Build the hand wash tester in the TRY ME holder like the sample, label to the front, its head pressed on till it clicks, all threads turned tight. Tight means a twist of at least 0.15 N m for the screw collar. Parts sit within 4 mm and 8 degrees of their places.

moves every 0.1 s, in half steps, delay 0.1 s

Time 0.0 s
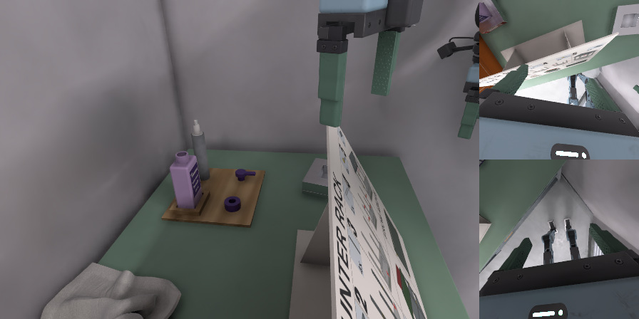C529 R614571400499600500569501572110e656451412 L533531338500600501570500571110e551465264

hold
R494498494
R487492485e499506507
R472484470e498512517
R453474453e490520519
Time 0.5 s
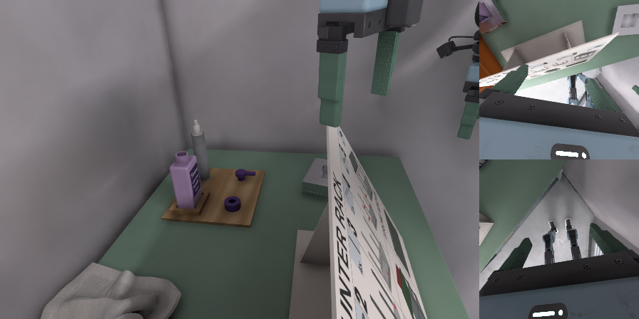C529 R611569397499600500569501572110e656453413 L533531338500600501570500571110e551466264

R443468443e482526517
R441468439e476536518
R450472452e477530508
R466482469
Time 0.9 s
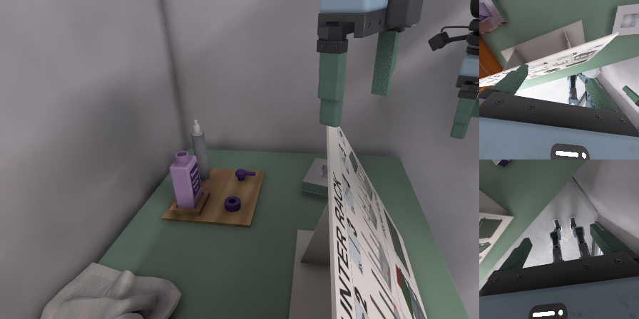C529 R599562385499600500569500572110e651459416 L533531338500600500570500571110e551465264

R483490482
hold
R499500498
hold
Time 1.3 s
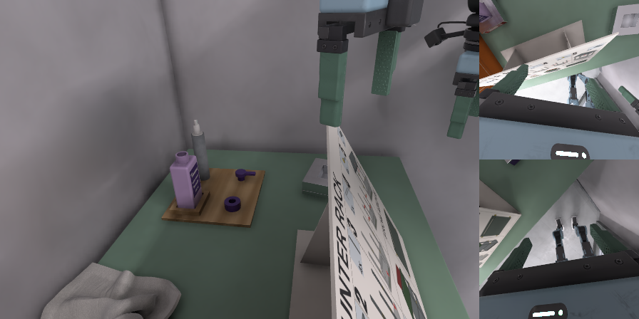C529 R597561382499600500569501572110e650459415 L533531338500600501570500571110e551465264

hold
B500501497
B499503488
B498507476
B498510464
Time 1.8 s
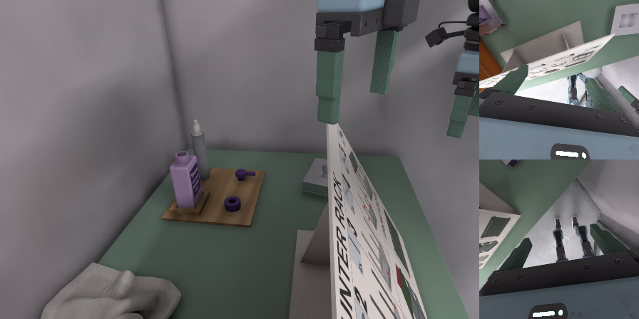C529 R598561384499600500572501569110e652459414 L533531342500600501573500569110e548465267

B497513454
B497516445
B497518437
B496519431
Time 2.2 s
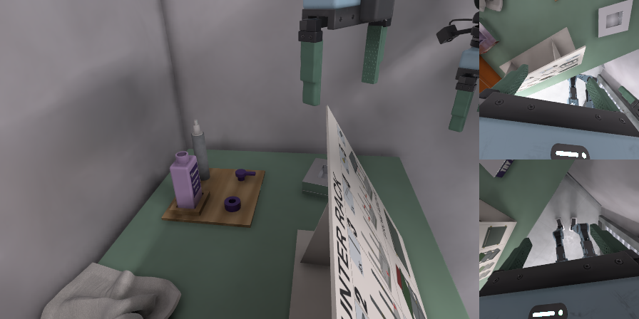C529 R605561389499600500582501557110e663459410 L533531358500600501583500556110e536465282

B496521426
B496522424
B496521424
B496521425
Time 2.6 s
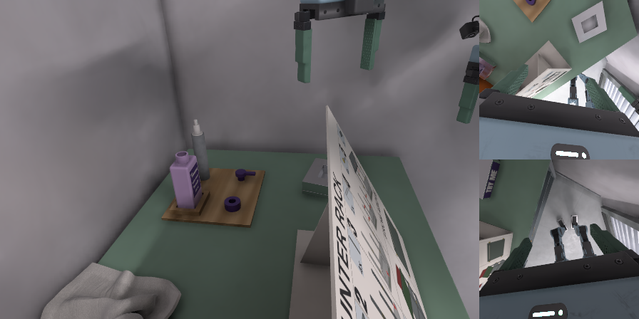C529 R615561394499600500593501536110e677459401 L538531380500600500593500536110e523465305

B497520428
B497519433
B497517441
B497514449
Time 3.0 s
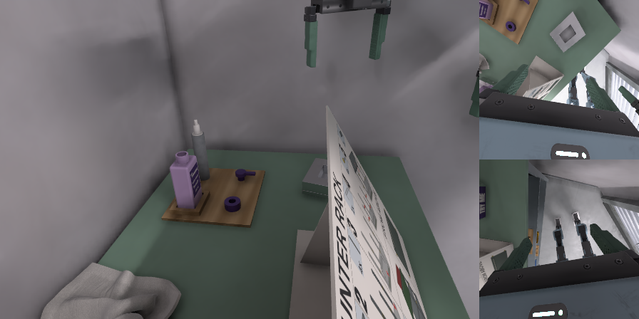C529 R625561397499600501599501516110e687459391 L547531399500600500599500516110e517465329

B497511459
B498508469
B499505481
B499502492
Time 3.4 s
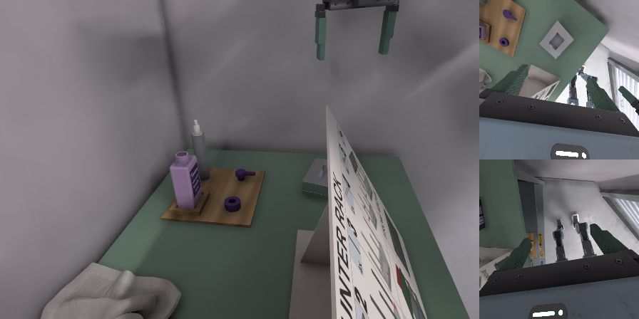C529 R630561397499600501600501506110e691459385 L553531407500600501600500506110e516465340

hold
hold
hold
hold
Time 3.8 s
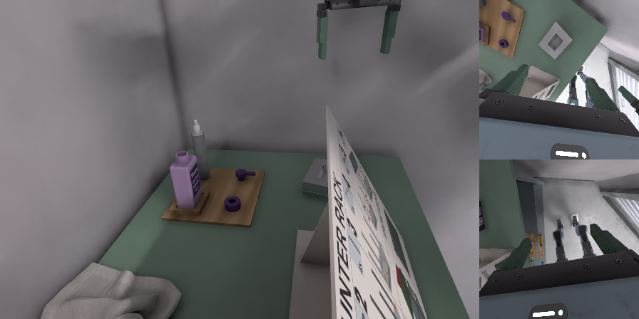C529 R630561397499600501600501506110e692459385 L553531407500600501600500505110e516465340

hold
E508498
E531493
E564486
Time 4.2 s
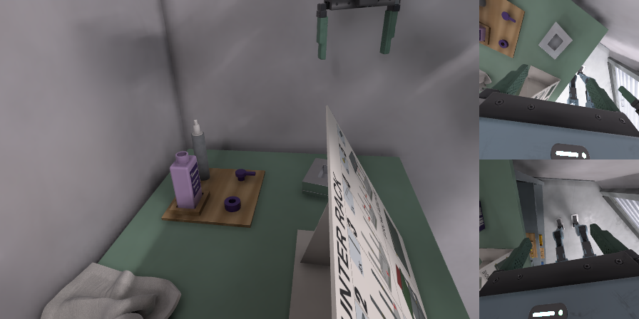C529 R630561397499600501600501506110e691459385 L553531407500600501600500505110e516465340

E596479
E616475
E621473
E609476
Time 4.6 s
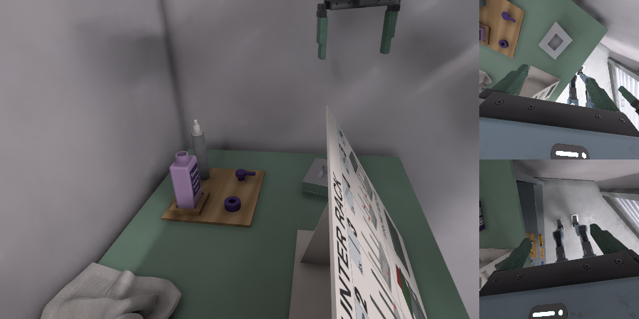C529 R630561397499600501600501506110e691459385 L553531407500600501600500505110e516465340

E581482
hold
hold
hold
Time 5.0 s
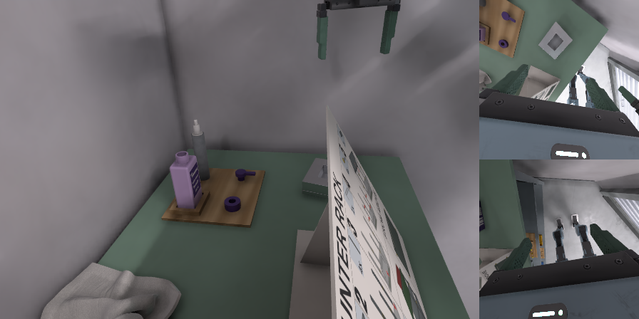C529 R630561397499600501600501506110e691459385 L553531407500600501600500505110e516465340

hold
hold
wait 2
L488506499500494500476
L473512496500488500500
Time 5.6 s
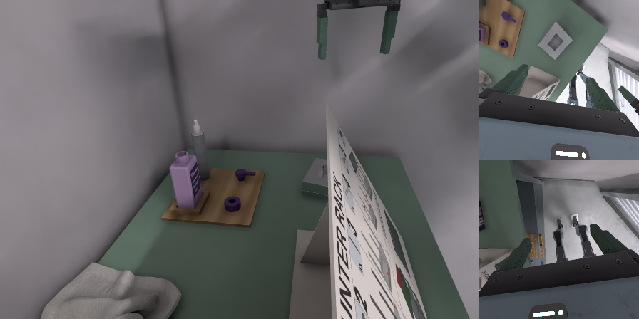C529 R630561397499600501600501506110e691459385 L552531407500600501600500507108e516466340

L447522494500478500500
L426532491500470500500
L414540491500464500500
L407542490500460500500
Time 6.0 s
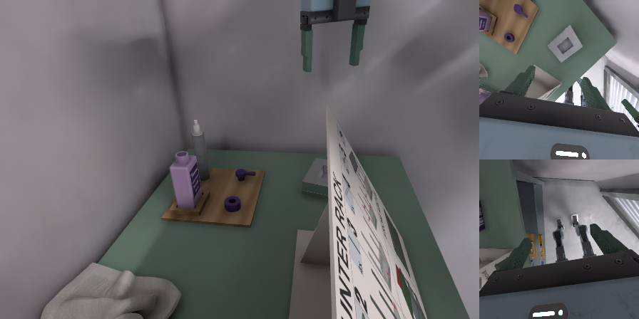C529 R630561397499600501600501506110e692459385 L537538406501600501596499528086e510472334

L402542490499458503500
L402542490499458503500
L404544489501458502500
L404544489501460502500
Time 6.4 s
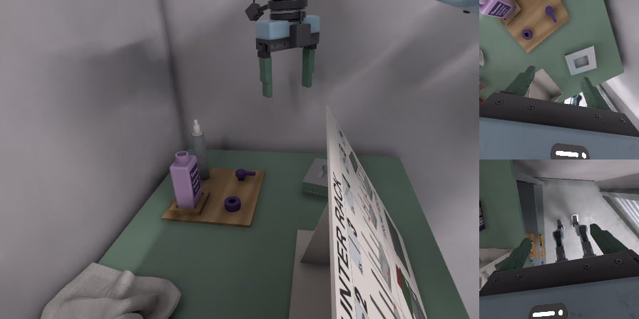C529 R630561397499600501600501506110e692459385 L516547403500600500582500557086e504482328

L404544489500460500500
L402542490500458500500
L402542490499458503500
L404544489499460503500
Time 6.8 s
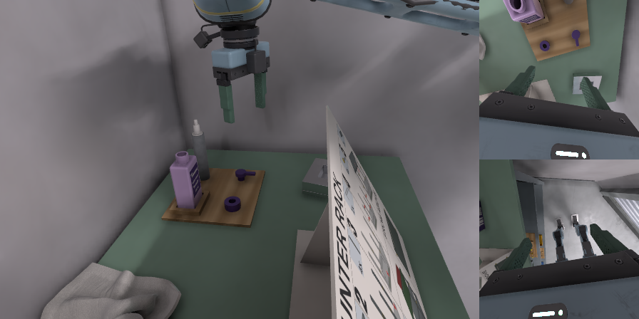C529 R630561397499600501600501506110e692459385 L494557401500600500560500580086e501489326

L405544491501460502500
L405542491500460500500
L411540490500462500500
L421534492501466502500
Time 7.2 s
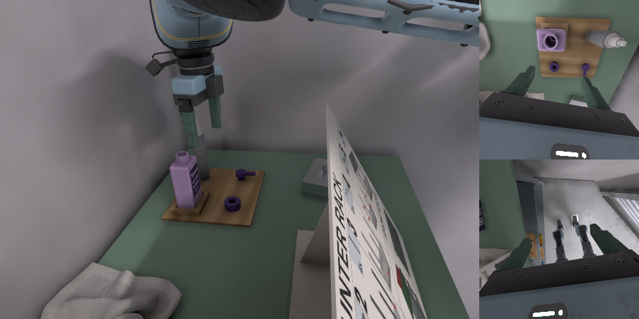C529 R630561397499600501600501506110e692459385 L474567399501600500533500594086e501493330

L441524495501474502500
L465514498501484502500
L484508499
hold
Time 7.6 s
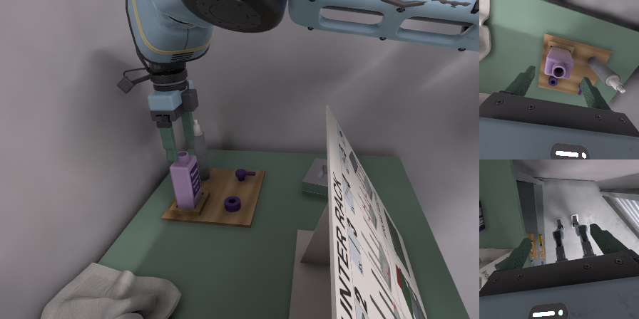C529 R630561397499600501600501506110e691459385 L465570398500600501520499598086e502494334

hold
hold
L502510499
L502520499500502500500
L499534498
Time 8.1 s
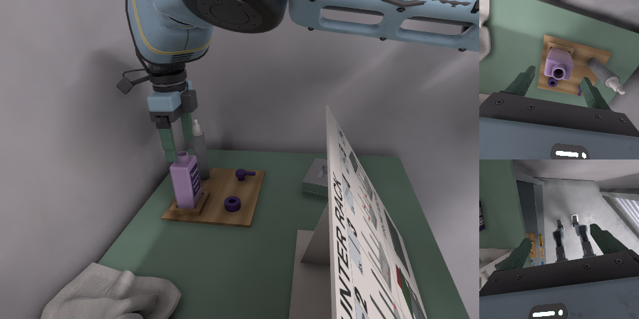C529 R630561397499600501600501506110e691459385 L465572398500600500520500598086e502495334

L499542498
L500548500
L501546502
L500536500
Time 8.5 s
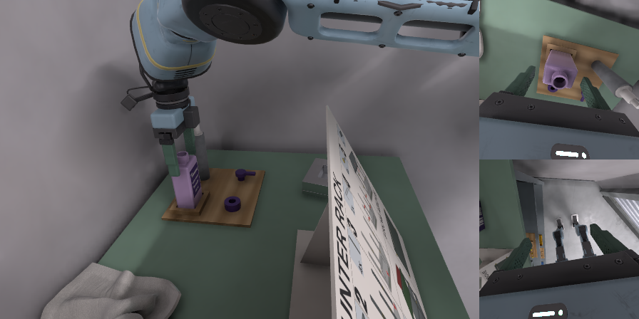C529 R630561397499600501600501506110e691459385 L465581398500600500521500598086e502498337

L500524500
L500512500
hold
hold
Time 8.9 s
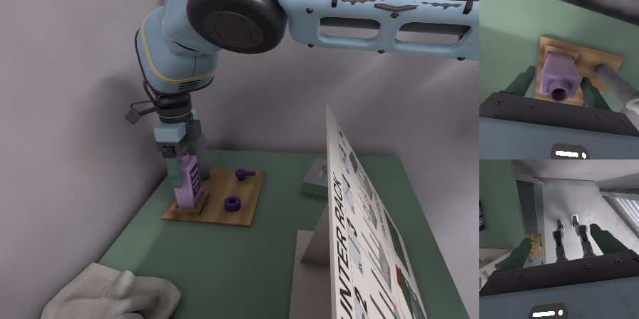C529 R630561397499600501600501506110e691459385 L465586398500600500521500598086e502499338

L500500500499500498469
hold
L500500500
hold
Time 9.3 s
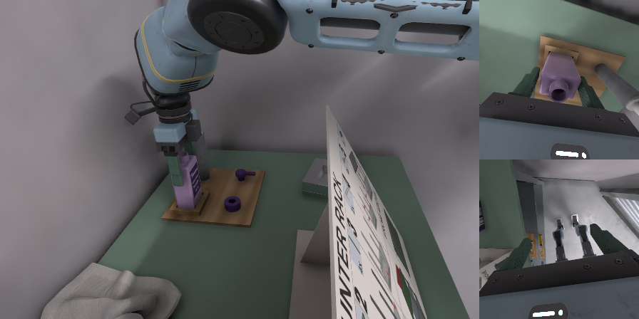C529 R630561397499600501600501506110e691459385 L465586398501600500521500598058e502500339

hold
hold
L500488500
L503472501
L513450502500502500500
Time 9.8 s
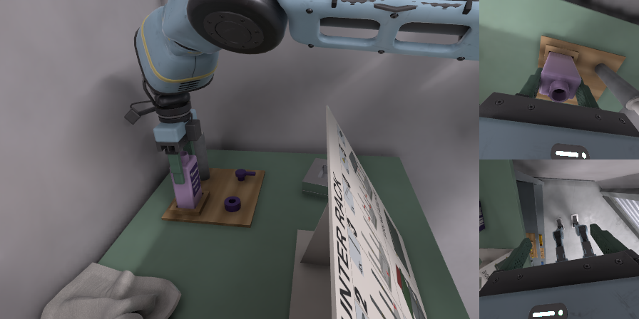C529 R630561397499600501600501506110e691459385 L465584398501600500521500598058e502499337

L528438506
L559454510502506499500
L589480515502508499500
L600496518500508500500
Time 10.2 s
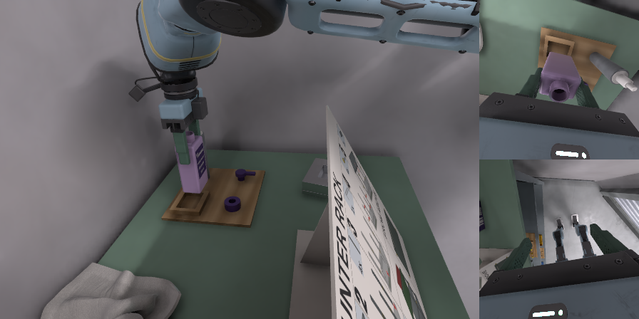C529 R630561397499600501600501506110e692459385 L475574399501600501524499597058e501494330

L602498519500508500500
L602498519500508500500
L604498518500508500500
L604498518501510497500
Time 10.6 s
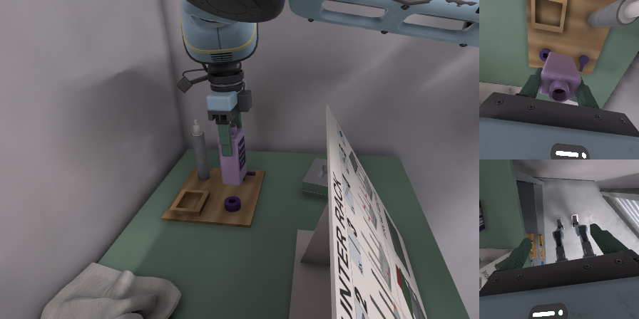C529 R630561397499600501600501506110e691459385 L497573404500600501530499595058e502490332

L601498517501510497500
L601498517502508499500
L601498517500508500500
L602498519499508498500
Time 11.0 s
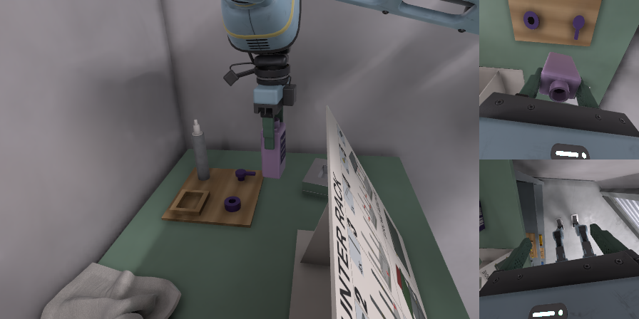C529 R630561397499600501600501506110e691459385 L520573407500600501537499593058e507483340

L602498519499508498500
L594498516499508498500
L582498514502508499500
L559500510502506499500
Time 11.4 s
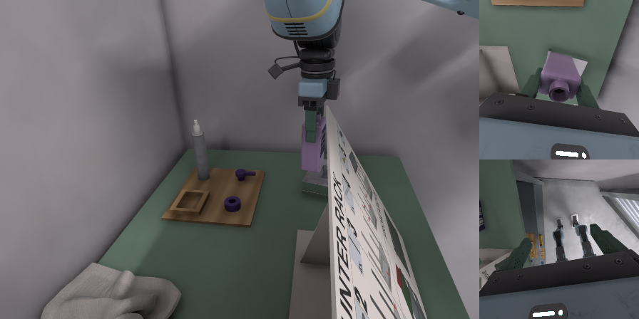C529 R630561397499600501600501506110e691459385 L541573411500600501542499591058e514478352

L537498506
L517500502
hold
hold
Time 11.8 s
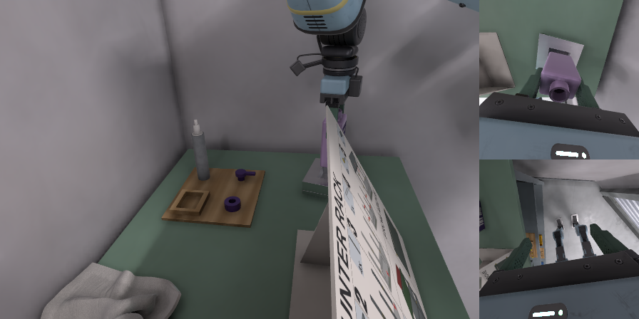C529 R630561397499600501600501506110e691459385 L548573412500600501544499590058e517477355

hold
L497508499
L496516497499502498500
L494524497
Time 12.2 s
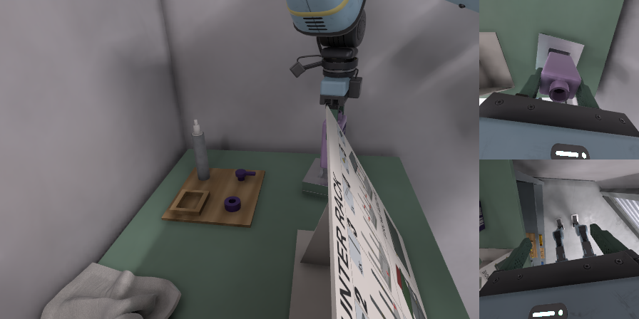C529 R630561397499600501600501506110e692459385 L548574412501600501544499590058e516478355

L495526498
L497522499
L500520500
L500522500
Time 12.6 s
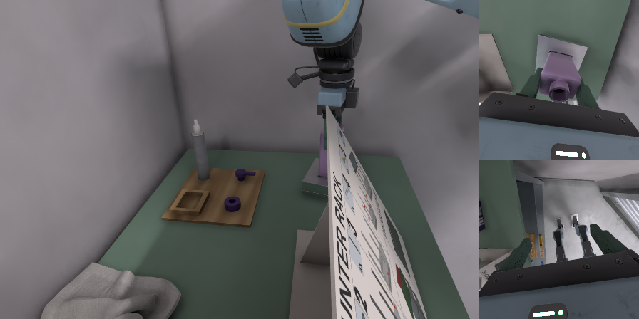C529 R630561397499600501600501506110e692459385 L547580412501600501545499589058e516480357

L500524500
L499522498
L500518500
L500512500
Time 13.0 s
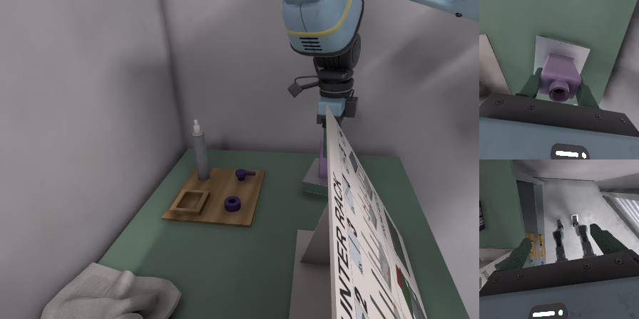C529 R630561397499600501600501506110e691459385 L547584412501600501545499589058e517482359

hold
hold
L500502500500500500518
hold
hold
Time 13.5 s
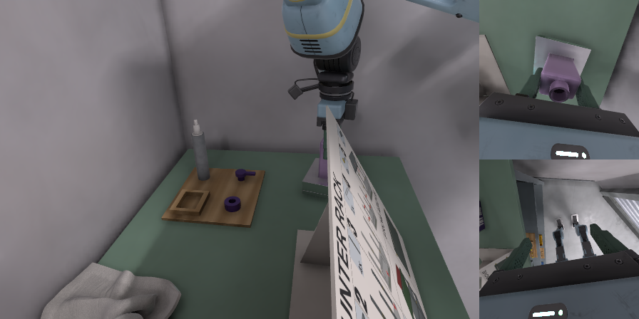C529 R630561397499600501600501506110e691459385 L547585412501600501545499589066e517482359

hold
L500492500
L500480500
L500458500
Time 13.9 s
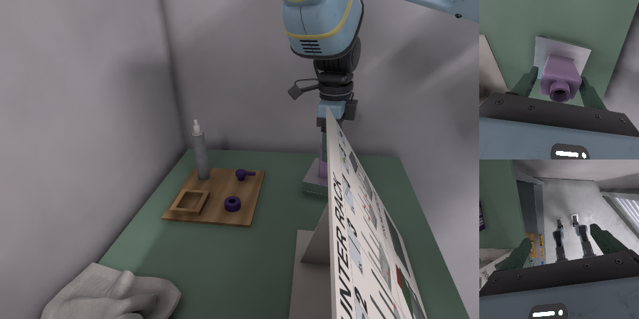C529 R630561397499600501600501506110e691459385 L547584412501600501545499589076e517481358

L500432500
L488420504501500502497
L465422507500498504500
L437442513501496506497
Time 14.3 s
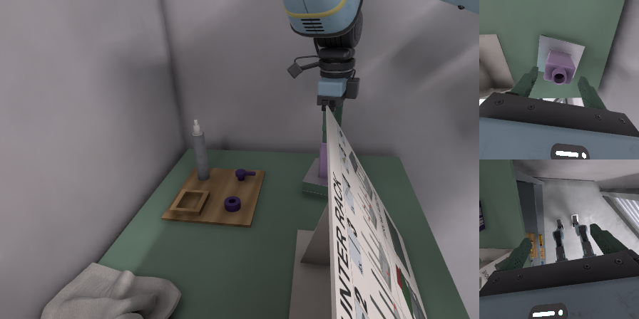C529 R630561397499600501600501506110e692459385 L545569412500600502545499589073e515476351

L410472518505494509500
L395492519504494512497
L391496521504494512500
L394494522504492512497
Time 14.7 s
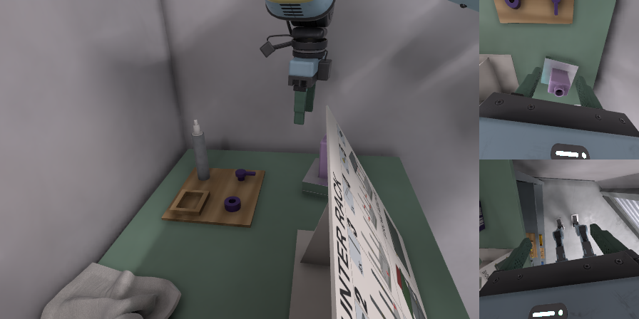C529 R630561397499600501600501506110e692459385 L525563416494600504541499591066e511478345

L394494522505492513500
L393496520505494513497
L393496520504494512500
L393494520504494512497
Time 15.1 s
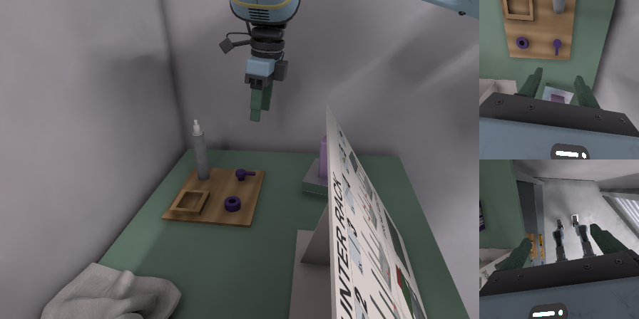C529 R630561397499600501600501506110e692459385 L501562420485599506536499593060e510481345

L394494522505494513500
L398494521505494513497
L406494520504494512500
L424496515505494509497
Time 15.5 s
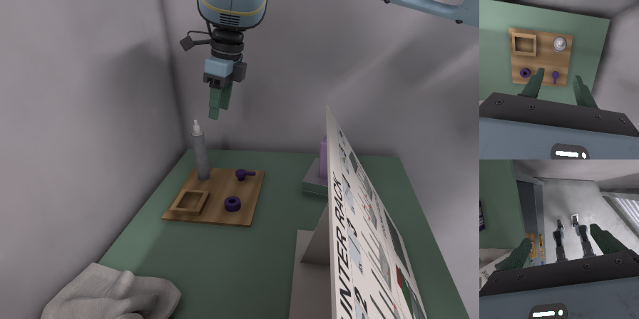C529 R630561397499600501600501506110e692459385 L479561424476597508531500595054e510485350

L449498511503496505500
L471498506502498504497
hold
L500500500501500502497
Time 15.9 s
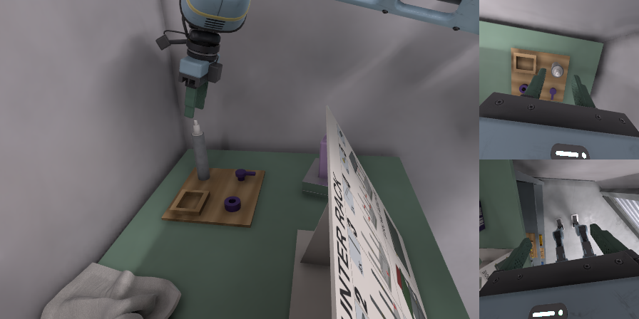C529 R630561397499600501600501506110e691459385 L469560426473596509529499596048e511487352

hold
L500500500500500500497
L500506500500500500495
L500518500
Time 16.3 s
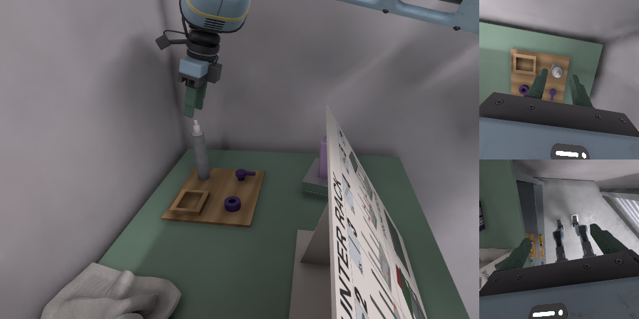C529 R630561397499600501600501506110e691459385 L469560426472596509529499596040e511487352

L500532500
L500544500
L500546500
L500538500
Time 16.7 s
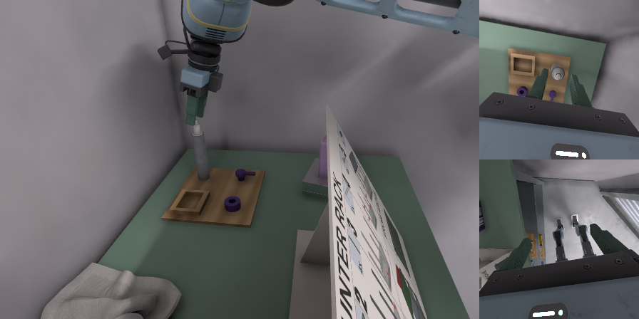C529 R630561397499600501600501506110e691459385 L469568426472596509529499596040e511491354

L500522500
L502508499
hold
hold
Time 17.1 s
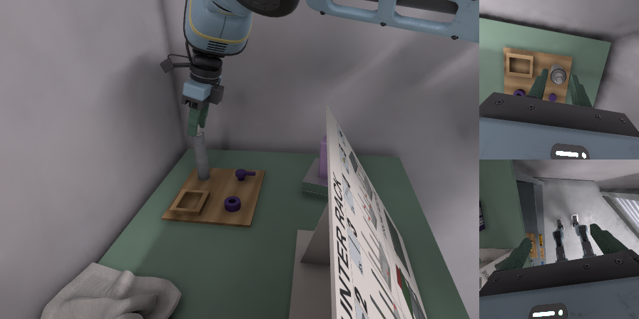C529 R630561397499600501600501506110e692459385 L469572426472596509529499596040e511492354

L500500500500500500470
hold
hold
hold
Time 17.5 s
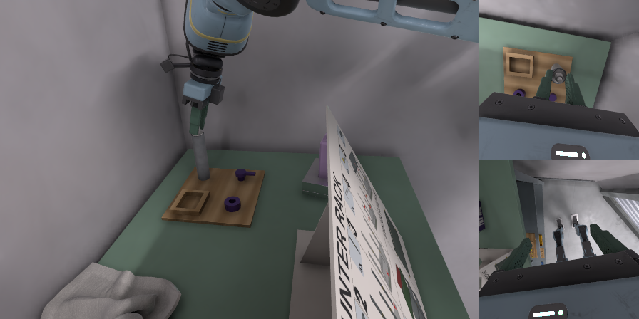C529 R630561397499600501600501506110e691459385 L469572426472596509529499596015e511492354

hold
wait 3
L498488501
L498474501
L500450500
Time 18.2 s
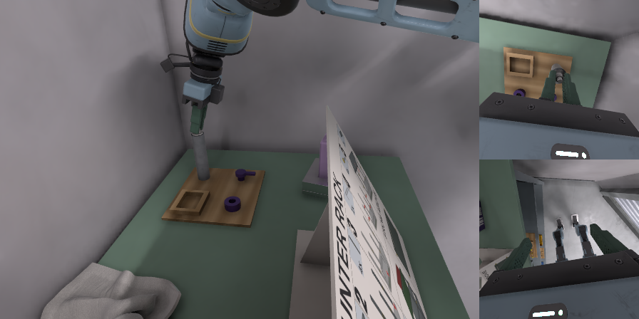C529 R630561397499600501600501506110e691459385 L469570426472596509529499596014e511491354

L500426500
L500410500
L500404500
L503400501
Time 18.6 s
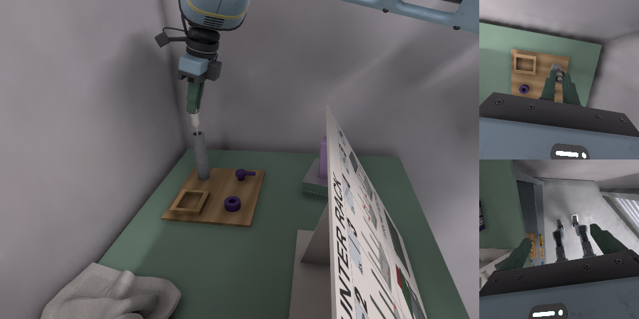C529 R630561397499600501600501506110e692459385 L469553426472596510529499596014e511484350

L511404499
L542432494500504500500e508456476
L577466487500506500500
L595486482500506500500
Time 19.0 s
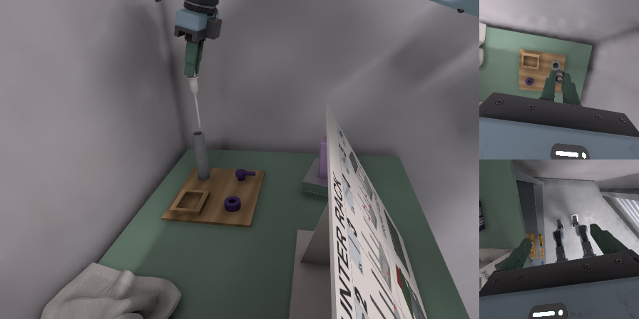C529 R630561397499600501600501506110e691459385 L475536425472596510531499595014e512475345

L598498480499506498500
L599502482499506498500
L599502482499506498500
L601500481499506498500
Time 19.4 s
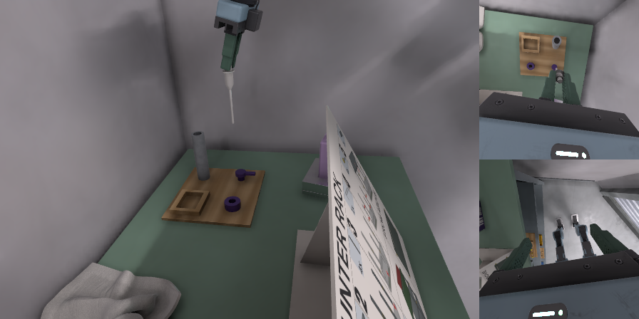C529 R630561397499600501600501506110e691459385 L497535421473595511535499594014e513470339

L601500481499506498500
L599500482499506498500
L599502482500506500500
L599502482500506500500
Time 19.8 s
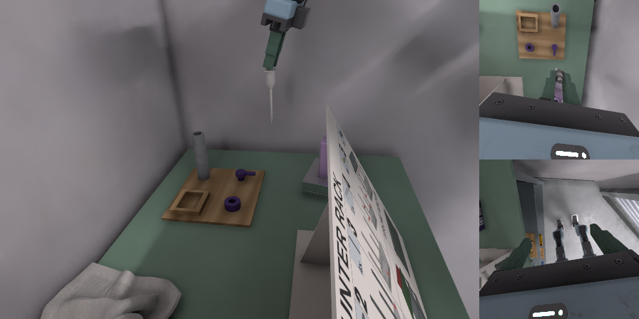C529 R630561397499600501600501506110e691459385 L519535417473596512539499592014e516464338

L597500483499508498500
L591500484499508498500
L580502485
L557502488499502498500
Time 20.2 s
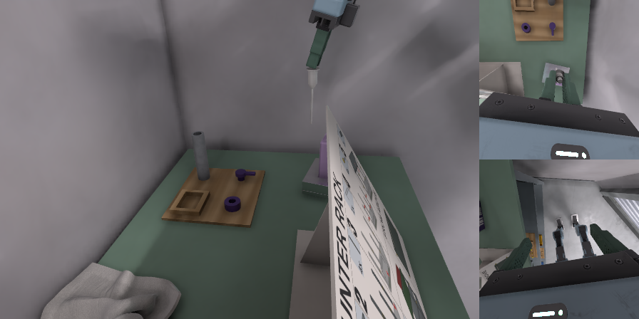C529 R630561397499600501600501506110e691459385 L539536413474595514544499590014e521459341

L535500493e504500507
L517500498500502500500
L503502501500502500500
hold
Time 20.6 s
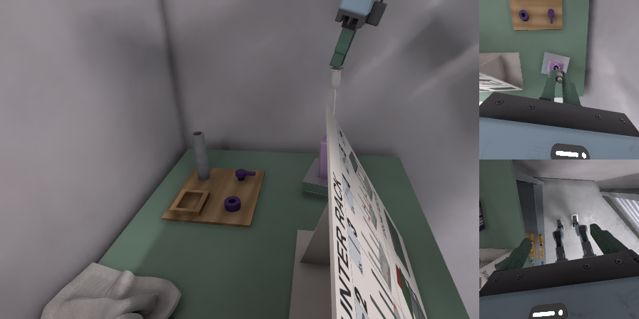C529 R630561397499600501600501506110e692459385 L546536412474596514545499589014e522459343

hold
L501508497502500504500e497504504
L504520495503500505500e494512510
L504542498502500504500e489524517
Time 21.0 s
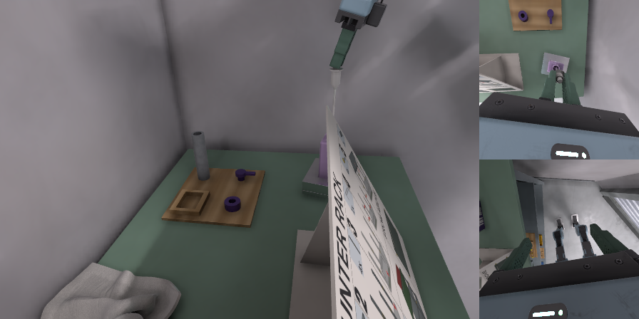C529 R630561397499600501600501506110e691459385 L546537412473595515545499589014e522460344

L502562499e490528523
L500572500
L501572497
L501564497
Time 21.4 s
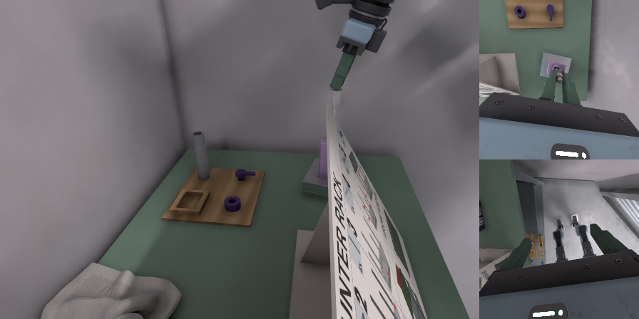C529 R630561397499600501600501506110e691459385 L547551412471595515545499589014e521465350

L500550500
L500542500
L500536500
L500534500
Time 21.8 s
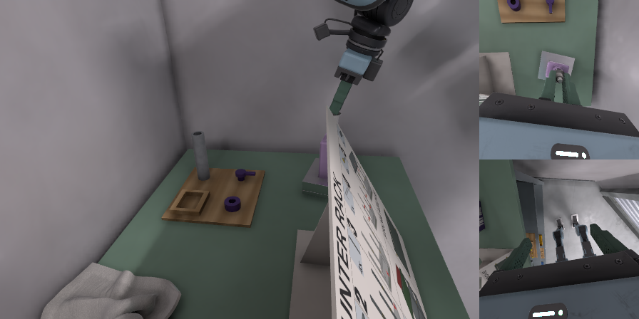C529 R630561397499600501600501506110e691459385 L547562412471595515545499589014e521469354

L499534498
L502530499
L502522499
L500512500
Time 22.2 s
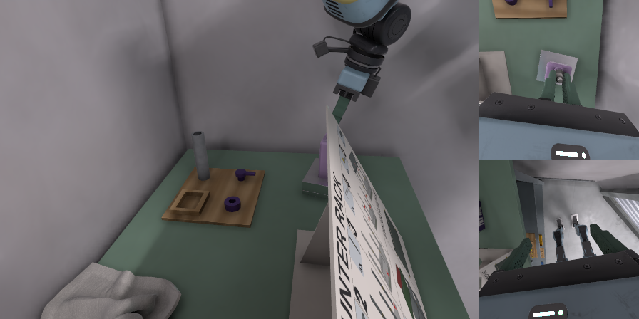C529 R630561397499600501600501506110e691459385 L547569411471595515545499589014e522471357

hold
hold
hold
L500500500500500500518
hold
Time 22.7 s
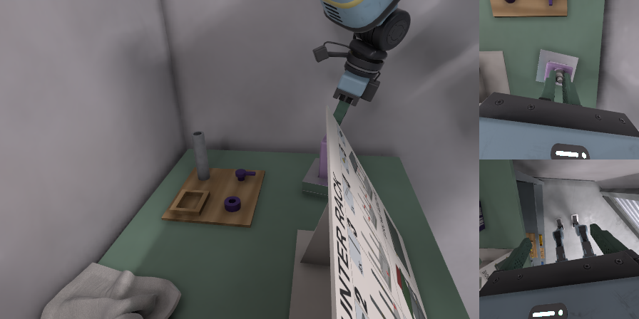C529 R630561397499600501600501506110e691459385 L547570412471595515545499589014e522472357

hold
hold
L500492500
L500480500
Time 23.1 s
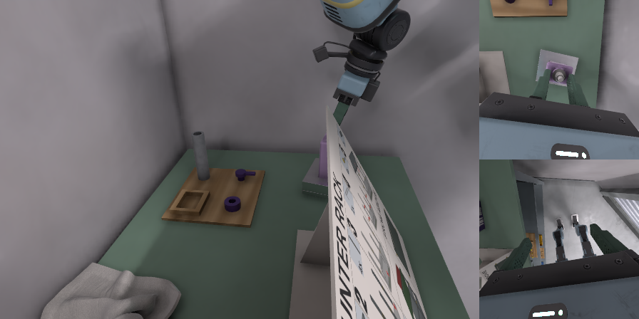C529 R630561397499600501600501506110e691459385 L547569411471595515545499589032e521471357

L498458501
L495432498500498500500
L475446491498486496524
L441496479497470490500
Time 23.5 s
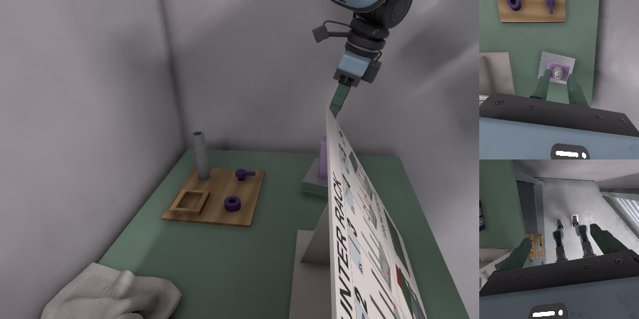C529 R630561397499600501600501506110e691459385 L544558411472595514541499591036e519468350

L418538473495460487500
L411554472497458486500
L414558473498458488500
L417558471500458487500
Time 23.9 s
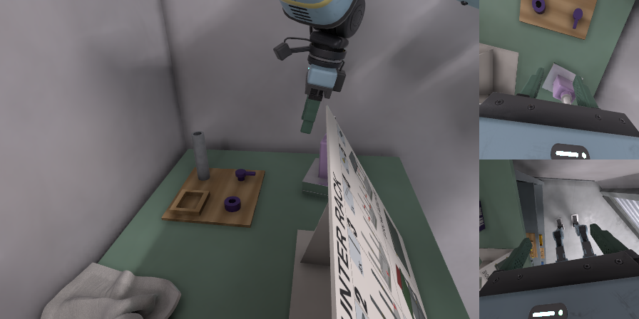C529 R630561397499600501600501506110e691459385 L526568405480598504511498599056e509478341

L417558471500458487500
L417558471501460488500
L418558473501460488500
L417558475502458487500
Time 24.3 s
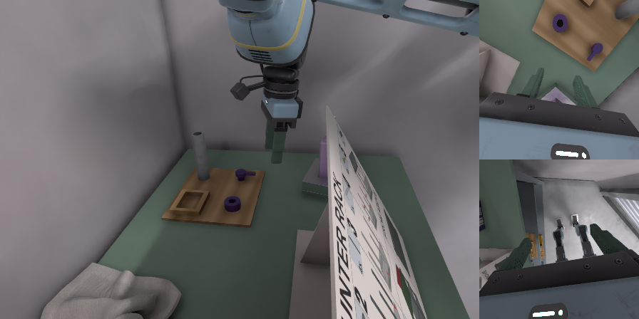C529 R630561397499600501600501506110e691459385 L508581398490600499480499598056e502490332

L420556476502460487500
L426552475503464489500
L441542481504470491500
L460528487502480495500
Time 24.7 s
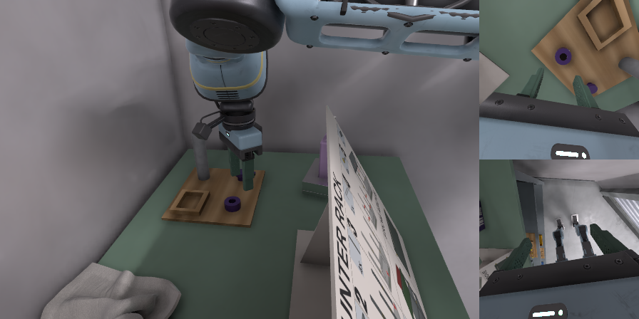C529 R630561397499600501600501506110e691459385 L492592393500600500454500589056e499500327

L478514496501490497500
L493504499
hold
hold
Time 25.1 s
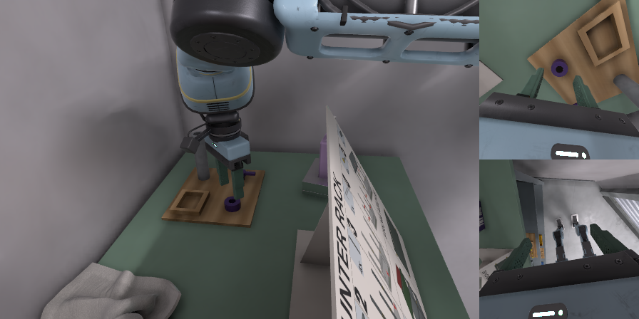C529 R630561397499600501600501506110e691459385 L489594393501600501450500586056e499501327

L500500500
L500506500
L500514500
L498526501
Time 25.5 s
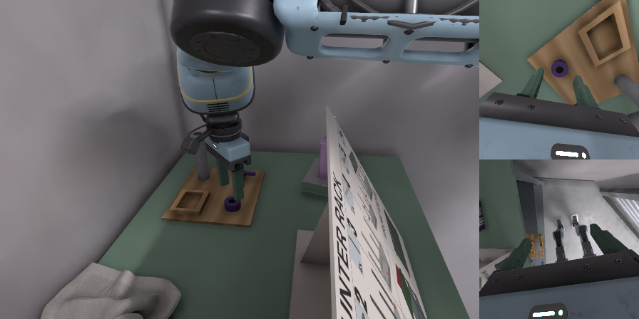C529 R630561397499600501600501506110e691459385 L489596393501600501450500586056e499501327

L498542501501498502500
L498546501
L500534500
L500518500
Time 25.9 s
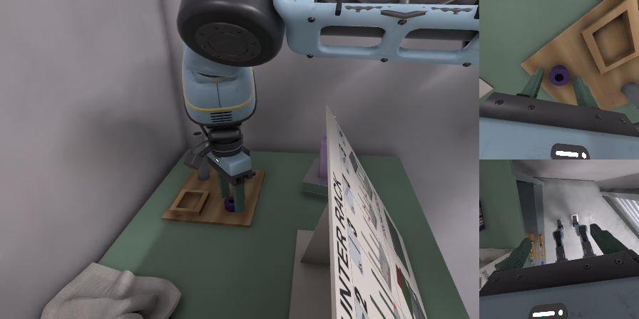C529 R630561397499600501600501506110e691459385 L489604393500600501449499586056e501502333

hold
hold
L500500500500500500475
hold
hold
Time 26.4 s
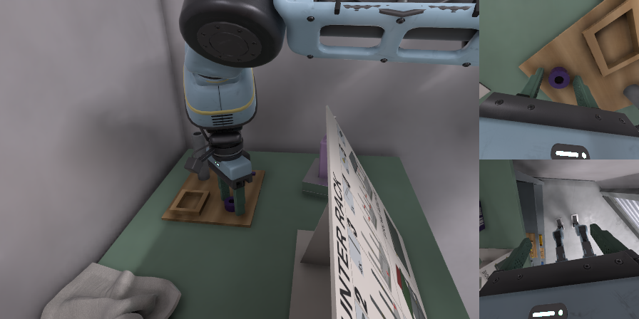C529 R630561397499600501600501506110e691459385 L489605393500600501449499586048e501502334

hold
hold
hold
L500488500500500500496
L500472500500500500505
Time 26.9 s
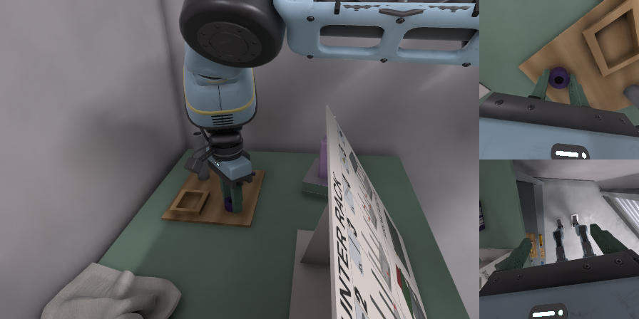C529 R630561397499600501600501506110e691459385 L489605393500600501449499586035e500502333

L505448502500502500500
L511426503
L522412507500504500500
L531406511497506499500
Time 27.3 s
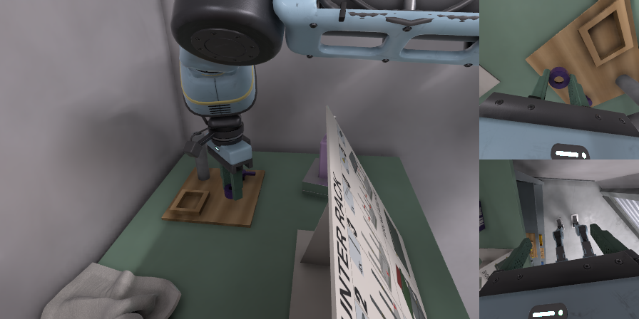C529 R630561397499600501600501506110e691459385 L491592393500600502450499587035e499501324

L533404512497508499500
L536404513500508500500
L543408514500508500500
L553416515497510499500
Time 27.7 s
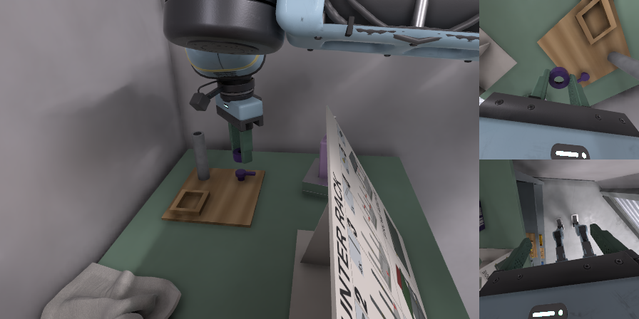C529 R630561397499600501600501506110e691459385 L497573396500600501455499589035e499498321

L568434523497512499500
L583454529500516500500
L593476531500518500500
L597490531501520497500
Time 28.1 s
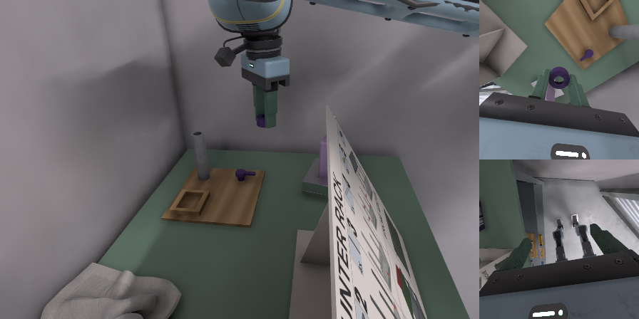C529 R630561397499600501600501506110e691459385 L514558401500600500465500594035e503484329

L597500531501520497500
L595506531502518499500
L592510529500518500500
L581510525500516500500
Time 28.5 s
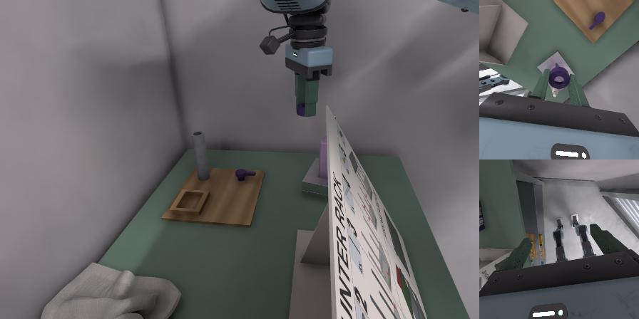C529 R630561397499600501600501506110e691459385 L536558408500600500479500598035e511475342

L558508520501510497500
L533506512501506497500
L513504504
L503500501500502500500
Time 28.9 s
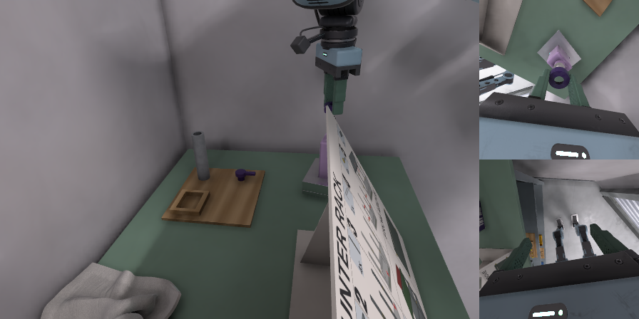C529 R630561397499600501600501506110e691459385 L547559411500600500486500599035e515473349

L500500500
hold
L500502500
L501512502
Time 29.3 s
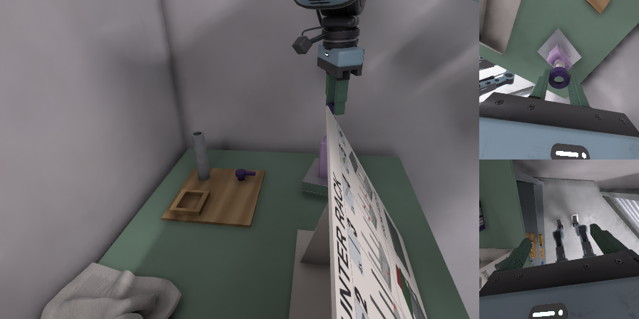C529 R630561397499600501600501506110e691459385 L547560411500600500487500599035e515473349

L501522502502500499507
L499526503
L498526501
L500528500
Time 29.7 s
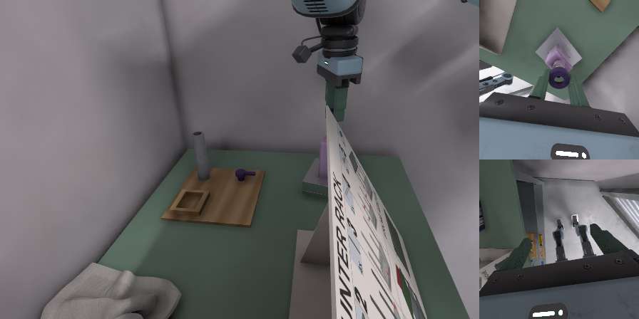C529 R630561397499600501600501506110e691459385 L547565412500600501487499599035e515475351

L500526500
L500524500
L500520500500494500500
L500514500500468500500
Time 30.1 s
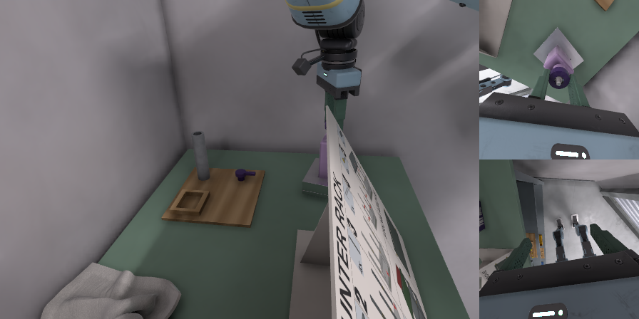C529 R630561397499600501600501506110e691459385 L547570412500600501485499599035e516477353

L500508500500442500500
L500504500500428500500
L500504500500434500500e506492503
L500504500500484500500
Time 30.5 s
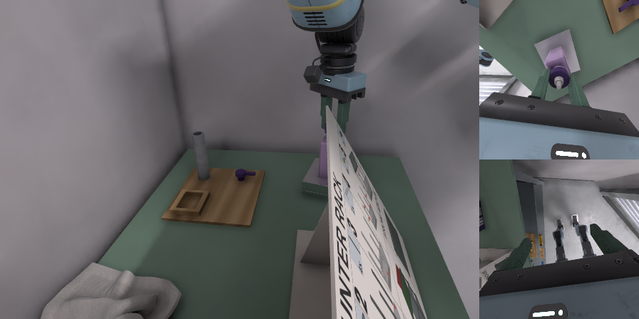C529 R630561397499600501600501506110e691459385 L547572412500600501441500581035e517475354

L500504500500540500500
L500504500500570500500
L500504500500574500500
L500504500500548500500
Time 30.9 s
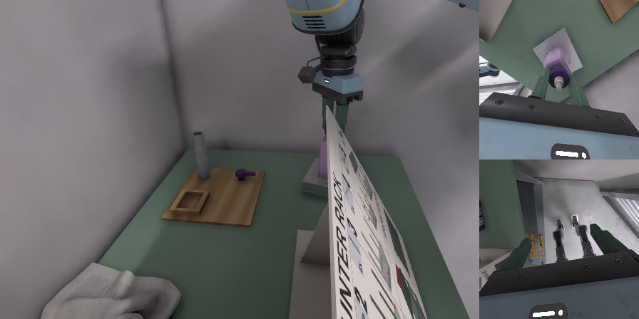C529 R630561397499600501600501506110e691459385 L547572412500600501479499598035e516478354

hold
hold
L500502500500500500500
L500502500500504500500
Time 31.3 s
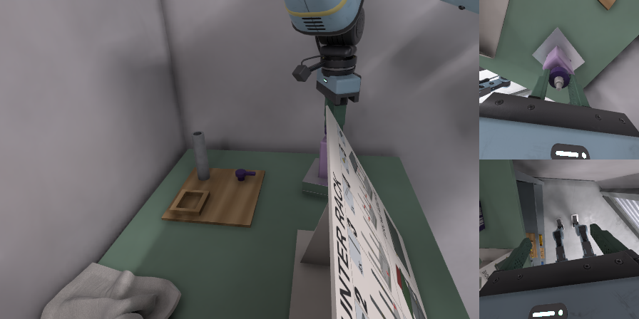C529 R630561397499600501600501506110e691459385 L547572412500600501487499599035e516478354

L500504500500526500500
L500504500500552500500
L500504500500578500500
L500504500500594500500
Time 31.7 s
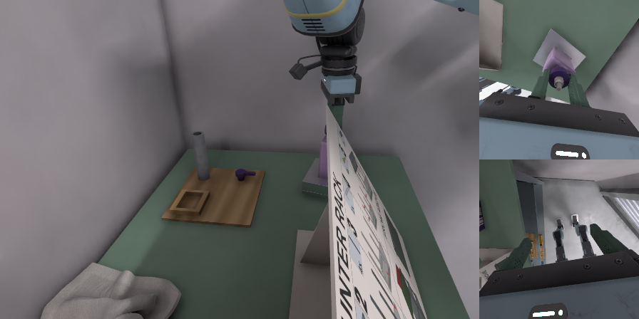C529 R630561397499600501600501506110e691459385 L547572412500600501523499597035e515479353

L500504500500602500500
L500504500500604500500
L500504500500604500500
L500502500502604499500
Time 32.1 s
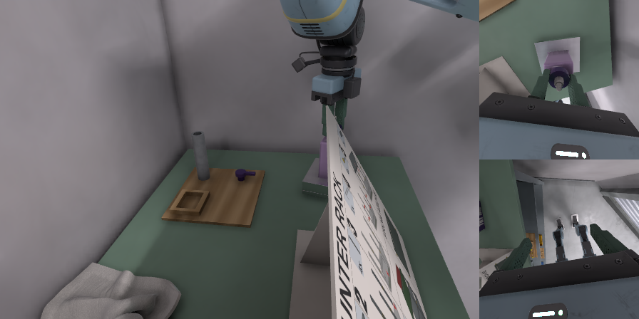C529 R630561397499600501600501506110e691459385 L547572412500600501585500553035e513482353

L500502500502604499500
L500502500500604500500
L500502500500602500500e492518497
L500502500500602500500
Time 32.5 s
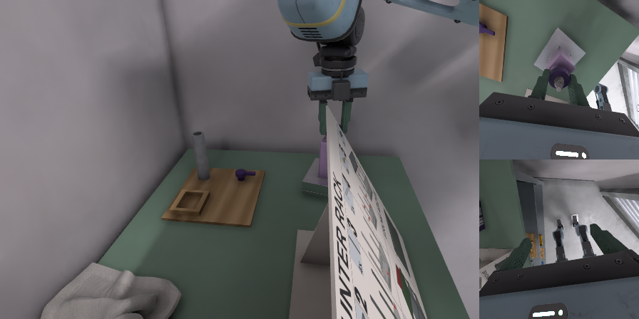C529 R630561397499600501600501506110e691459385 L547573412501600501598500478035e511485352

L500502500500604500500
L500502500500604500500
L500502500500602500500
L500502500502602499500
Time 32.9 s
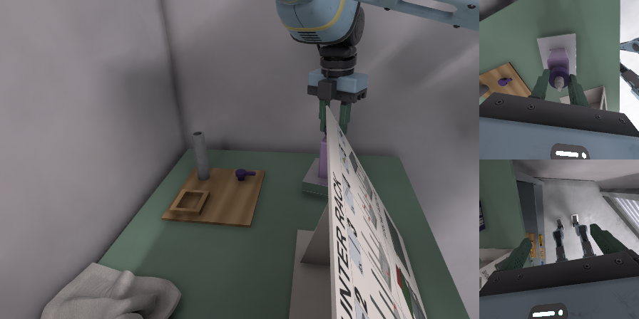C529 R630561397499600501600501506110e691459385 L547573412501600500554500416035e510487351

L500502500502604499500
L500502500501604502500
L500502500501602502500e495510498
L500502500502602499500
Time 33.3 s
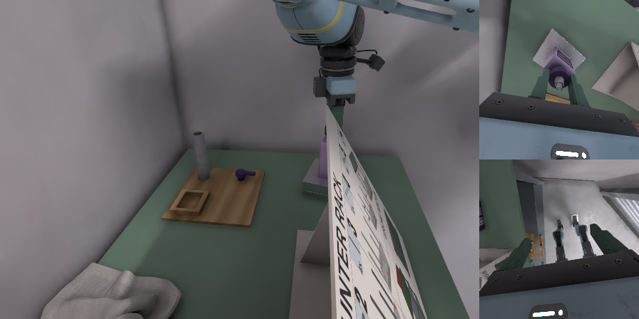C529 R630561397499600501600501506110e691459385 L547573412500600500479500402035e510489351

L500502500502604499500
L501502502502604499500
L501502502500604500500
L500502500500602500500
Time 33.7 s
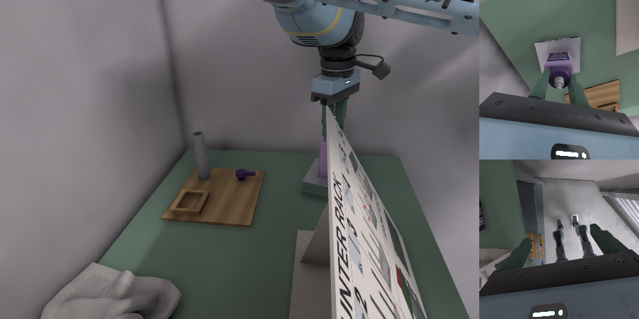C529 R630561397499600501600501506110e692459385 L547573412500600500416500446035e509490351

L500502500502602499500e495514494
L500502500502600499500
L500502500500586500500
L500500500500566500512
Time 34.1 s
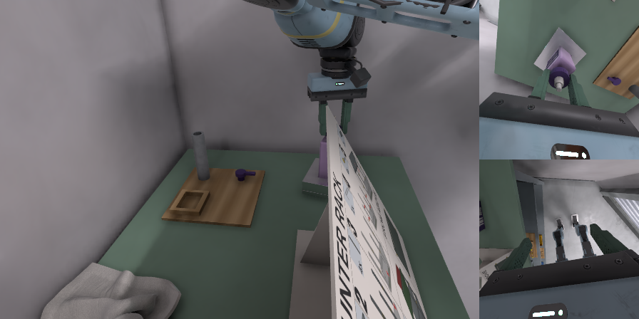C529 R630561397499600501600501506110e692459385 L547573412500600501401500516035e509491350

L500500500500538500500
hold
hold
L500500500500494500500
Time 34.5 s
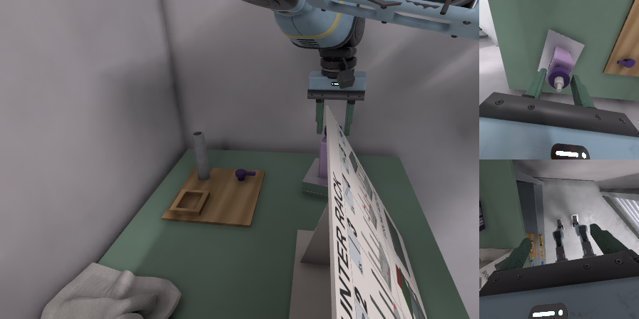C529 R630561397499600501600501506110e692459385 L547573412500600501405500532047e509491350

L500500500500474500500
L501500502500450500500
L500500500500424500500
L500502500500406500500
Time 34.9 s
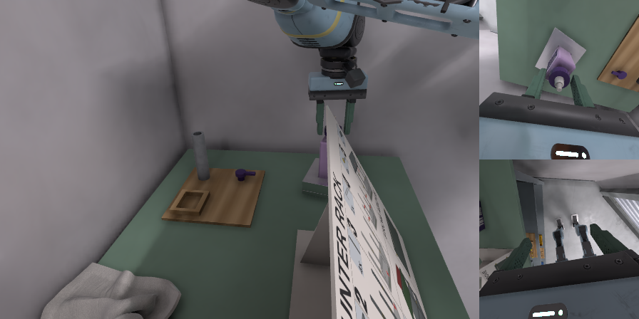C529 R630561397499600501600501506110e692459385 L547573412500600501400500496047e509491351

L500500500500400500500e499502498
L500500500500400500500
L500500500499400498500
L500500500499398498500
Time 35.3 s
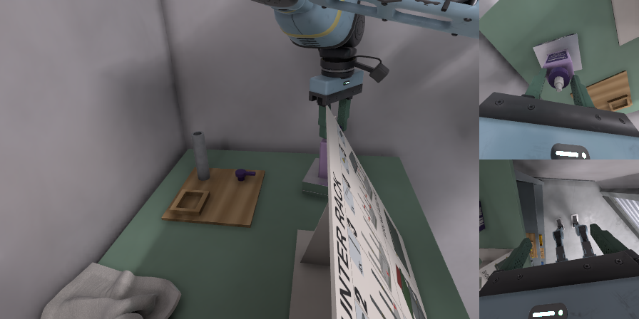C529 R630561397499600501600501506110e692459385 L547573412501600501430501429047e509490351

L500500500500398500500
L500500500500398500500
L500500500500400500500
L500500500500400500500
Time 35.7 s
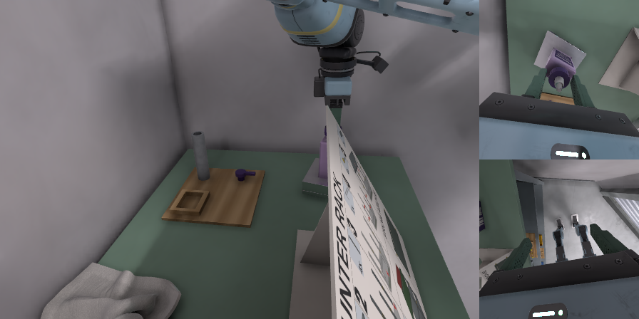C529 R630561397499600501600501506110e692459385 L547573412501600501500501400047e510488351

L500500500500398500500e501498502
L500500500497398499500
L500500500499400498500
L500500500500400500500
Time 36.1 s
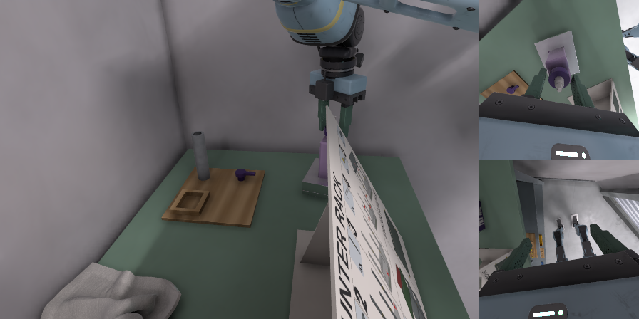C529 R630561397499600501600501506110e691459385 L547573412501600501569500428047e510487351

L502500499500398500500
L500500500500398500500
L500500500499400498500
L500500500499400498500e505496504
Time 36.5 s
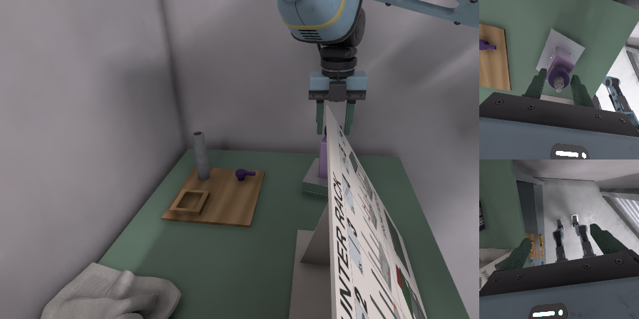C529 R630561397499600501600501506110e691459385 L547573412501600501600500496047e512484352

L500500500500398500500
L500500500500398500500
L500500500500400500500
L500500500499400498500
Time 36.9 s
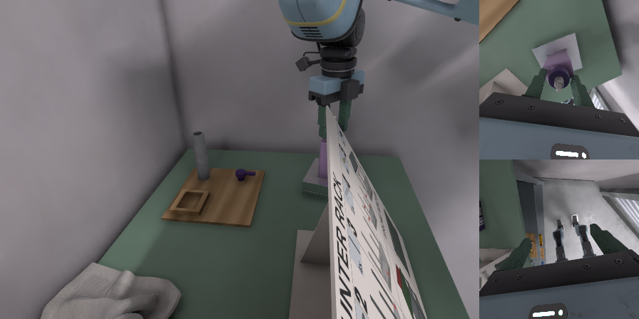C529 R630561397499600501600501506110e692459385 L547573412500600501574499567047e513482353

L500500500499398498500
L500500500500398500500
L500500500498400501500e506490503
L500500500500402500500
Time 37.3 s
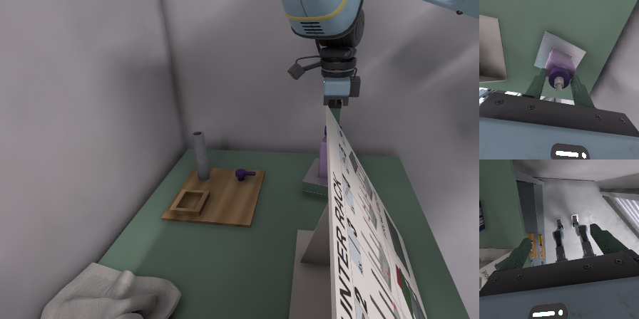C529 R630561397499600501600501506110e692459385 L547573412500600501507499600047e515480354

L500500500500416500500
L500498500500436500500
L500500500500464500500
L500500500500488500500
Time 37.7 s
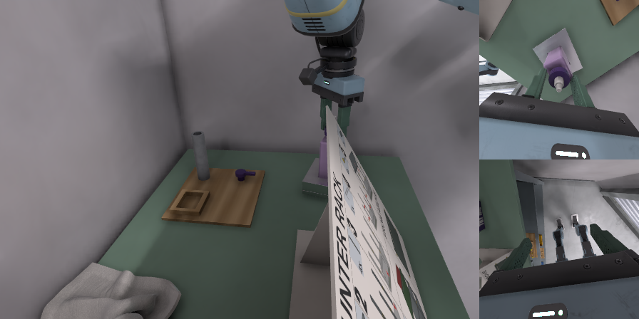C529 R630561397499600501600501506110e692459385 L547573412500600501461499592047e516478354

hold
L500500500500500500485
hold
hold
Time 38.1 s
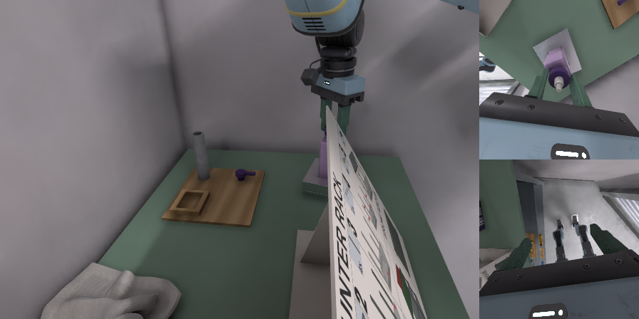C529 R630561397499600501600501506110e692459385 L547573412500600501458499591035e516477354

hold
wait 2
L500500500500526500500
L500500500500554500500
L500500500500578500500
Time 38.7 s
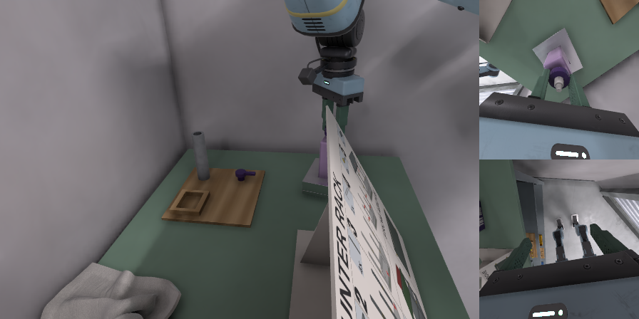C529 R630561397499600501600501506110e692459385 L547573412500600501477499597035e515478354

L500500500500594500500
L500500500500600500500
L500502500500600500500
L500502500500600500500
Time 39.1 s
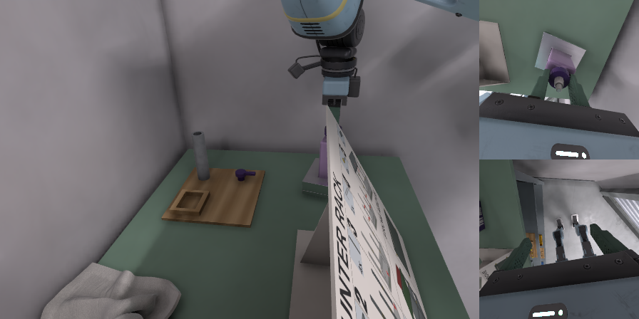C529 R630561397499600501600501506110e692459385 L547573412500600501548499588035e514481353

L500500500500602500500
L500500500500602500500
L500500500500602500500
L500500500500600500500
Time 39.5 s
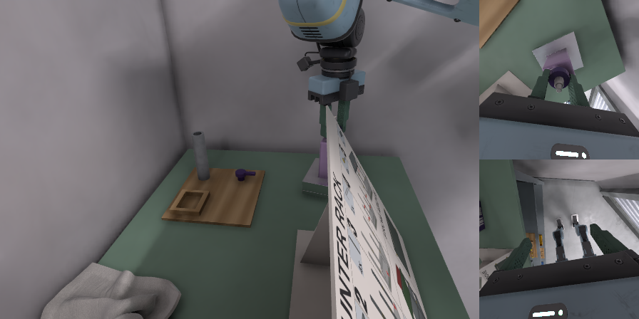C529 R630561397499600501600501506110e692459385 L547573412500600501596500529035e512484352

L500502500500600500500
L500502500500602500500
L500500500500602500500
L500500500500602500500
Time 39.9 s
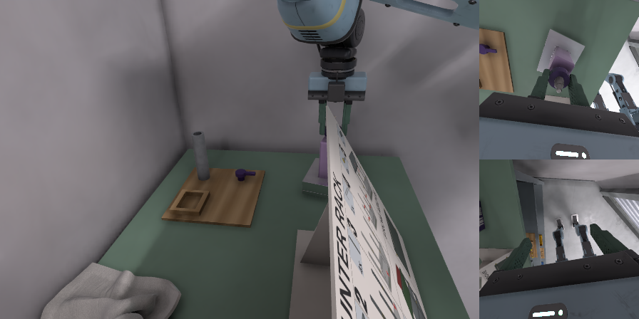C529 R630561397499600501600501506110e692459385 L547573412500600501589500454035e511486352

L500500500502602499500e493512495
L500500500502600499500
L500500500500600500500
L500502500500602500500
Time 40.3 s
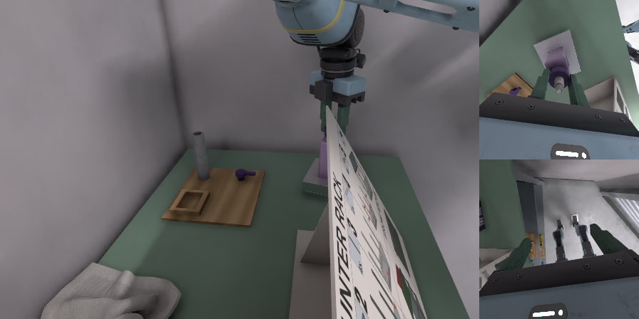C529 R630561397499600501600501506110e692459385 L547573412500600501541501409035e510487351

L500502500500602500500e495510498
L500500500501600502500
L500500500500600500500
L500502500500602500500
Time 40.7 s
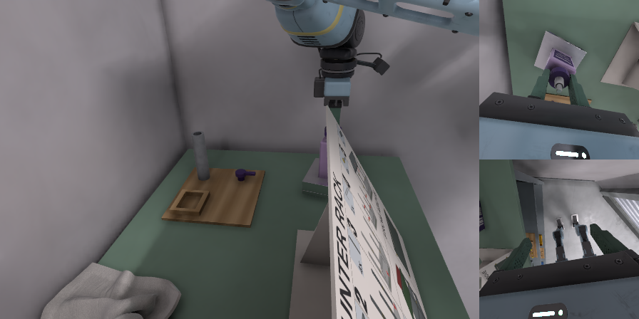C529 R630561397499600501600501506110e692459385 L547573412500600501457501410035e510489351

L500502500500602500500
L500500500500602500500e495512494
L500500500502600499500
L500502500502600499500
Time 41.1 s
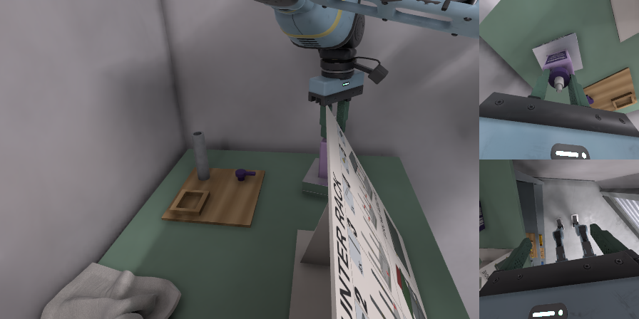C529 R630561397499600501600501506110e692459385 L547574412500600501406501465035e509491350

L500502500500598500500
L501502502500586500500
L500500500500566500512
L500500500500536500500
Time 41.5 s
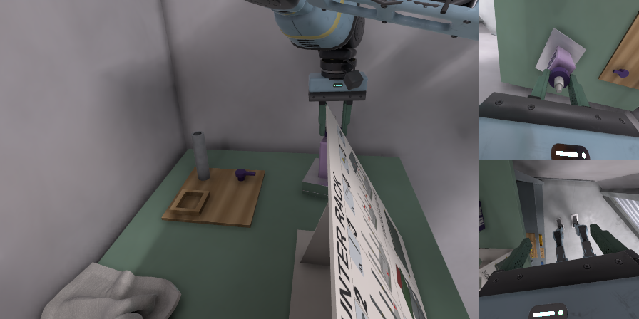C529 R630561397499600501600501506110e692459385 L547574412500600500404500527041e509491351

hold
hold
L500500500500496500500
L500500500500474500500
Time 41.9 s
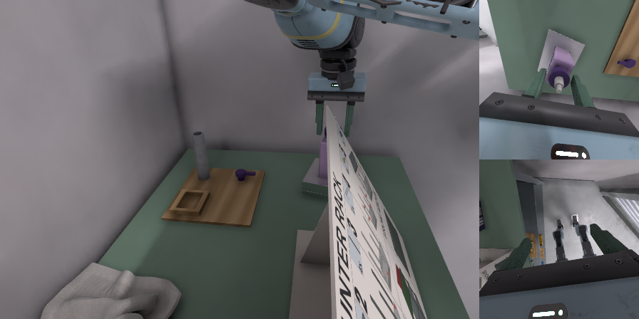C529 R630561397499600501600501506110e692459385 L547574412500600501405500531047e509491351

L500500500500448500500
L500500500500424500500e499502498
L500500500500408500500
L500500500500400500500
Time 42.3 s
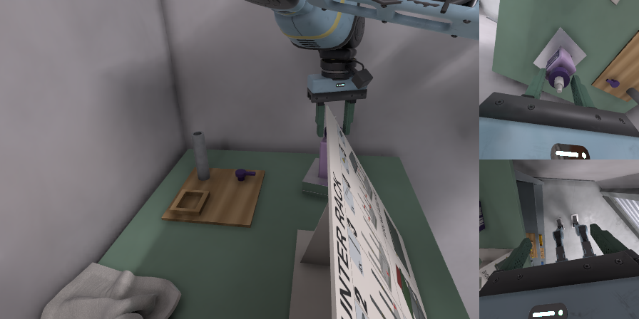C529 R630561397499600501600501506110e692459385 L547574412500600501402500478047e509491351

L500500500500400500500
L500500500500400500500
L500500500500398500500
L500500500500398500500e500498500
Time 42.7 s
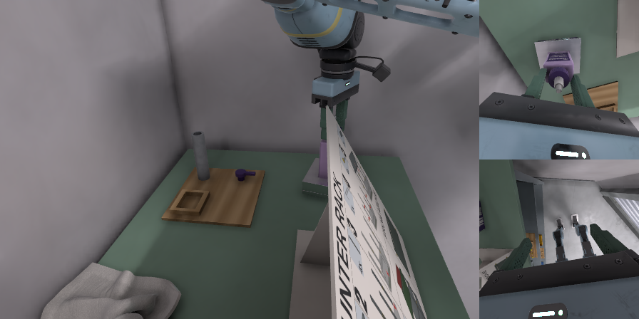C529 R630561397499600501600501506110e691459385 L547574412500600501437501422047e509490351

L502500499500400500500
L500500500500400500500
L500498500500398500500
L500500500500398500500
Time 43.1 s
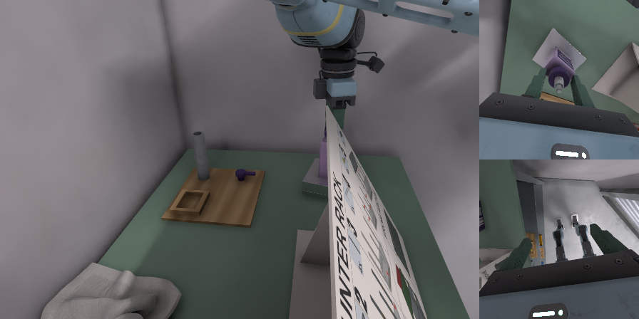C529 R630561397499600501600501506110e692459385 L547574412500600501519501402047e510488351

L500502500500400500500
L500500500500400500500e500498500
L500500500500398500500
L500500500499398498500
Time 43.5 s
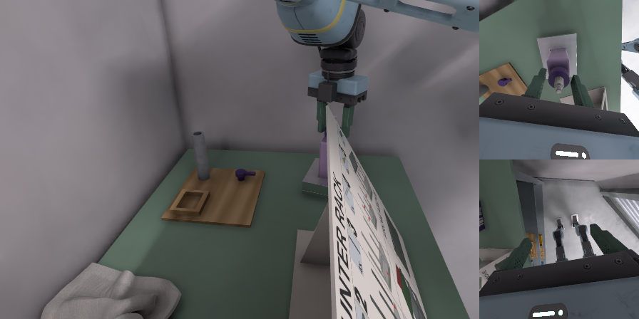C529 R630561397499600501600501506110e692459385 L547574412500600501582501442047e511487352

L500500500499400498500
L500500500500400500500
L500500500500398500500
L500500500500398500500
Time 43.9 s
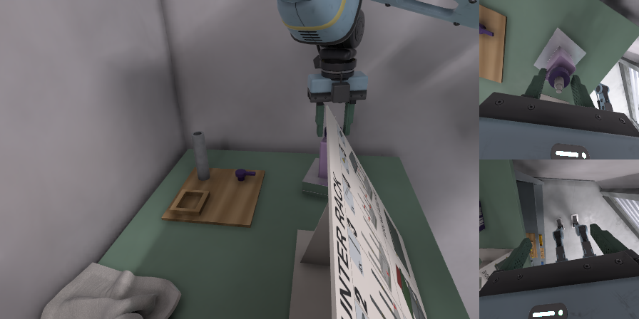C529 R630561397499600501600501506110e692459385 L547574412500600501600500506047e512485352

L500500500500398500500e504494503
L500500500500400500500
L500500500500400500500
L500500500500398500500
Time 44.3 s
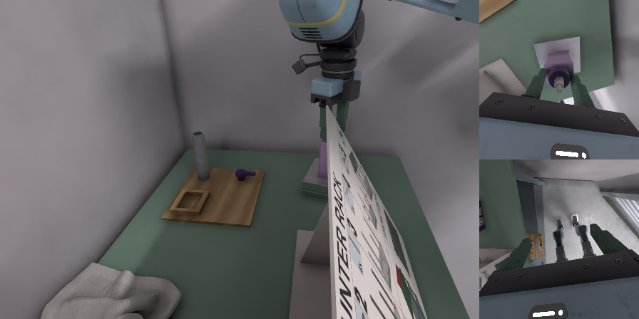C529 R630561397499600501600501506110e691459385 L547574412500600501560499580047e513482353

L500500500500398500500
L500500500500400500500
L500500500500402500500
L500500500500416500500
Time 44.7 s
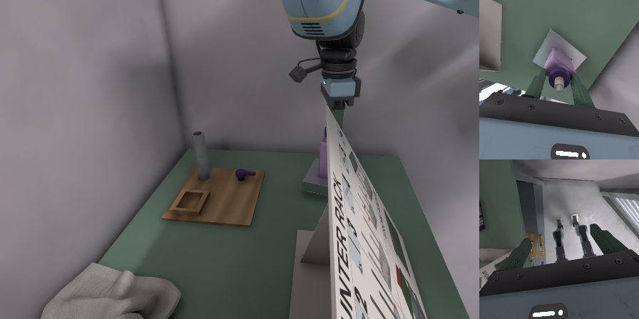C529 R630561397499600501600501506110e691459385 L547574412500600501489499599047e515479354

L500500500500436500500
L500498500502464499500
L500500500
hold
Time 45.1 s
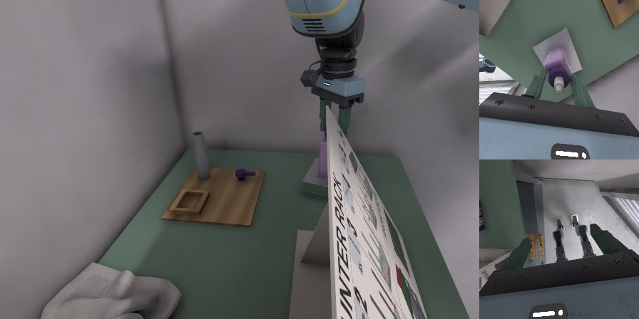C529 R630561397499600501600501506110e691459385 L547574412500600501459499591047e516478354

L500500500498500501483
hold
hold
hold
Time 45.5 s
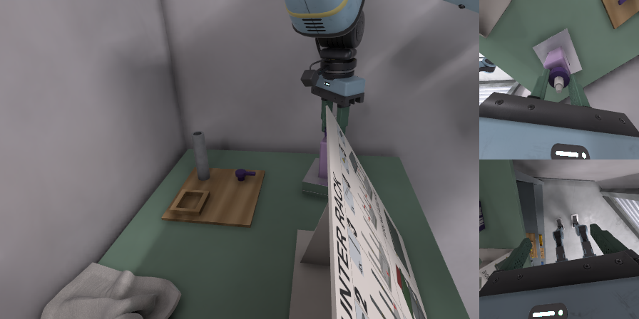C529 R630561397499600501600501506110e691459385 L547574412500600501459500591035e516478355

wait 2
L500500500500526500500
L500500500500554500500
L500502500500576500500
L500502500500592500500
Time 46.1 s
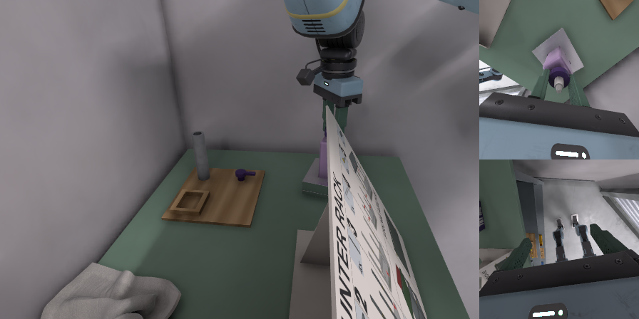C529 R630561397499600501600501506110e691459385 L547574412500600501485499599035e515479354

L500502500499598498500
L500502500499600498500
L500502500500600500500
L500502500500600500500
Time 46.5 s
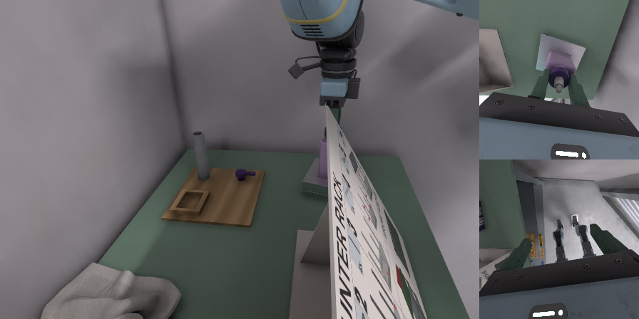C529 R630561397499600501600501506110e691459385 L547574412500600500556500583035e513482353

L500502500500600500500e490516494
L500502500500600500500
L500502500500600500500
L500502500499600498500
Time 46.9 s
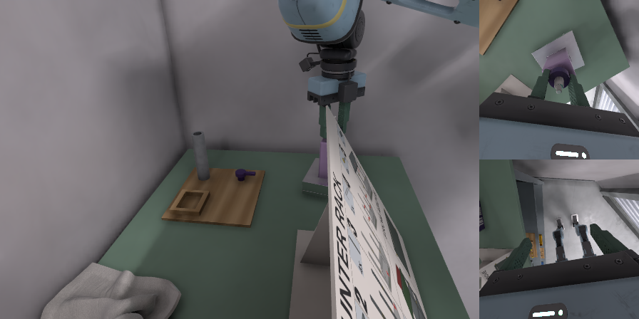C529 R630561397499600501600501506110e692459385 L547574412500600500598500521035e512485353

L500502500500600500500
L502502499500600500500
L500502500500600500500
L500502500499600498500
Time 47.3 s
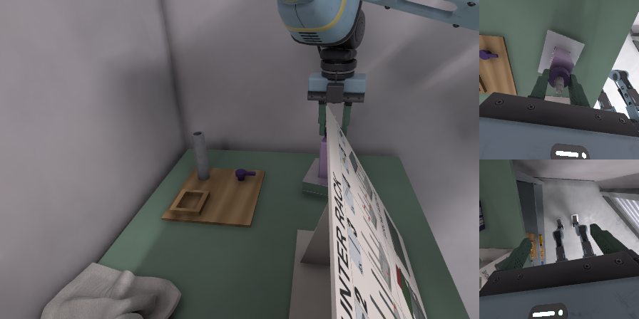C529 R630561397499600501600501506110e692459385 L547574412500600501586501448035e511486352

L500502500499600498500e492514497
L500502500500600500500
L500502500500600500500
L500502500500600500500
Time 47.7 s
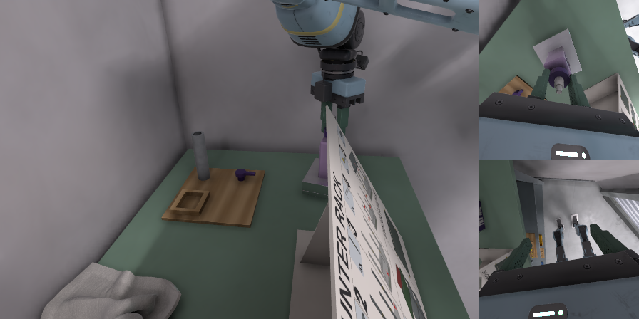C529 R630561397499600501600501506110e691459385 L547574412500600501526501404035e510489352

L500502500500600500500
L500502500500600500500
L500502500500600500500
L500502500500596500500e496512497
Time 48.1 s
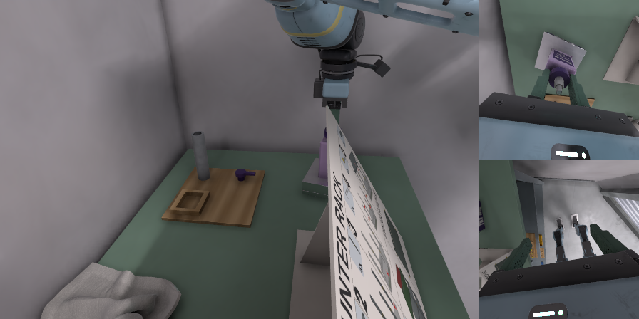C529 R630561397499600501600501506110e691459385 L547574412500600501453501412035e510489351

L500502500500582500500
L500502500500568500500
L500502500500558500500
L500502500500552500500
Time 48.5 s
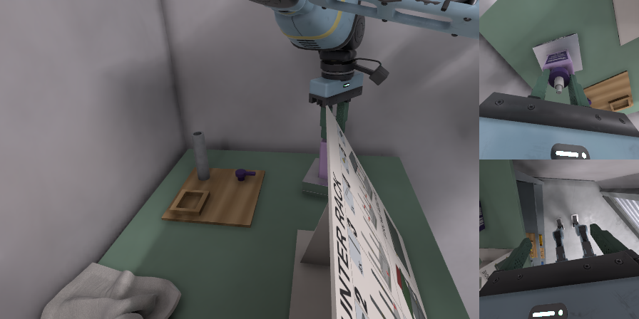C529 R630561397499600501600501506110e691459385 L547574412500600501412500453035e509491351

L500502500500544500500
L500502500500538500500
L500502500500534500500
L500502500500528500500
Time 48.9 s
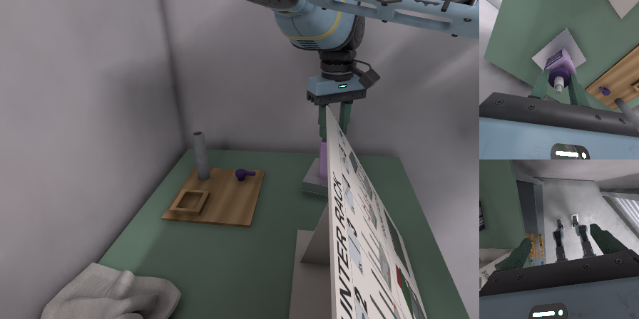C529 R630561397499600501600501506110e692459385 L547574412500600501401500484035e509491351

L500502500500518500500
hold
hold
L500500500500500500518
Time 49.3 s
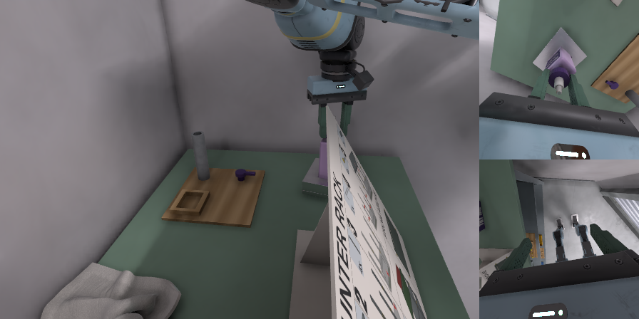C529 R630561397499600501600501506110e692459385 L547574412500600501400500494035e509491351

hold
hold
hold
hold
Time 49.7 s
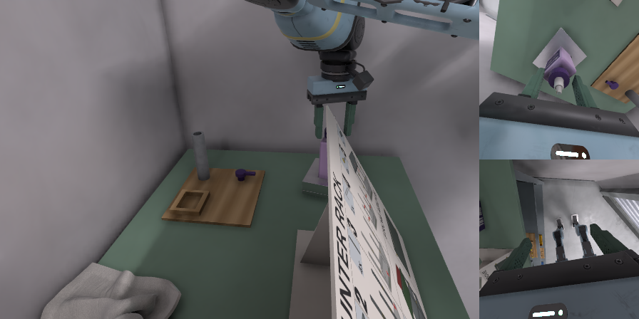C529 R630561397499600501600501506110e692459385 L547574412500600501400500494053e509491351

L501488502
L501472502
L500446500
L498426501500498500497e495486482
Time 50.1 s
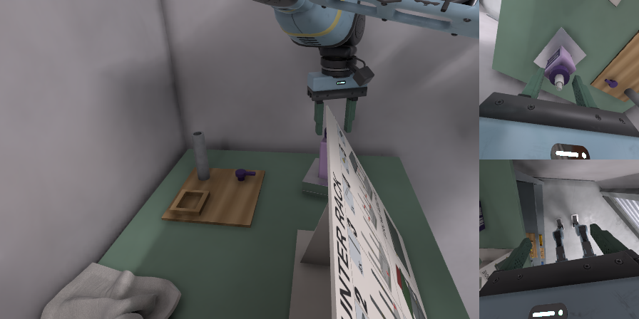C529 R630561397499600501600501506110e692459385 L547570412500600501400500494053e509489349

L496422500500488500500
L489430501500476500500
L480456506499454498500
L471482506497434499500
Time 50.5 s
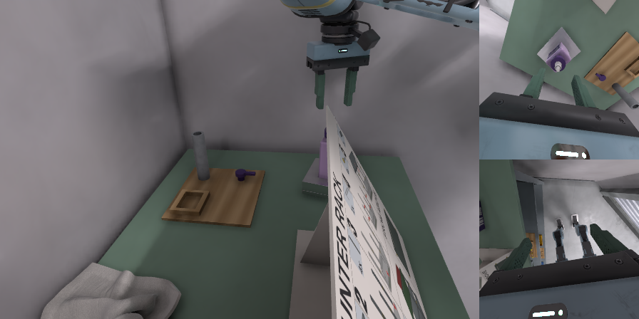C529 R630561397499600501600501506110e691459385 L545554412500600502402501481050e508486345

L469498505498426501500
L469500505500426500500
L469500505500426500500
L467500506500424500500
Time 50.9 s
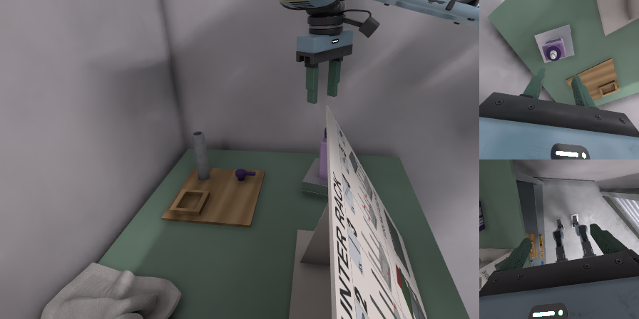C529 R630561397499600501600501506110e691459385 L539553413501600501427501432050e507485343

L470500507500424500500
L470500507500426500500
L469500505498426501500e496508497
L469500505498424501500e496508497
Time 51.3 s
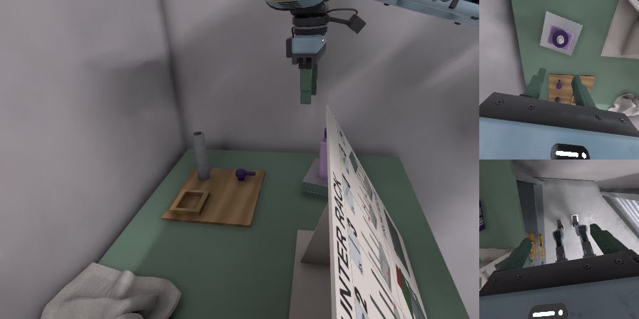C529 R630561397499600501600501506110e691459385 L532553415501600501476501403050e507486342

L469502505500424500500e498502496
L470500507500426500500
L469500505499426498500
L469498505500426500500
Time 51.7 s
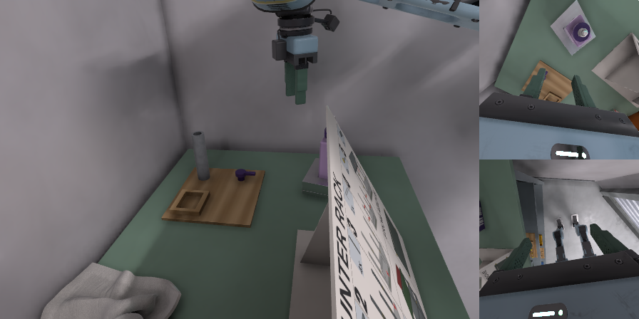C529 R630561397499600501600501506110e692459385 L525553416501600501533500406050e506486342

L469502505500426500500
L470502507500426500500
L470500507500424500500
L469502505498424501500
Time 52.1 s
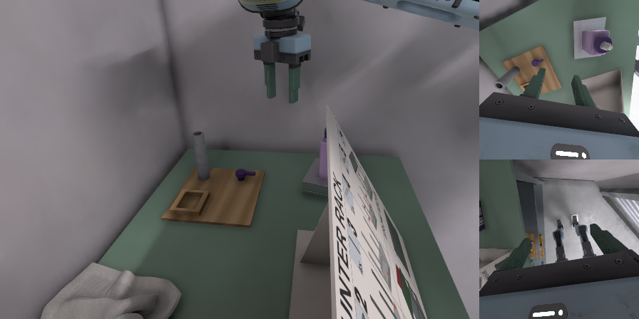C529 R630561397499600501600501506110e692459385 L518553417501600501579500438050e507485341

L469506505498426501500
L469512505500426500500
L469520505500426500500
L469528505500426500500
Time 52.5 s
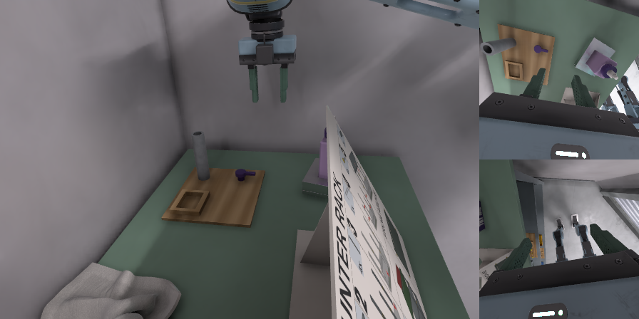C529 R630561397499600501600501506110e692459385 L511555418501600501600499491050e507485343

L470536507500426500500
L469544505500426500500
L469556505500426500500
L469568505500426500500
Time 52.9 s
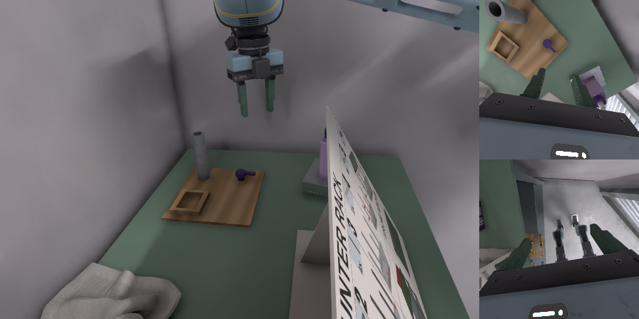C529 R630561397499600501600501506110e692459385 L504564420501600501589499546050e508487346

L469582505500426500500
L469590505500426500500
L471588504500430500500
L474578502500436500500
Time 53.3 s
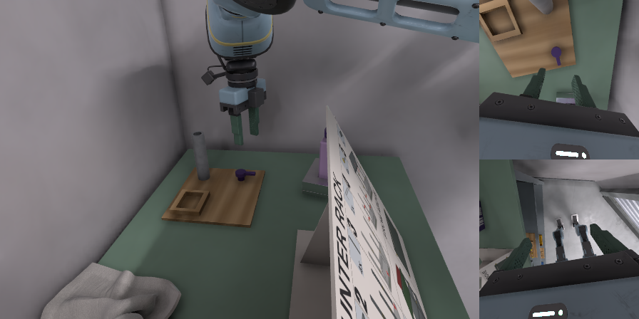C529 R630561397499600501600501506110e692459385 L497582421501600501550499587050e510495353

L481556503501454502500
L489534501501472502500
L496514500
L498504501500496500500
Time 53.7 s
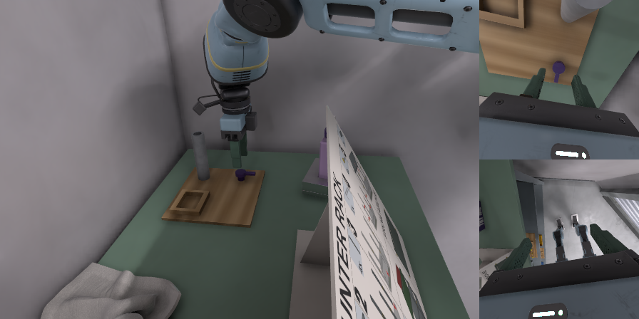C529 R630561397499600501600501506110e692459385 L494593421501600501521499598050e511499357

hold
hold
L500510500500502500500
L499522498
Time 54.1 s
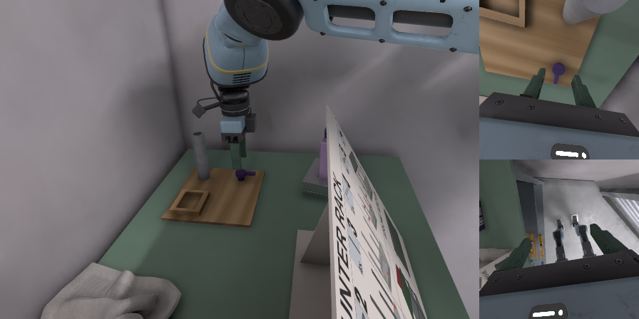C529 R630561397499600501600501506110e692459385 L494593422501600501520499598050e511500357

L499538498500502500500
L500546500502504499500
L500540500
L499528498500500500500
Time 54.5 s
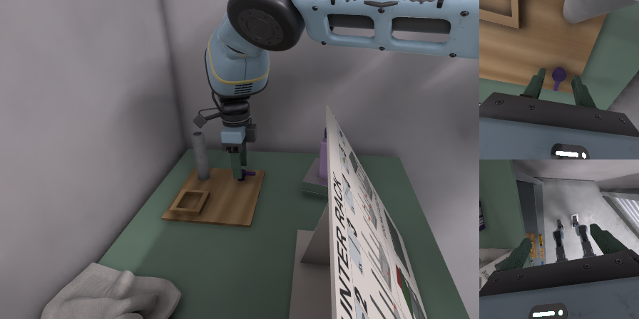C529 R630561397499600501600501506110e692459385 L494602421501600501522499597050e512505360

L500514500
hold
hold
L500500500500500500460
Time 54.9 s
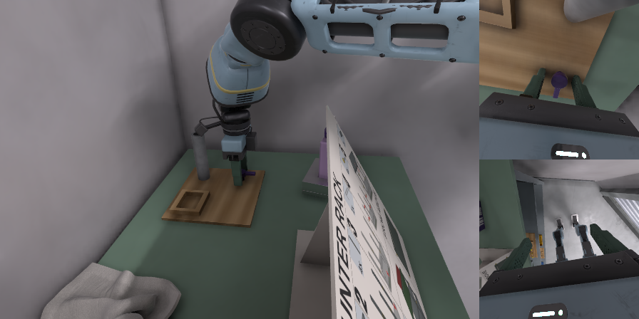C529 R630561397499600501600501506110e692459385 L494604421501600501522499597050e512506360

L499500498500500500460
L499500498500500500460
L500500500500500500464
hold
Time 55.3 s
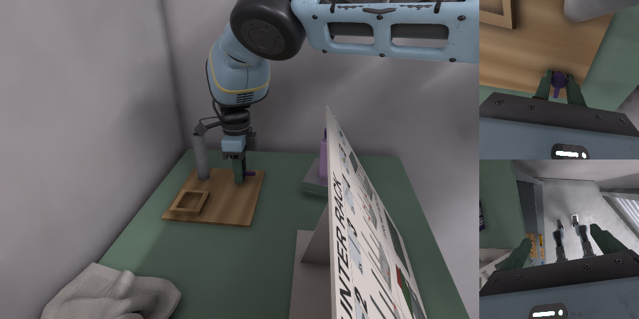C529 R630561397499600501600501506110e692459385 L493604421501600501522499597026e512506360

hold
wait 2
L500488500
L500474500
L504450500
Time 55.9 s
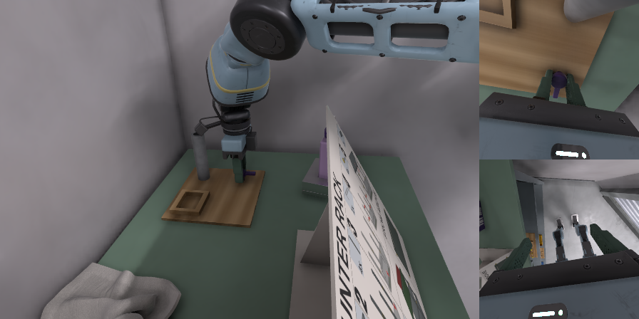C529 R630561397499600501600501506110e692459385 L494603421501600501522499597025e512504359

L508430498
L517416498500502500500
L525410496498504501500
L531406495498504501500
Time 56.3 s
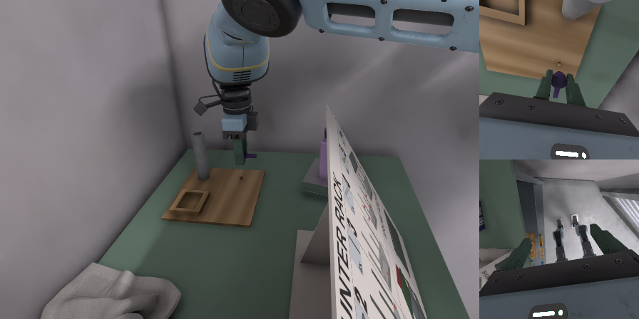C529 R630561397499600501600501506110e692459385 L496587421501600502523498597025e510494353

L533406494498504501500
L536410495499506498500
L539414493499506498500
L556426491498508501500
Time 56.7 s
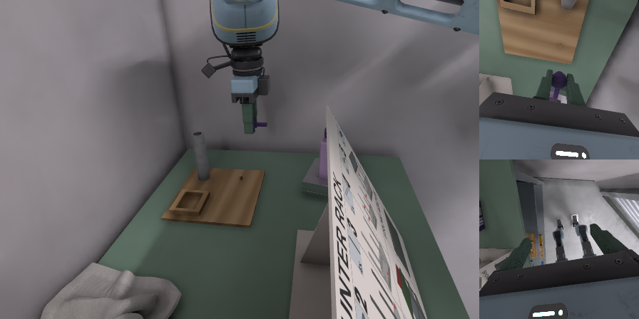C529 R630561397499600501600501506110e692459385 L504566419501600501527499596025e509484346

L573442489498510501500
L587466486499512498500
L594486485499514498500
L595500484500514500500
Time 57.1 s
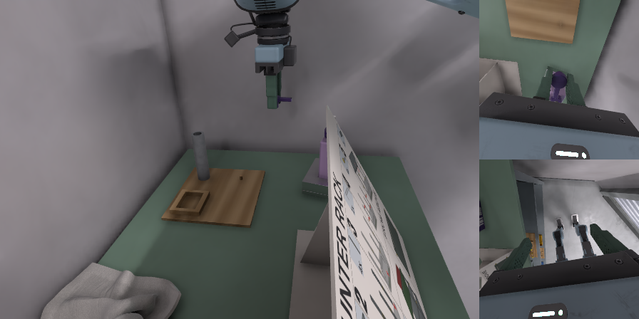C529 R630561397499600501600501506110e692459385 L521556416500600500535499594025e511477344

L595506484500512500500
L589508485501512497500
L578510486499510498500
L555508489499508498500
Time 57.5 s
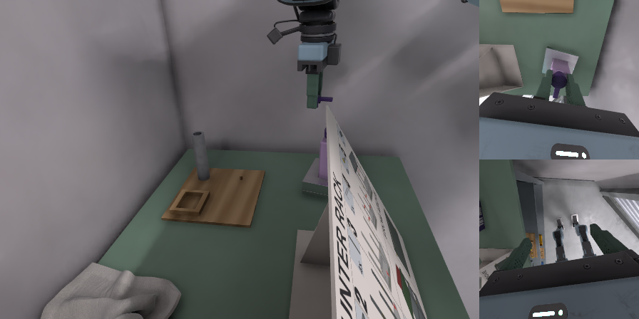C529 R630561397499600501600501506110e692459385 L541557413500600501544499590025e515473347

L533506494
L514504497
L504502498500502500500
L500500500
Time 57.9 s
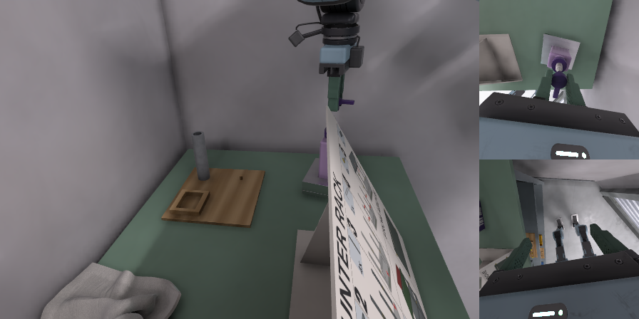C529 R630561397499600501600501506110e692459385 L547558412500600500546500589025e516472349

hold
hold
L498508501
L498516501
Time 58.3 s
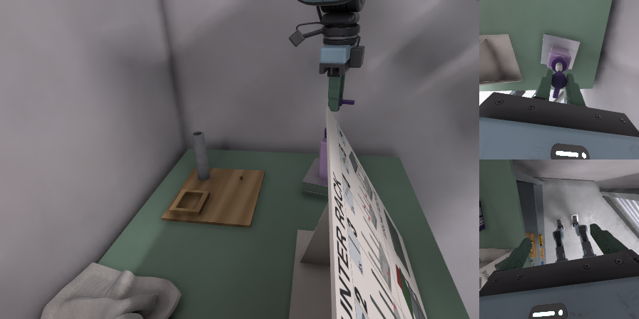C529 R630561397499600501600501506110e692459385 L547559412500600500547500588025e516472349

L500518500
L500516500
L500514500
L500510500
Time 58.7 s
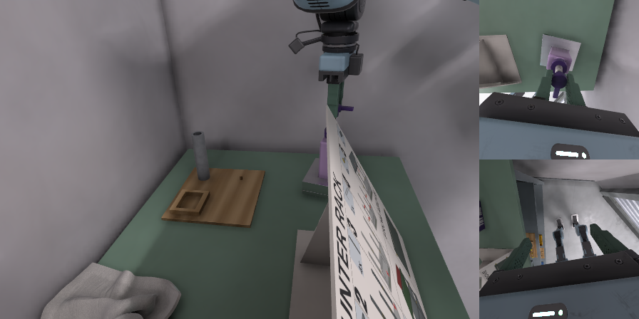C529 R630561397499600501600501506110e692459385 L547562412500600500547500588025e516474350

hold
hold
L500510500
L500516500
L500522500
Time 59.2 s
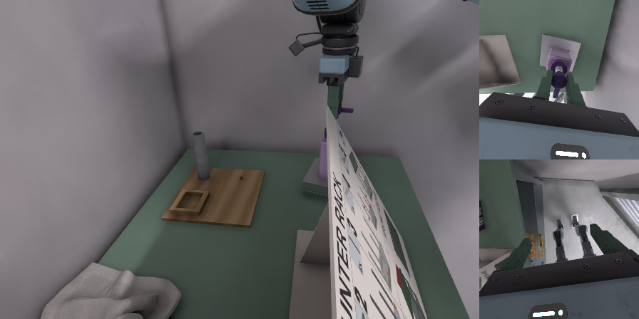C529 R630561397499600501600501506110e692459385 L547563412500600500547499588025e516474351

L500526500
L499530498
L497530499
hold
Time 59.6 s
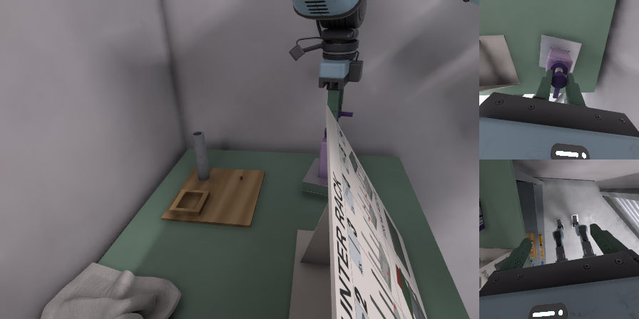C529 R630561396499600501600501506110e691459385 L547565412500600501547499588025e516474352

L499530498
hold
hold
L499524498
L499516498
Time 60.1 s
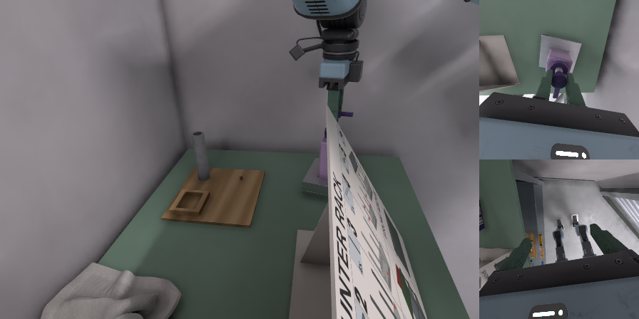C529 R630561396499600501600501506110e691460385 L547565412500600501547499588025e516474352

L500506500
L500498500
L500490500
L500486500
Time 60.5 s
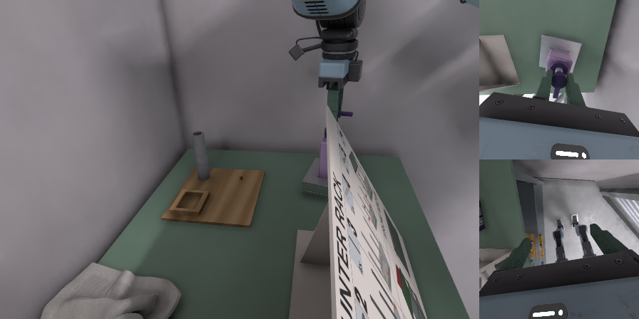C529 R630561397499600501600501506110e692459385 L547564412500600500547500588025e516474351

hold
hold
L500500500
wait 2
L500504500
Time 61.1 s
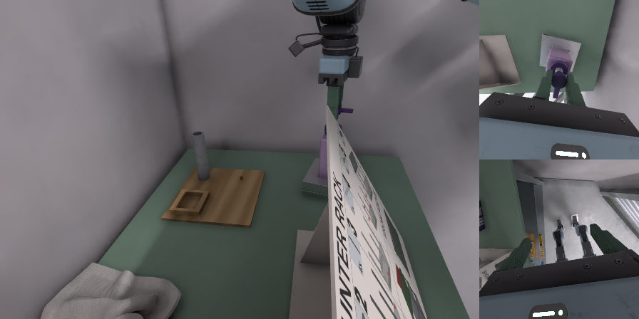C529 R630561397499600501600501506110e692459385 L547563412500600500547500588025e516474351

L500508500
L500510500
L500510500500500500518
hold
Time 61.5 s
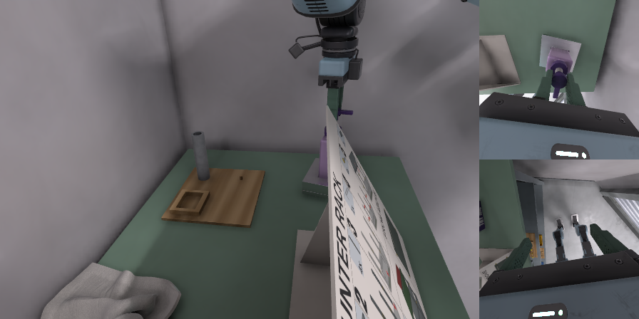C529 R630561397499600501600501506110e692459385 L547564412500600500547500588025e516474351

hold
hold
L500500500
L500488500
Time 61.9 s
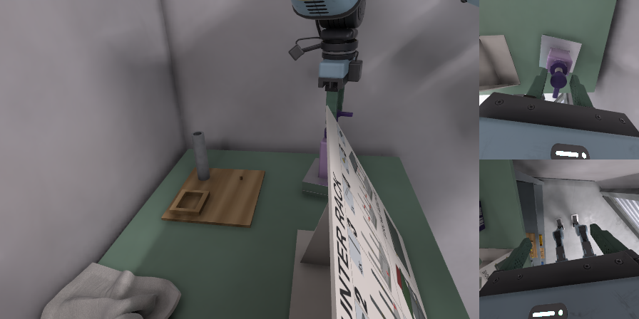C529 R630561397499600501600501506110e692459385 L547565412500600500547500588043e516474351

L500470500
L500446500
L500426500
L500416500
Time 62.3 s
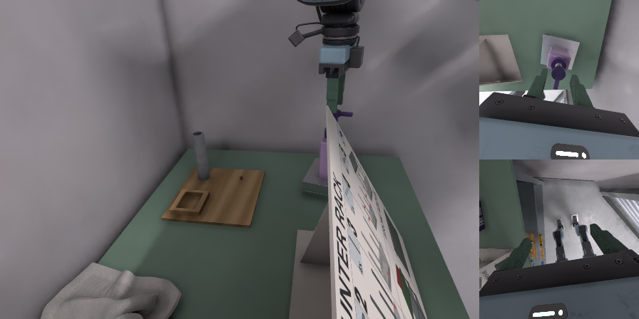C529 R630561397499600501600501506110e692459385 L547554412500600501547499588043e516471347

L501420502
L499440503
L500462500
L500482500
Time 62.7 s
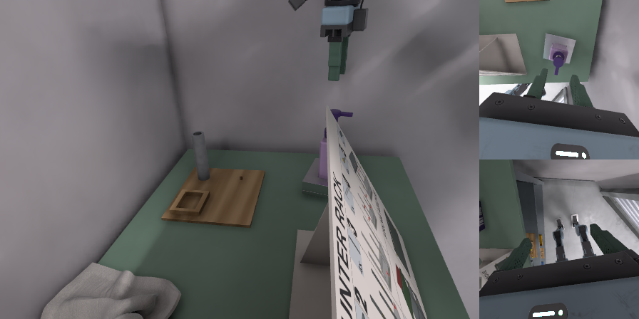C529 R630561397499600501600501506110e692459385 L547540412500600500547499588043e517467344

hold
hold
L500500500
hold
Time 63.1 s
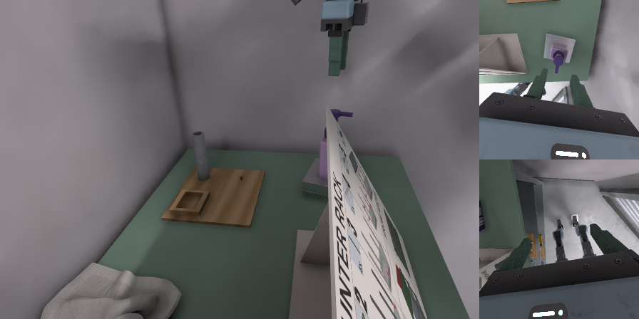C529 R630561397499600501600501506110e692459385 L547539412500600500547499588043e517466343

hold
hold
hold
hold
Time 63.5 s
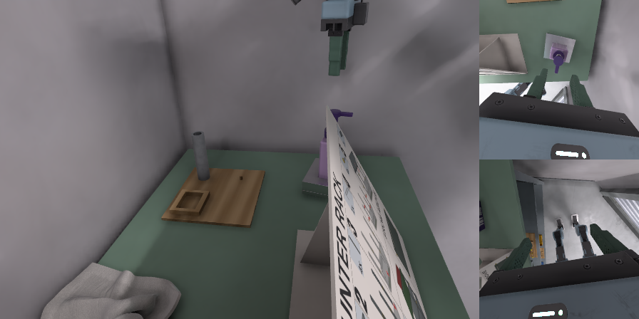C529 R630561397499600501600501506110e692459385 L547539412500600500547499588043e517466343

done
